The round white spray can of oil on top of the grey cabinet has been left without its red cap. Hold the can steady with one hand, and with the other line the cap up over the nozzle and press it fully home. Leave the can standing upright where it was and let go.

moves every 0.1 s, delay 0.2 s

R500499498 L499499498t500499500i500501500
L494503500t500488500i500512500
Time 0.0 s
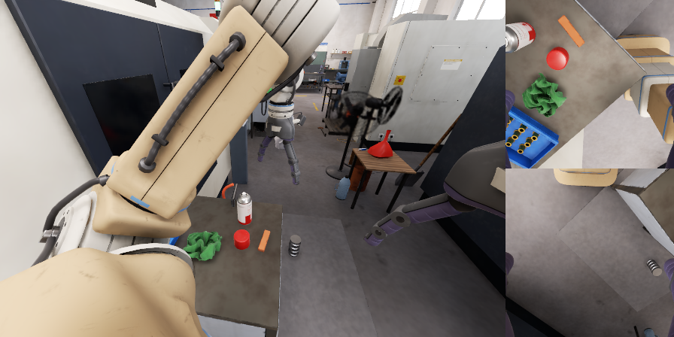C532 R550550275500600500441500581126t500426646i500574647e549486213 L518570365500600500559500419126t500575646i500426647e507494310

L486511503e498501505
R499499497 L478519507t500489500i500511500e500504509
L472525509t500493500i500511500e503510514
L469528511t500494500i500511500e504514517
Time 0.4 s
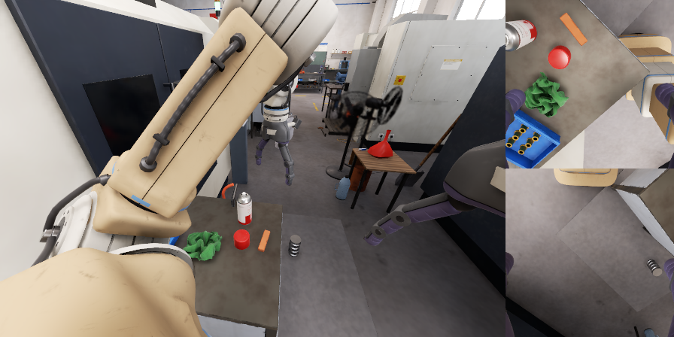C532 R550550275500600500441500581126t500426646i500574647e548486214 L514573366500600499559499419110t500564646i500437647e507494310

L467529511t500495500i500504500
L467528511t500494500i500504500
L469527510t500501500
L473524509t500494501i500518500
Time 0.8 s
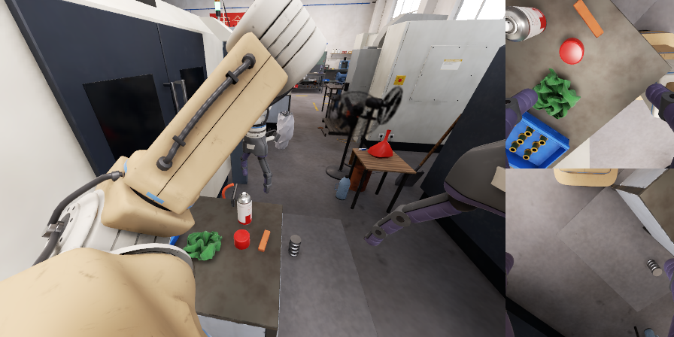C532 R550549275500600500441500581126t500426646i500574647e549486213 L501586372500600499559499419094t500556646i500446647e508499317

L478520507t500498500i500502500
L485512504t500496499
L493504500t500499499
hold
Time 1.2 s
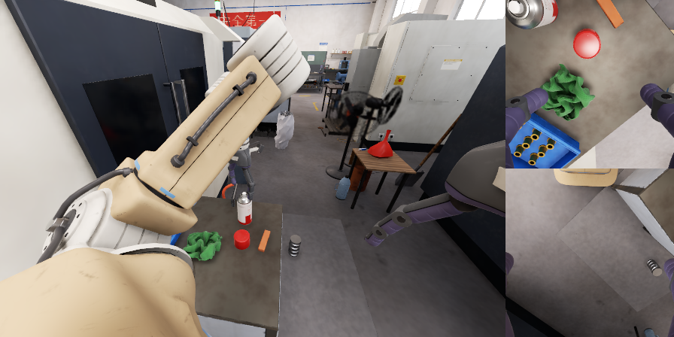C532 R550549275500600500441500581126t500426646i500574647e549486213 L491596376500600499559499419081t500552647i500455647e507505326

hold
hold
hold
hold
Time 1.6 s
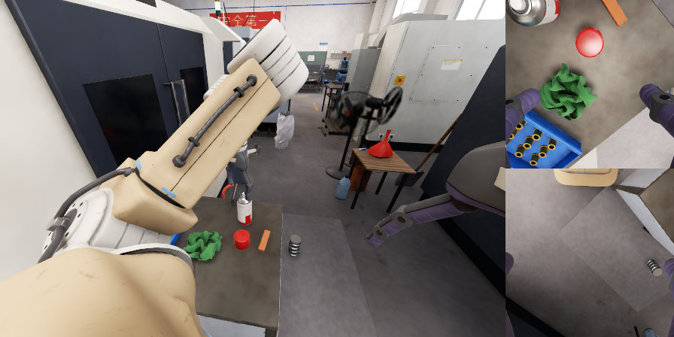C532 R550549275500600500441500581126t500426646i500574647e549486213 L490597376500600500559500419086t500552646i500449647e506506327

L499497497
hold
hold
hold
hold
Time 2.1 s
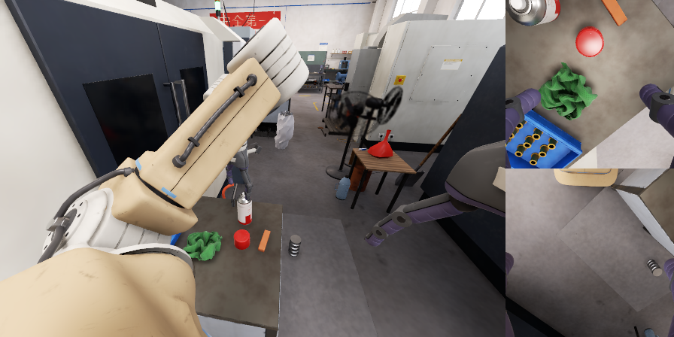C532 R550549275500600500441500581126t500426646i500574647e549486213 L490597376500600500559500419086t500552646i500449647e507505327

hold
R500503498 L500502498e502507502
R500509498e500510502 L500507498e506518502
R500515497e499517502 L500514498e507527503
R500520497e500522502 L500520498e507533504
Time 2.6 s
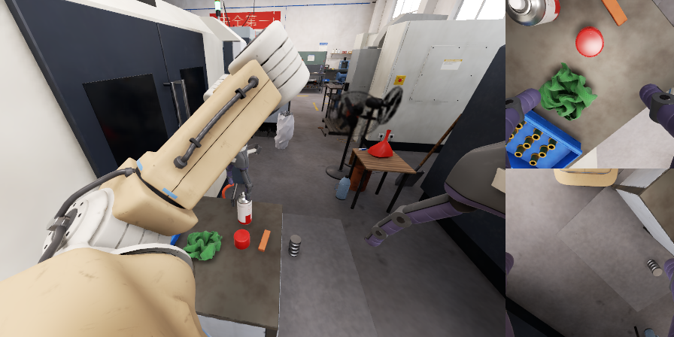C532 R550550275500600500441500581126t500426646i500574647e549486213 L490597376500600500559500419086t500552646i500449647e508507327

R499524498e502524503 L500524498e507536505
R499524498e502523503 L500523498e506534504
R499522497e501523503 L499521498e504530503
R499520497e500523502 L499519498e502528503
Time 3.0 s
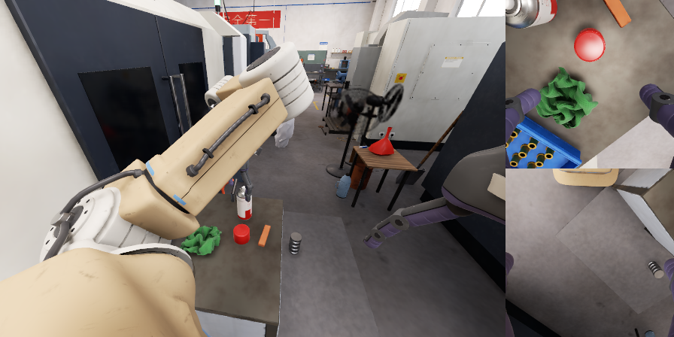C532 R550551275500600500441500581126t500426646i500574647e550485213 L490598376500600500559500419086t500552646i500449647e510510328

R499520497e499523502 L499519498e502528503
R500520497e499523502 L499519498e502528502
R500519498e499523502 L500519498e502527502
R500520498e499523502 L500520498e502528502
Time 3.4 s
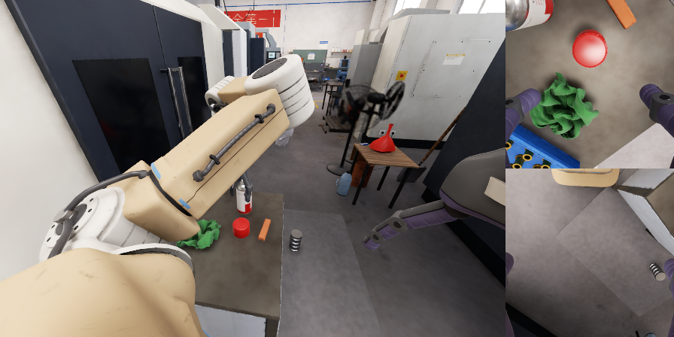C532 R550551275500600500441500581126t500426646i500574647e550485213 L490598376500600500559500419086t500552646i500449647e512514329

R500520498e499523502 L500519498e502527502
R500520497e499523502 L499519498e501527502
R499521497e499524502 L499521498e502529503
R499521498e499524503 L499521498e502530503
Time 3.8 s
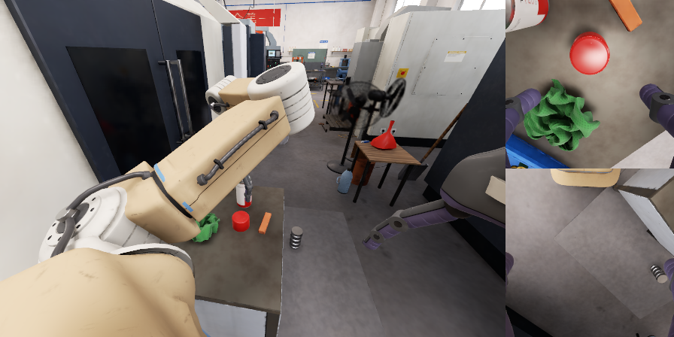C532 R550551275500600500441500581126t500426646i500574647e550485213 L490598376500600500559500419086t500552646i500449647e513516329

R500520498e499523503 L500519498e501526502
R500516498e497522502 L500515498e500521501
R499511498e495518501 L500510498e499515500
Re496509501
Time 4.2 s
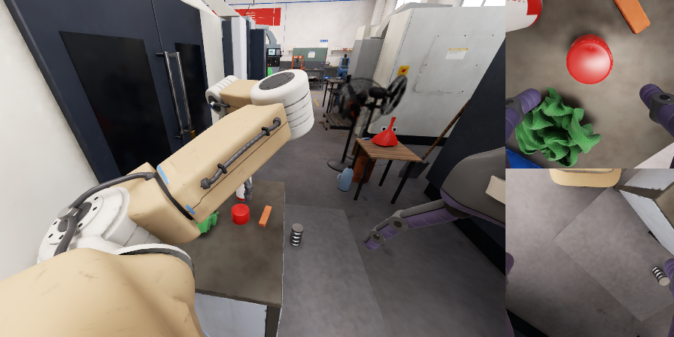C532 R550551275500600500441500581126t500426646i500574647e550485213 L490598376500600500559500419086t500552646i500449647e514518330

hold
hold
hold
hold
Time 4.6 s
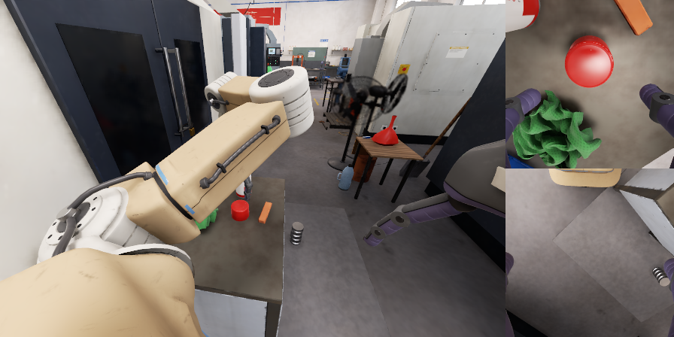C532 R550549275500600500442500581126t500426646i500574647e549486213 L490596376500600500559500419086t500552646i500449647e513518329

L499514499e500504502
L499530499501500500500t500495500i500504500e499506504
L500538499e499508506
L500539499e500515508
L500533499i500502500e502520508
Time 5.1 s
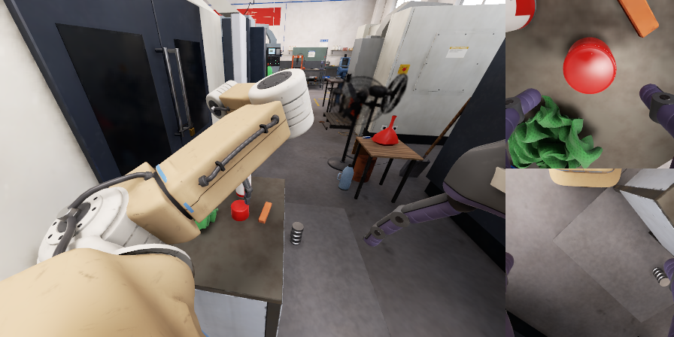C532 R550549275500600500441500581126t500426646i500574647e548486213 L489603376500600500559500419085t500551646i500449647e513519330

L500523499t500496500i500507500e502517506
R500499497 L500512499t500502500i500501500
Lt500498500i500507499
Lt500501500i500498500
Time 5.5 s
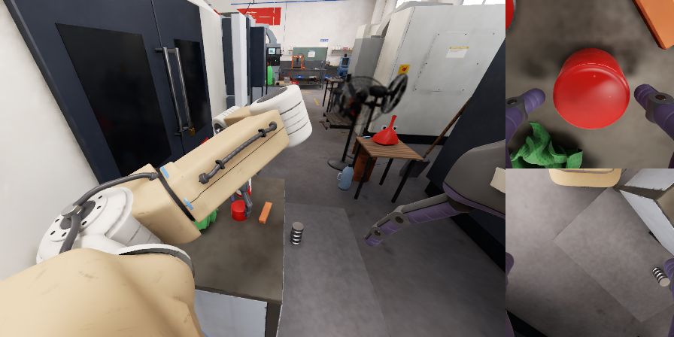C532 R550550275500600500441500581126t500426646i500574647e549486213 L490618376500600500559500419076t500546646i500454647e514526333

Lt500495500i500505500
Lt500489500i500512500
Lt500488500i500512500
Lt500488500i500512500
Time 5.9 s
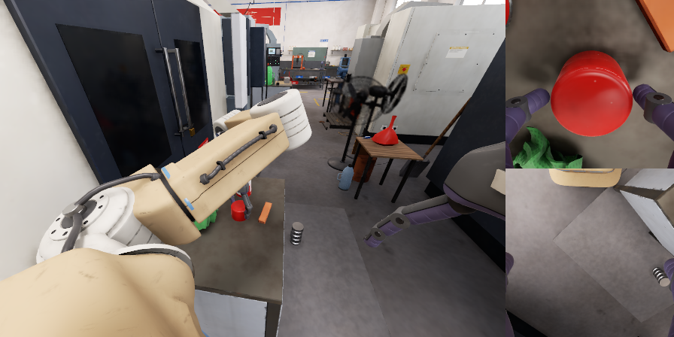C532 R550550275500600500441500581126t500426646i500574647e549486213 L490619376500600500559500419069t500544646i500458647e514527333

Lt500498499i500504499
Lt500496499i500511498
Lt500493499i500516497
Lt500492499i500514498
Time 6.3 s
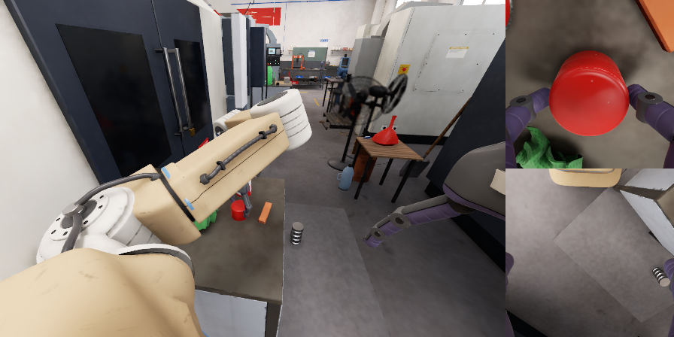C532 R550550275500600500441500581126t500426646i500574647e549486213 L490619376500600500559500419061t500539646i500461647e514527333

Lt500489499i500514498
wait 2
Le496493501
Le490482502
Le485475503
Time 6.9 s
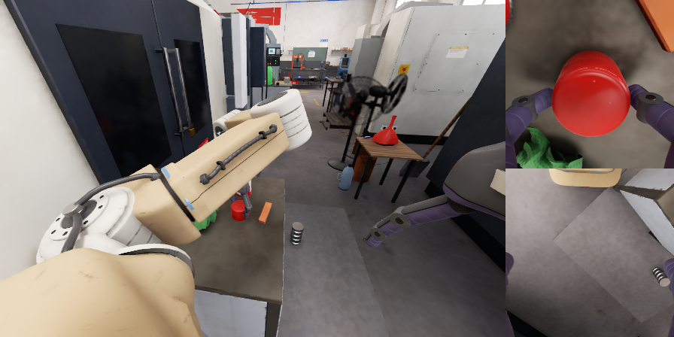C532 R550550275500600500441500581126t500426646i500574647e549486213 L490619376500600500559500419058t500539646i500464647e514527333

Le482474504
Le479475505
R500500498500501501500t500505500i500494500 L500497498e479478504
R500501500501504505500t500512500i500488500 L500490498e485482500
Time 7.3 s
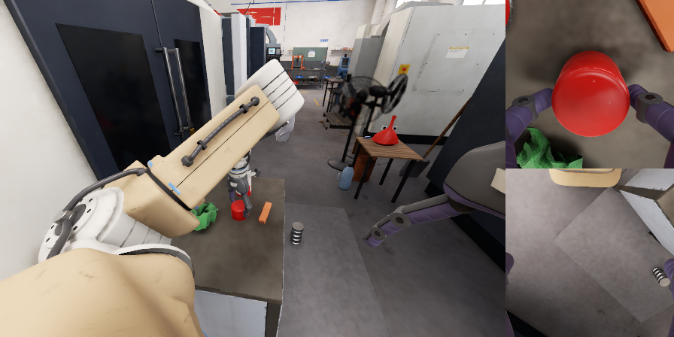C532 R550550275500600500441500581126t500426646i500574647e549486213 L490619376500600500559500419058t500538646i500464647e508517334

R500503503502508510500 L500481498
R500505504503512514500t500510499i500490499 L502475495
R499507506503515518500t500507500i500489500 L503471493500499500500
R498507507503517520500t500506500i500490500 L505467491
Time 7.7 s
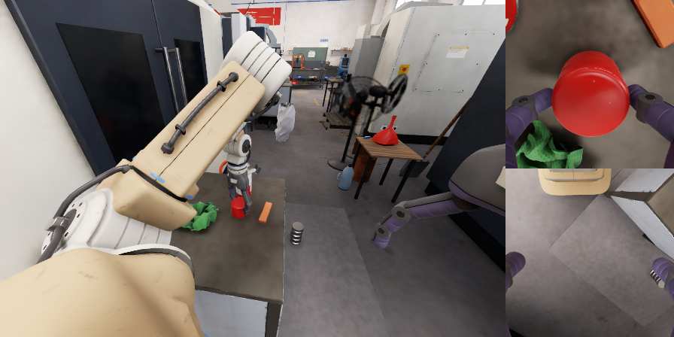C532 R550551276490599502449493586109t500437646i500562647e554487213 L490614376500600500559500419058t500538646i500464647e502508333

R497507508504518521500t500505500i500495500 L505464489500498500500
R497508508504518521500t500506500i500496500 L506463487500498500500
R497508509504517520500t500498500i500496500 L507464485499498500500e495479478
R496508510504517520500t500501501i500489500 L509466483499497500500
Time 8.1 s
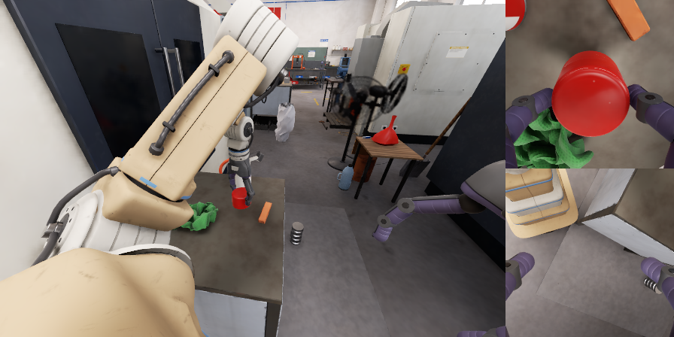C532 R548554280463592512476478595092t500445646i500553647e575494213 L492600372500600501560500420058t500538646i500464647e502500325

R494508512504518521500t500502500i500499500 L511469479500496500500
R493508513504518521500i500497500 L514472476500496500500
R493508513504518521500i500505500 L515474473499496500500
R491509515504517521500 L516477471499495500500
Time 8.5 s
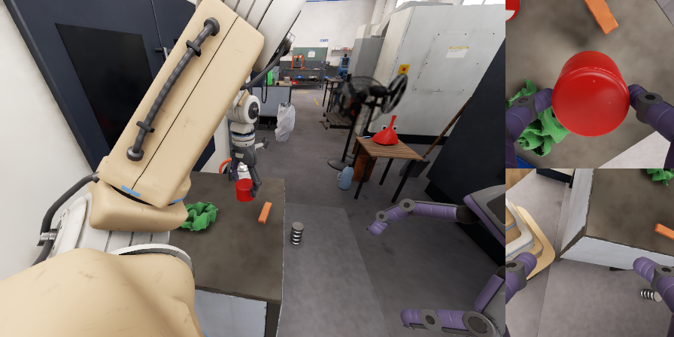C532 R545558287443577529509471595084t500447647i500547647e595511211 L496587365500600501564500423058t500538646i500464647e501491314

R489509517504518521500 L517479470499494500500
R488509519504518521500 L517481469500494500500e499492470
R487509520504517521500 L517483470500495500500e497493471
R486509521504517521500 L517485471499495500500e497495475
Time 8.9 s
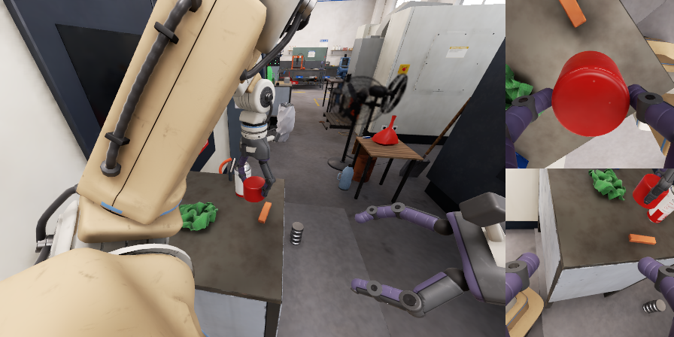C532 R541561295433556549542474587086t500448646i500550647e605533209 L503577354500600500570500428058t500538646i500464647e501486300

R485510522504518521500 L516487472499495500500e494495479
R485509521504517519500 L513489476499496500500e489493483
R486508519504515517500 L511491480500497500500e487493488
R488506515503512514500 L509492484500497500500e489494492
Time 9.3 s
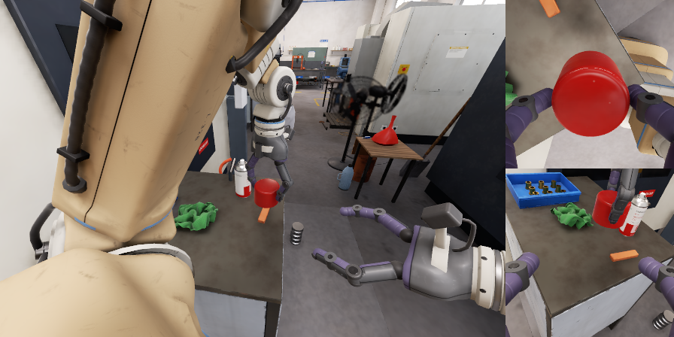C532 R535566307436529571572490569086t500448646i500551647e605559210 L511571341500600500575501434058t500538646i500464647e498483285

R490504511502509511500 L507493487e492496495
R494502505502505506500 L503496492499499499500
hold
hold
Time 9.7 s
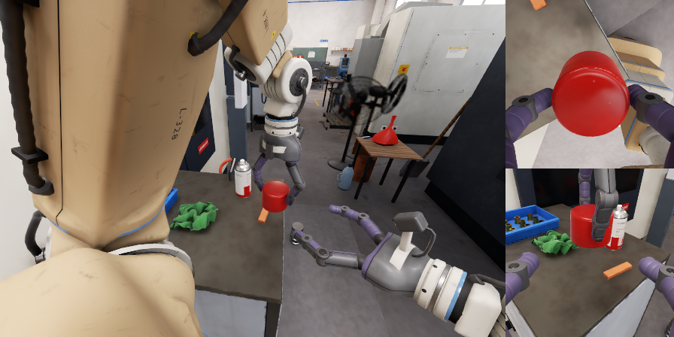C532 R532567312442517580581500559086t500448646i500551647e601570211 L514569336500600500577500437058t500538646i500464647e494481281

hold
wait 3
R498498498
hold
R499498498
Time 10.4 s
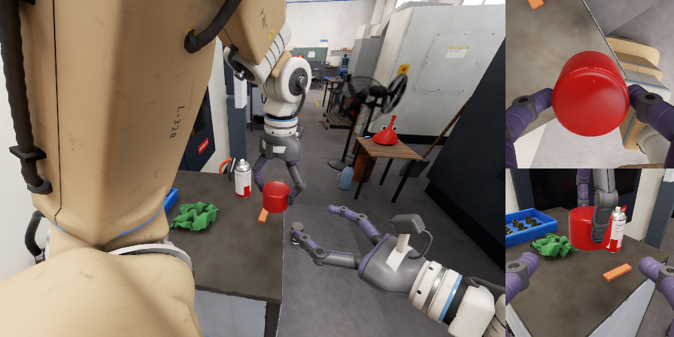C532 R532567312442517580581500559086t500448646i500551647e601571211 L514569336500600500577500437058t500538646i500464647e494480282

hold
hold
R492501509
R484503521
R478505529e475504528 L499499499
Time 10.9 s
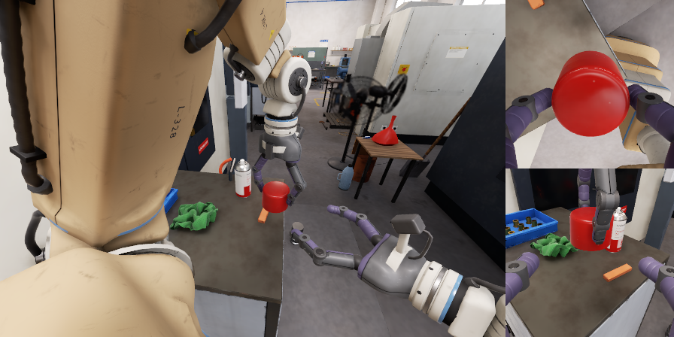C532 R530568314442517580581500559086t500448646i500551647e599571212 L514569336500600500577500437058t500538646i500464647e494480282

R475506533t500505500i500496500e471503529
R476505531e471499528
R478504528t500501500i500499500
R484503521t500504500i500494500
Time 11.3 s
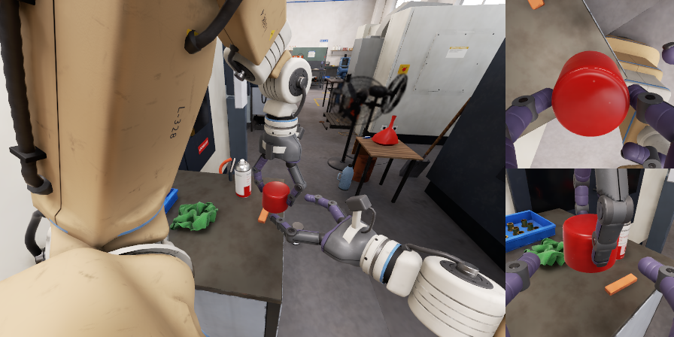C532 R522570325442517580581500559083t500450646i500549647e591572221 L514569336500600500577500437058t500538646i500464647e494481281

R488502514t500501500i500498500
R494500506500501499500t500501500i500495500
R498499501t500500499i500501500 L500498498
R500498498500500500500t500501500i500495500
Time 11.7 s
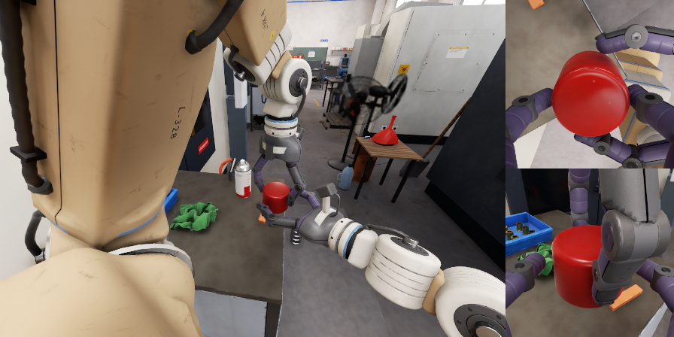C532 R516572334442517580581500559075t500453646i500545647e581571229 L514570335500600500577500437058t500538646i500464647e494481281

Rt500504500i500494500
Rt500511500i500488500
Rt500512500i500488500
Rt500512500i500501500
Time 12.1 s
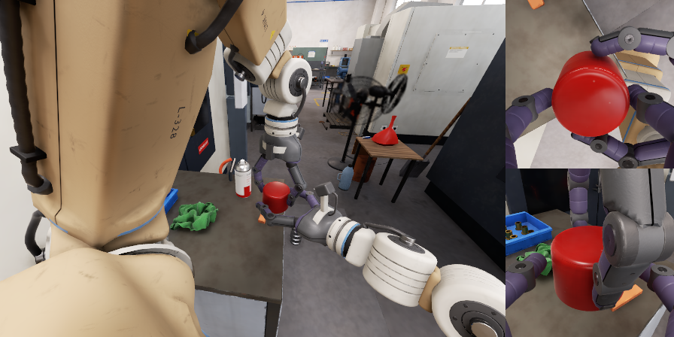C532 R516572334442517580581500559069t500455646i500541647e581570230 L514569336500600500577500437058t500538646i500464647e494481281

Rt500501500i500497499
Rt500503499i500490498
Rt500505499i500483497
Rt500508499i500483498
Rt500509499
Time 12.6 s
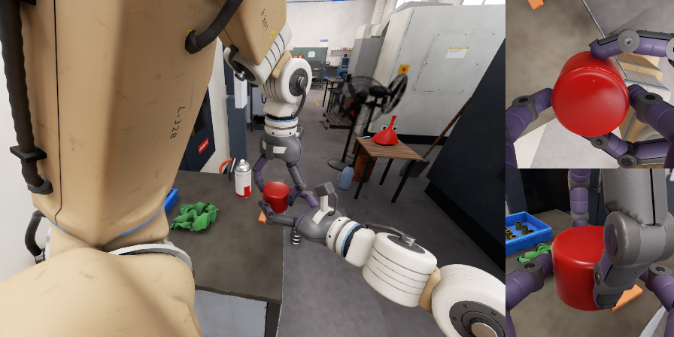C532 R516572334442517580581500559061t500461646i500539647e581570230 L514569335500600500577500437058t500538646i500464647e494481281

Rt500510499
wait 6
Lt500495499i500507499
Lt500499500i500501500
Lt500502500i500498500
Lt500504500i500496500
Lt500506500i500493500
Lt500506500i500493500
Lt500503500i500496500
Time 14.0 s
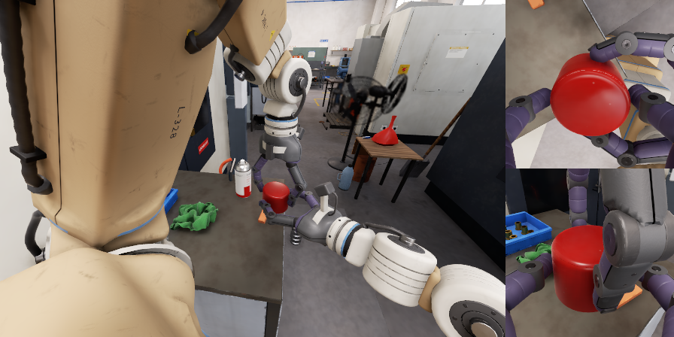C532 R516572334442517580581500559057t500463646i500536647e581570230 L514569336500600500577500437064t500542646i500461647e494480281

Lt500500499
L500492498t500506500i500493500
L500479498e497500498
L498469501499497499500i500494500e495498501
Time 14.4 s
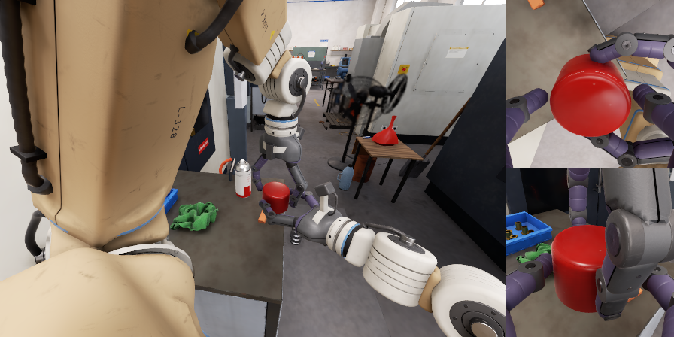C532 R516572334442517580581500559057t500463646i500536647e581570230 L514569336500600500577500437073t500545646i500456647e494481281

R500498498 L494466506497492498500e492496512
L490476512494486496500e491495526
L486494519492480495500e493497537
L484507523490476494500e495501543
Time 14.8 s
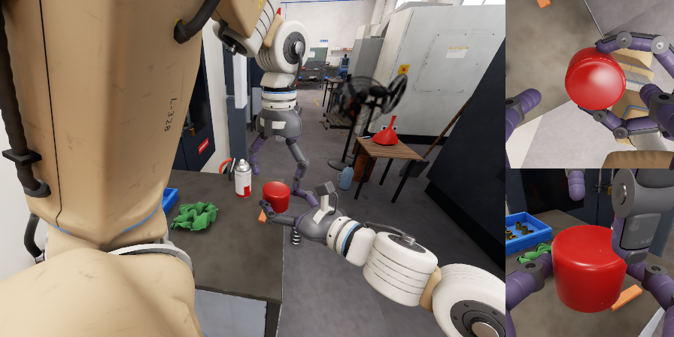C532 R516572335442517580581500559057t500463646i500536647e581570230 L513557338503600497582496443086t500552646i500449647e491479282

L483511523490474493500e495504544
L483512522491474493500e493506542
R500498497 L483511522491475493500e486505541
L483511521491475493500
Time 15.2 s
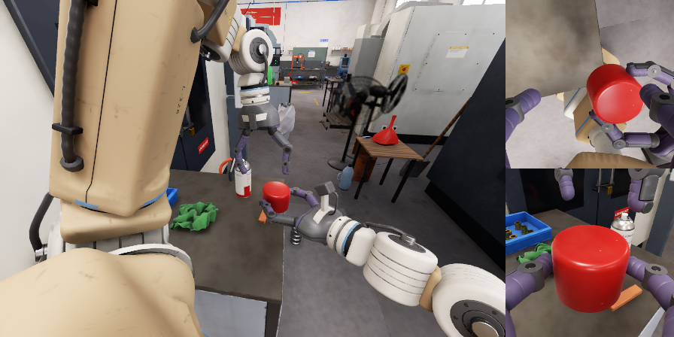C532 R516572334442518580581500559057t500463646i500536647e581570229 L507560347515598486596482477086t500552646i500449647e489479297

L483512522491475493500e477508539
L483512522491475493500e477511537
L484512522491475493500e474511534
L484512522491474493500
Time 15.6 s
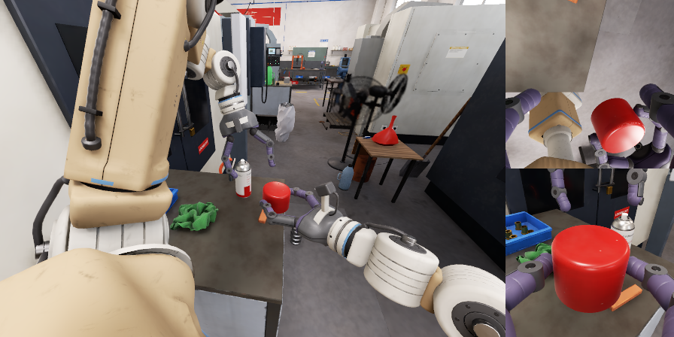C532 R516572334442517580581500559057t500463646i500536647e582570229 L500566358533592481593470520086t500552646i500449647e478482317

L483511521491475493500
L483511520491475493500
L483512520491475493500e472516523
L484512521491475493500e476518521
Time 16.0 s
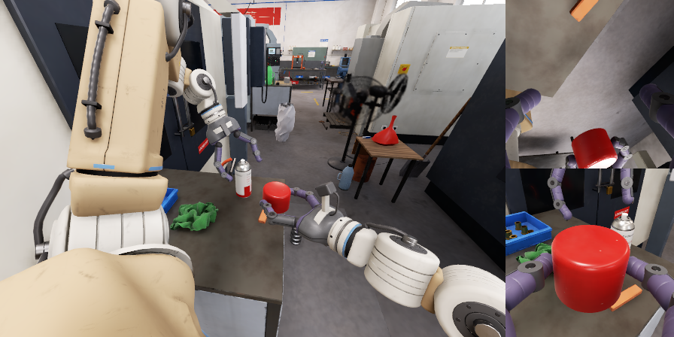C532 R516572334442517580581500559057t500463646i500536647e582570229 L494571367548586483578467554086t500552646i500449647e468486326

L484512521491475493500
L484511520491475493500
L484512520491475493500e478518515
L484512520491475493500e481519514
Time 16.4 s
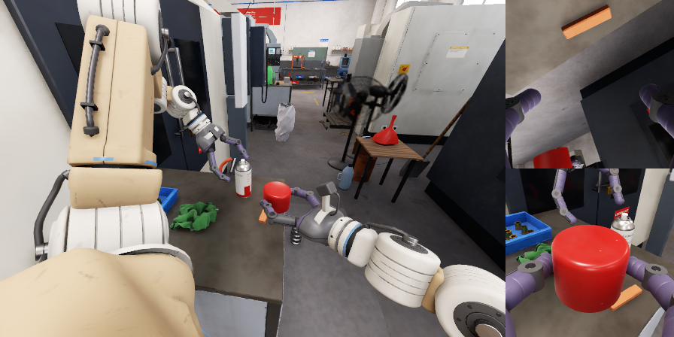C532 R516572334442517580581500559057t500463646i500536647e582570229 L488576377562578491549471582086t500552646i500449647e456492334

L484512520491475493500e483519513
L484511521491475493500e484518511
L484511521491475493500e485517509
L485511520491475493500e489517509
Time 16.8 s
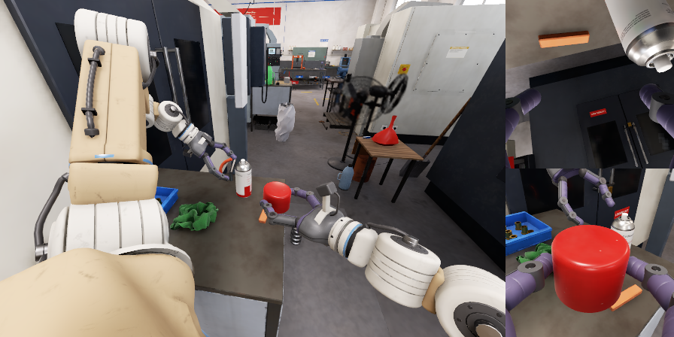C532 R516572334442517580581500559057t500463646i500536647e582570229 L481582387570571505512481597086t500552646i500449647e447499339

L486510517492477494500e491514507
L488509515493481495500e493512506
L491507512495484496500e497511506
L494504507497489497500e500509505
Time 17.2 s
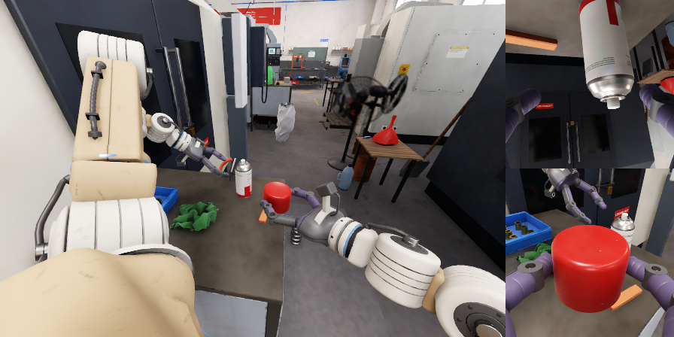C532 R516572334442517580581500559057t500463646i500536647e583570229 L475587397572566521477495597086t500552646i500449647e442506343

L497500501e500505503
hold
hold
hold
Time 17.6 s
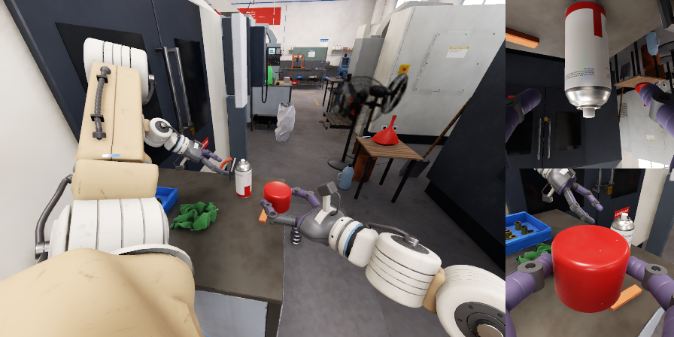C532 R516572334442517580581500559057t500463646i500536647e583570229 L473589400571564528464500593086t500552646i500449647e442508344

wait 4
L509505500
L519513503
L525520506
L527522508t500495500i500505500
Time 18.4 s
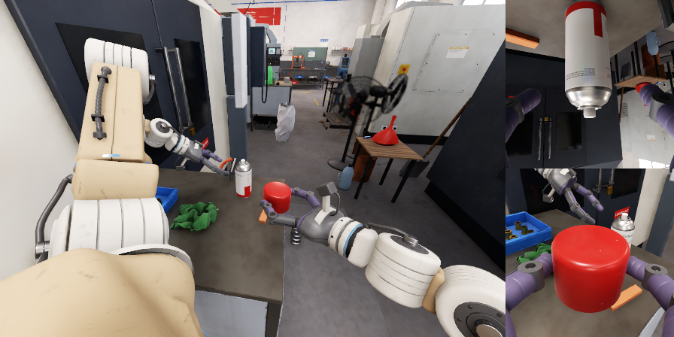C532 R516572334442517580581500559057t500463646i500536647e583570229 L474590400572564527465499594086t500552646i500449647e443508345

L527521508
L522517506500499500500t500498500i500500499
L517513504t500492500i500511500
L512509503t500499500i500501500
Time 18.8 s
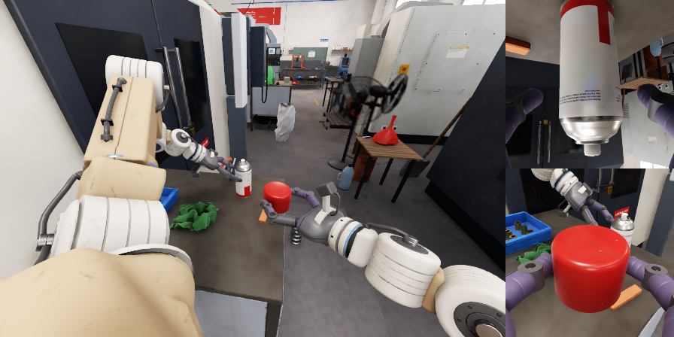C532 R516572334442517580581500559057t500463646i500536647e582570229 L486600404572564527465500594080t500548646i500452647e447514349

L506503501t500494500i500514500
Lt500503500i500497500
hold
Lt500495500i500499500
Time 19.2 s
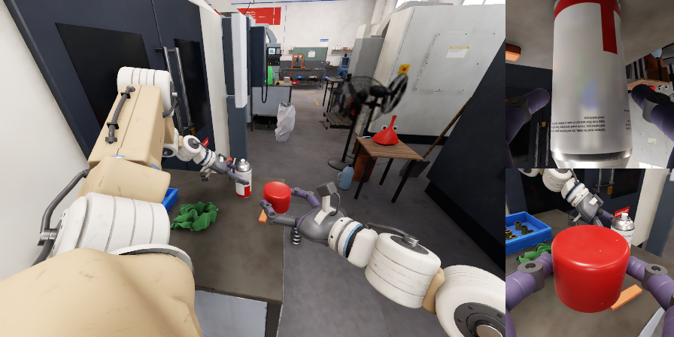C532 R516572334442517580581500559057t500463646i500536647e582570229 L491605406571564527464500593070t500544646i500457647e449518351

L500498498t500490500i500500499
Lt500489500i500500499
Lt500496500i500501500
Lt500493498i500514499
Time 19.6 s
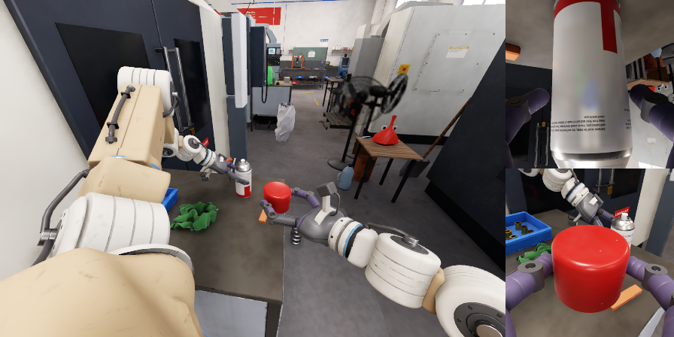C532 R516572334442517580581500559057t500463646i500536647e582570229 L491605406571564528464500593067t500541647i500457647e449518351

Lt500481495i500535493
Lt500468489i500551482
Lt500465488i500551480
Lt500462486i500552478
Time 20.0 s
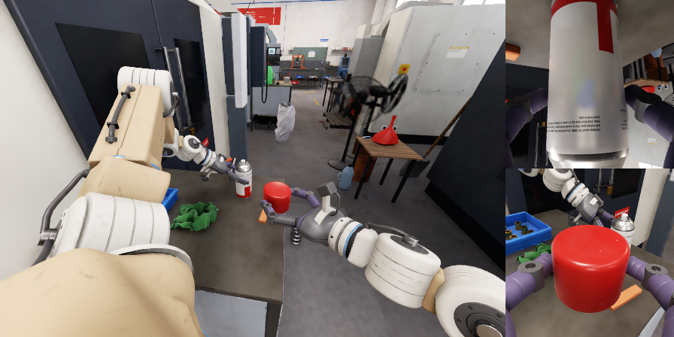C532 R516572334442517580581500559057t500463646i500536647e582570229 L491605406571564528464500593060t500537646i500460646e449518351

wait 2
L500484497500501500500
L501470494500502500500
L505466482500507500500
L509471469500512500500
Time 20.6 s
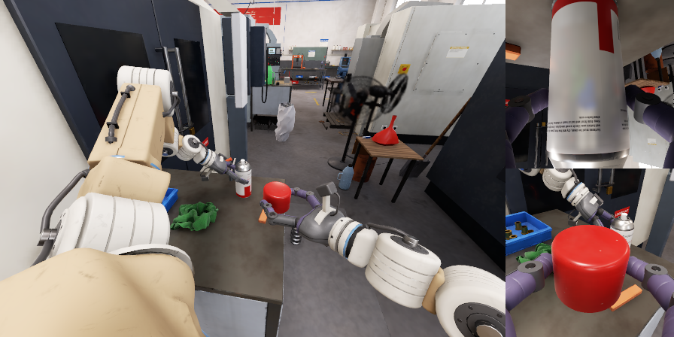C532 R516572334442517580581500559057t500463646i500536647e582570228 L491603406571564527464500593058t500536646i500461646e449516350

L512484462500516500500
L513497459500518500500
L513503457500519500500
L513504457500519499500
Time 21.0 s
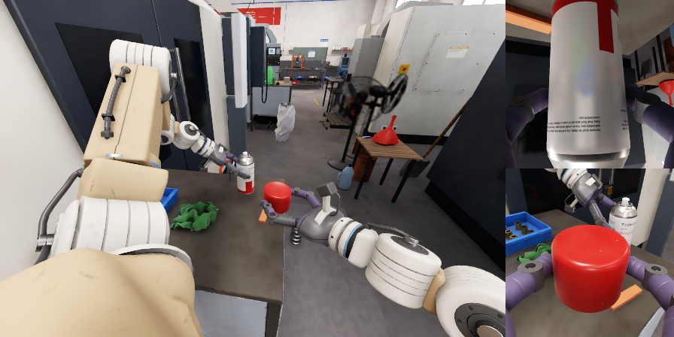C532 R516572334442517580581500559057t500463646i500536647e582570229 L495592395575565516479500598058t500535646i500461646e452508347

L514503456500520499500
L514503455500520500500
L514503455500519500500e515501501
L514503456499519500500e513501501
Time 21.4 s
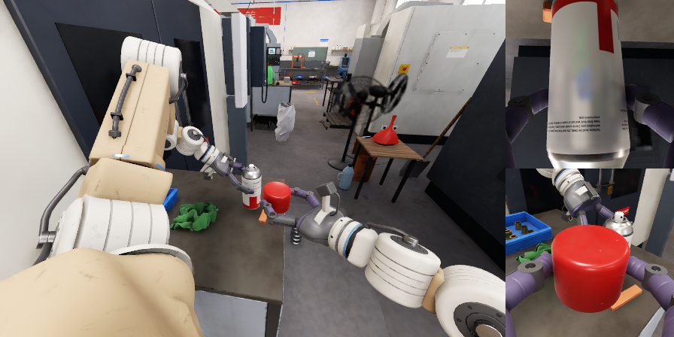C532 R516572334442517580581500559057t500463646i500536647e582570229 L501595377577564496506500600058t500535646i500461646e457507347

L514503457499519500500e509499500
L514503457500519500500e512498499
L514503456500519500500e519500498
L514504458500518500500e526502498
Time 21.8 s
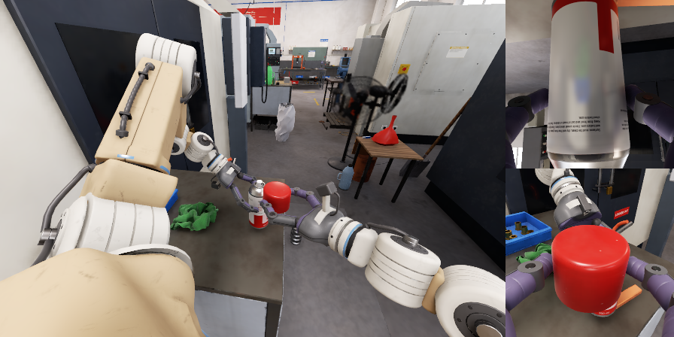C532 R516572334442517580581500559057t500463646i500536647e582570229 L507597356571564472537500593058t500535646i500461646e465506346

L513505461500517500500e530506499
L510507468500514500500
L506511479500509500500
L502513490500504500500
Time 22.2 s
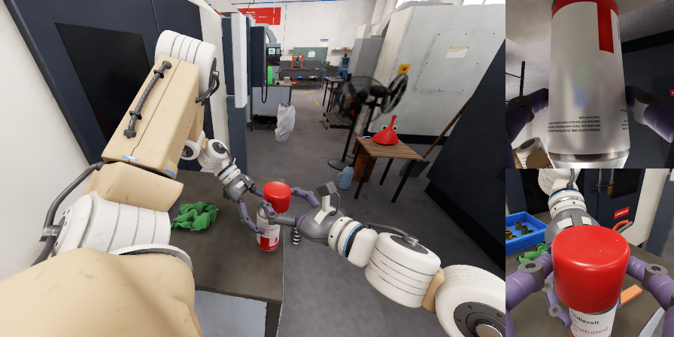C532 R516572334442517580581500559057t500463646i500536647e582570229 L512599341563564457557499582058t500535646i500461646e474506345

L499508497
hold
hold
L500498498
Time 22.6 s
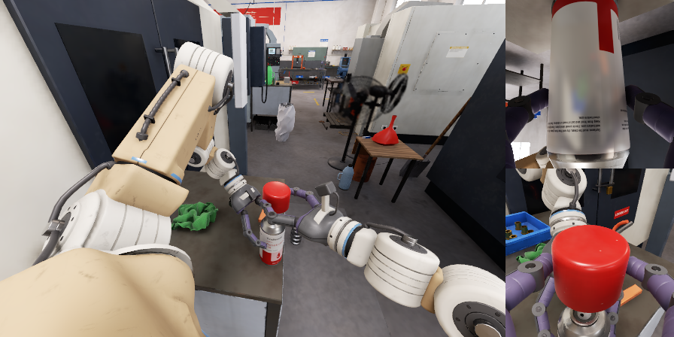C532 R516572334442518580581500559057t500463646i500536647e582570229 L514605336559564451563500577058t500535646i500461646e479510346

R500500498
R499509498
R498518497 Li500553477
R499523497
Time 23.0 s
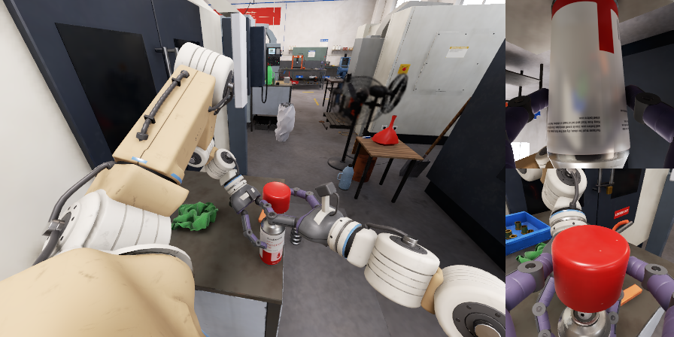C532 R516572334442517580581500559057t500463646i500536647e582570229 L514605336559564452563500577058t500535646i500461646e479510346

R499524497
R500522498
R500519498e497506498
R500510498
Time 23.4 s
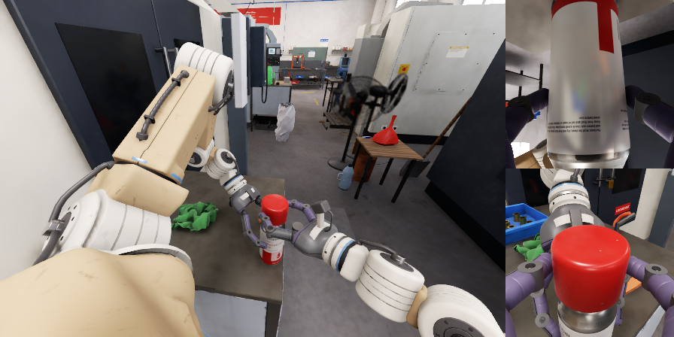C532 R515583334442517580581500559057t500463646i500536647e580576227 L514605336559564452563500577058t500536646i500461646e479510346

hold
hold
hold
R500500498t500519495i500473493
R500503498t500531490i500456484
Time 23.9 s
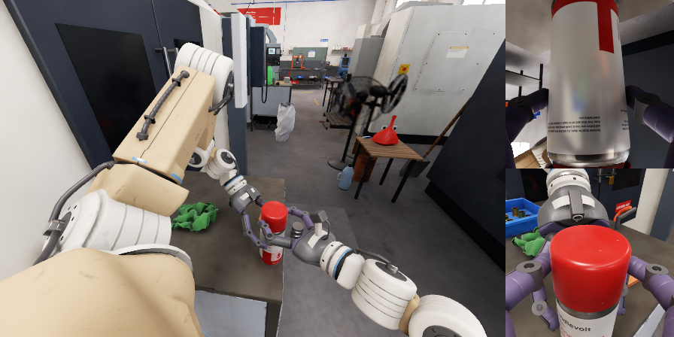C532 R516587334442517580581500559059t500462646i500537647e580578226 L514605336559564452563500577058t500536646i500461646e479510346

R499505498t500538486i500448477
R499505498
R499505498t500537486i500447476
R500507498
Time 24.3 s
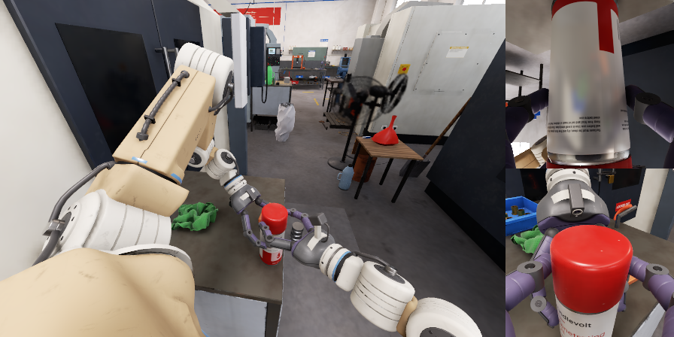C532 R515589334442517580581500559058t500463646i500537647e579579226 L514605336560564452563500577058t500536646i500461646e479510346

R501509497
R502511497
R502511497
R501512497
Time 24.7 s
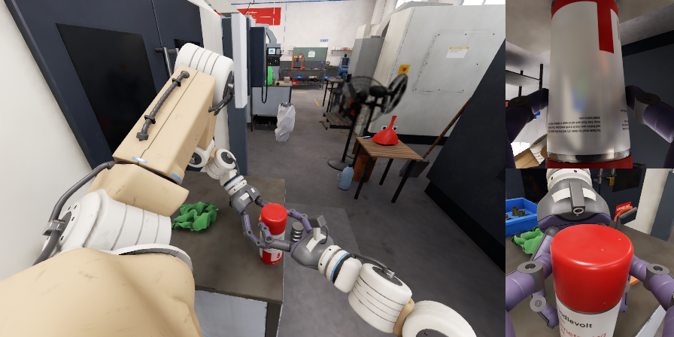C532 R515589334442516580581499559057t500463645i500537647e579580226 L514605336559564451563500577058t500536646i500461646e479510347

R502513497
R502513497
hold
R502514497
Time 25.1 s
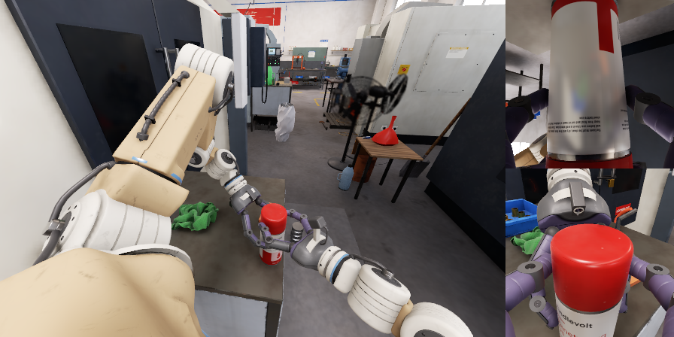C532 R515590334442515580581499559057t500463645i500537647e579581226 L514605336559564452563500577058t500536646i500461646e479510347

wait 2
R502507497
R502501497
R501497498
R501495498
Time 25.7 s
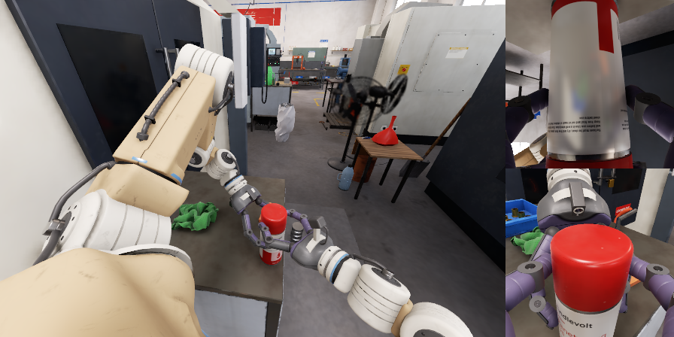C532 R515590334442515580581499559057t500463645i500537647e579581226 L514605336559564451563500577058t500536646i500461646e479510347

R500495497
hold
hold
R500496498
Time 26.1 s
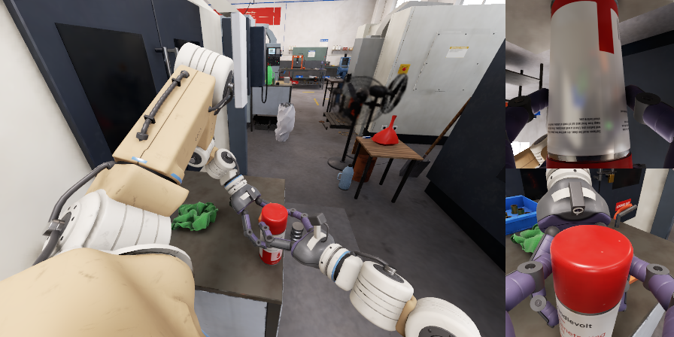C532 R515589334442518580581500559057t500463645i500537647e579579226 L514605336559564451563500577058t500536646i500461646e479510346

hold
hold
R500496498 Lt500464487i500553476
R500495499
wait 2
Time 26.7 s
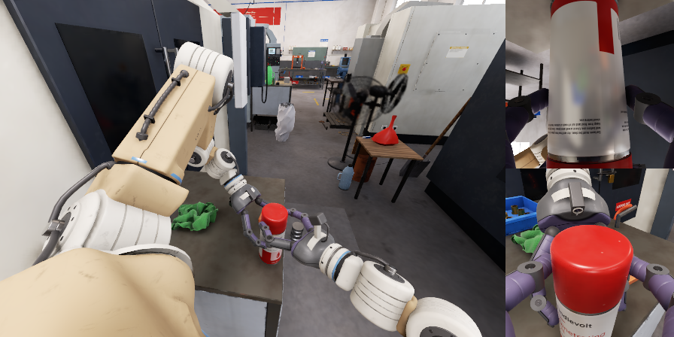C532 R516589334442518580581500559057t500463645i500537647e579579226 L514604336559564451563500577058t500536646i500461646e479510346

L499500498
hold
Rt500519496i500470493
Rt500501500i500500501
Rt500498500i500502500
Rt500496500i500504500
Rt500494500i500506499
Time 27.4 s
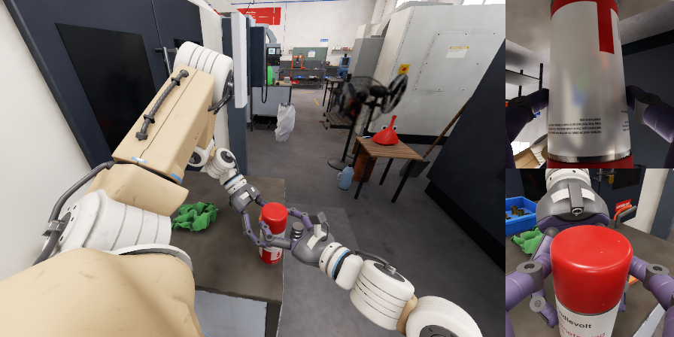C532 R516588334442518580581500559059t500462646i500538647e579579226 L514604336560564451563500577058t500536646i500461646e479510346

Rt500494500
Rt500496500i500503499
Rt500499500i500501500
R503498493t500494500i500507500
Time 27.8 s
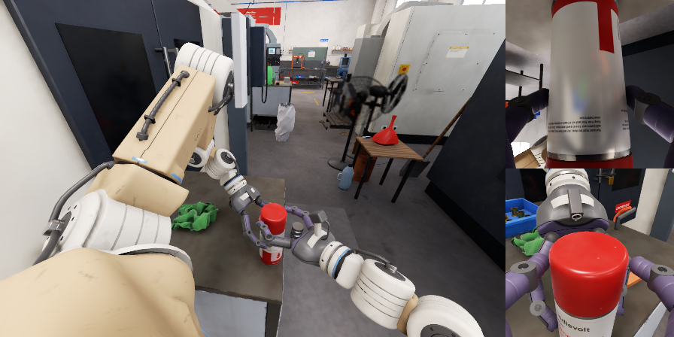C532 R516587334442517580581500559071t500456646i500543647e579579226 L514605336559564451563500577058t500536646i500461646e479510346

R509495485
R515492477 L499493501500499500500
R519490471e525500480 L497484505500497500500
R521488468 L494481515500493500500
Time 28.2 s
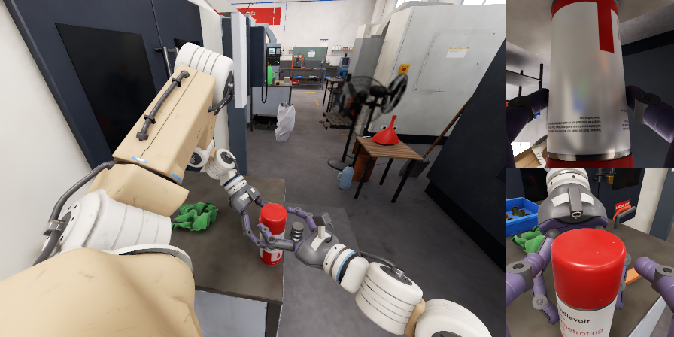C532 R518587331442517580581500558081t500451646i500548647e582580224 L514605336560564452563500577058t500536646i500461646e479510346

R521488467 L489486527500488500500
R519490470 L486491536500484500500
R516491475 L485493540500481500500
R512493482 L485492541500481500500
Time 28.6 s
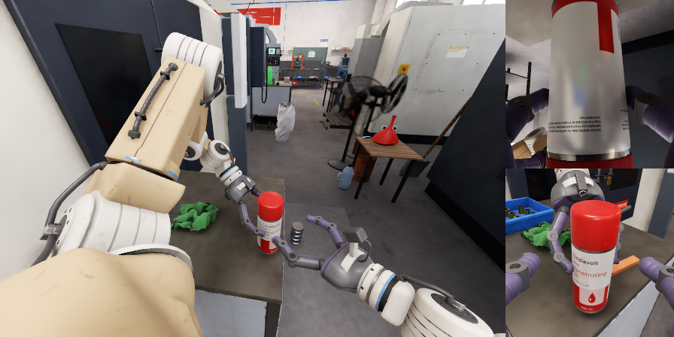C532 R526583319443517580581500558085t500449646i500551647e592580214 L511599344564564458555500584058t500536646i500461646e473506346

L485492541501481500500
L485492542501481500500
L486492540501481500500
L486492541500481500500
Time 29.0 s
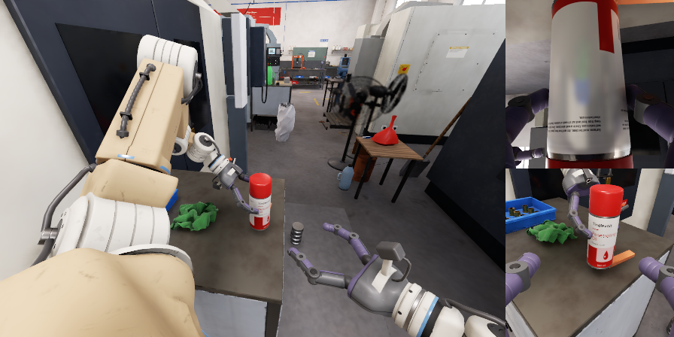C532 R532580312443518580581500558085t500449646i500551647e598580207 L505597362573564477530500595058t500536646i500461646e462507347

L486492541500480500500
L486492540501481500500e483503500
L486491541501481500500
L486494541501481500500
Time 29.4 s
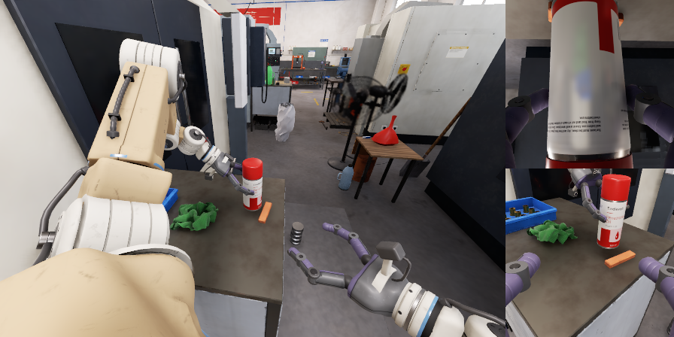C532 R532580312442517580581500559085t500449646i500551647e598580207 L500595381576565497503501600058t500536646i500461646e455508347

L486498541501480500500
L489507534501484500500
L493520522501489500500
L496526510501494500500
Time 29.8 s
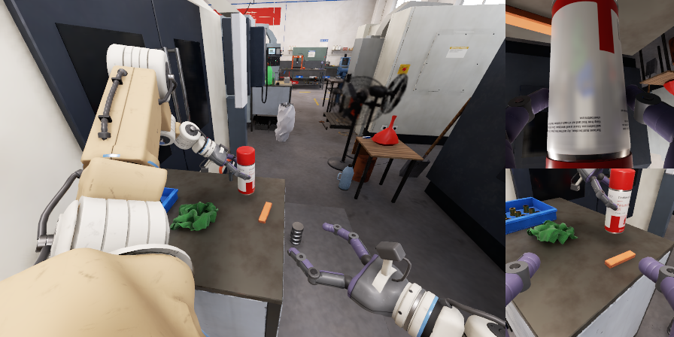C532 R532580312442517580581500559085t500449646i500551647e598580207 L494593400574565519475500597058t500536646i500461646e450510347

L497523503
L499513498
L499504497
L500499497
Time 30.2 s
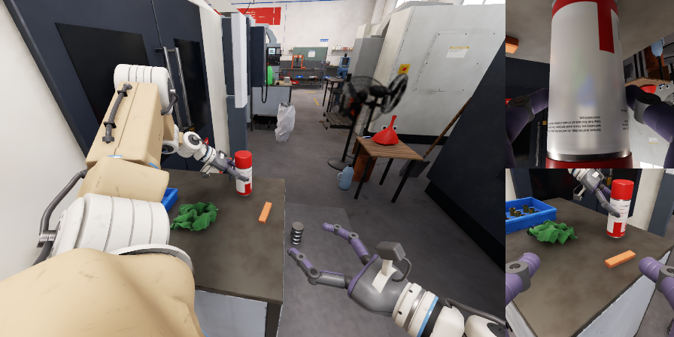C532 R532580312442518580581500559085t500449646i500551647e598580207 L492603407572564527465500594058t500536646i500461646e448517351

hold
hold
hold
hold
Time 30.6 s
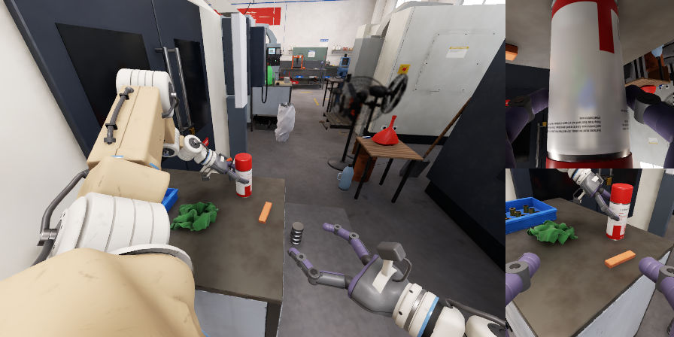C532 R532580312442517580581500559085t500449646i500551647e598580207 L492605407572564527465500594058t500536646i500461646e448519351

R499500498
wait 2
R500499498
hold
Lt500471492i500544484
Lt500489498i500518497
Lt500501500i500499500
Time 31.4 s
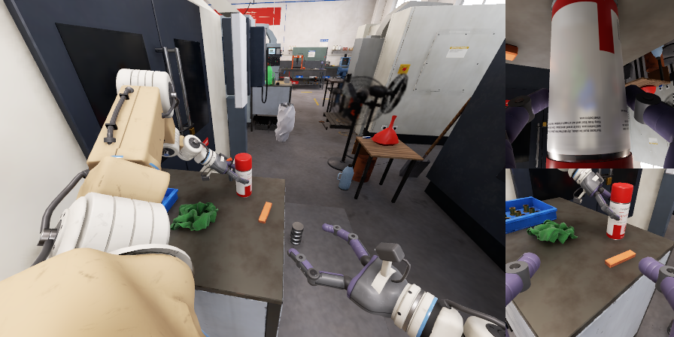C532 R532581312442517580581500559085t500449646i500551647e598581207 L492605407572564527465500594059t500537646i500461646e448519351

Lt500503500i500497500
Lt500504500i500495500
Lt500507500i500494500
Lt500507500i500496500
Lt500504500i500499500
L499498498t500505500i500497500
L493491495t500506500i500494500
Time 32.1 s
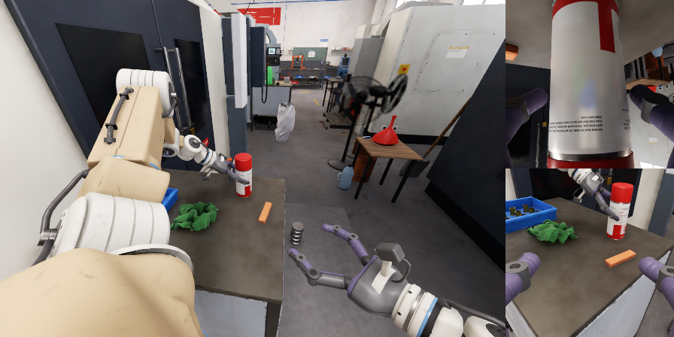C532 R532581312442517580581500559085t500449646i500551647e598581207 L492605407572564527465500594073t500544646i500455646e448518351

L485482492
L476473489
L471467487
L468464486
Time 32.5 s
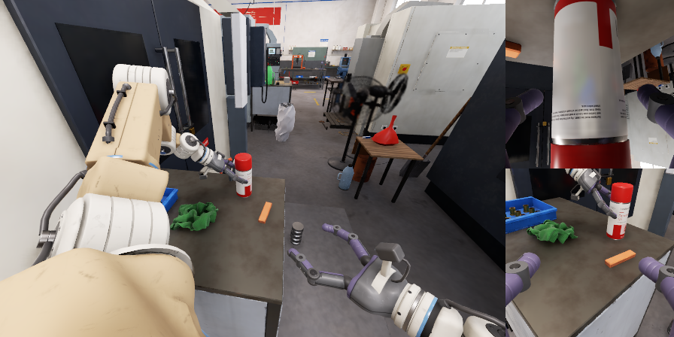C532 R531581312442517580581500559085t500449646i500551647e598581207 L489602406572564527465499594083t500550646i500450646e447516350

L468464486
L471468487
L478475489
L487485493
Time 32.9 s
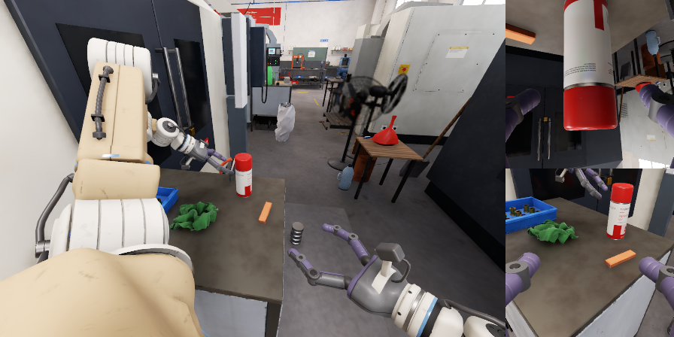C532 R532581312442517580581500559085t500449646i500551647e598581207 L476587401571564528464499593086t500551646i500449646e443507344

hold
hold
hold
hold
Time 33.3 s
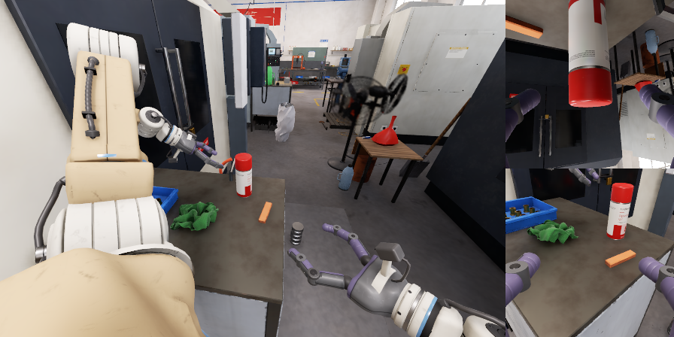C532 R532581312442517580581500559085t500449646i500551647e598581208 L469581399571564527465499594086t500551646i500449646e440504341

hold
hold
hold
hold
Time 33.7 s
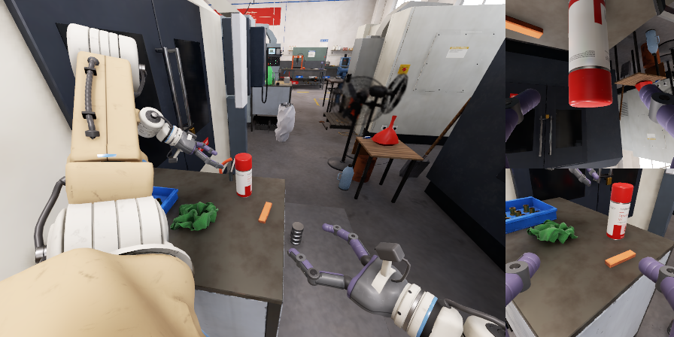C532 R532581312442517580581500559085t500449646i500551647e598581207 L469581399572564527465500594086t500551646i500449646e440504341

hold
hold
hold
hold
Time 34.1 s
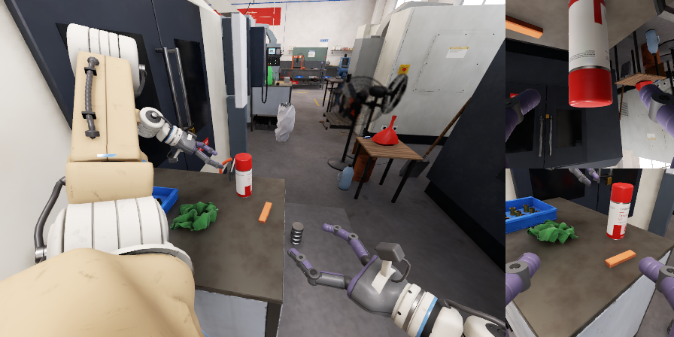C532 R532581312442517580581500559085t500449646i500551647e598581207 L470581399572564527465500594086t500551646i500449646e440504341

done
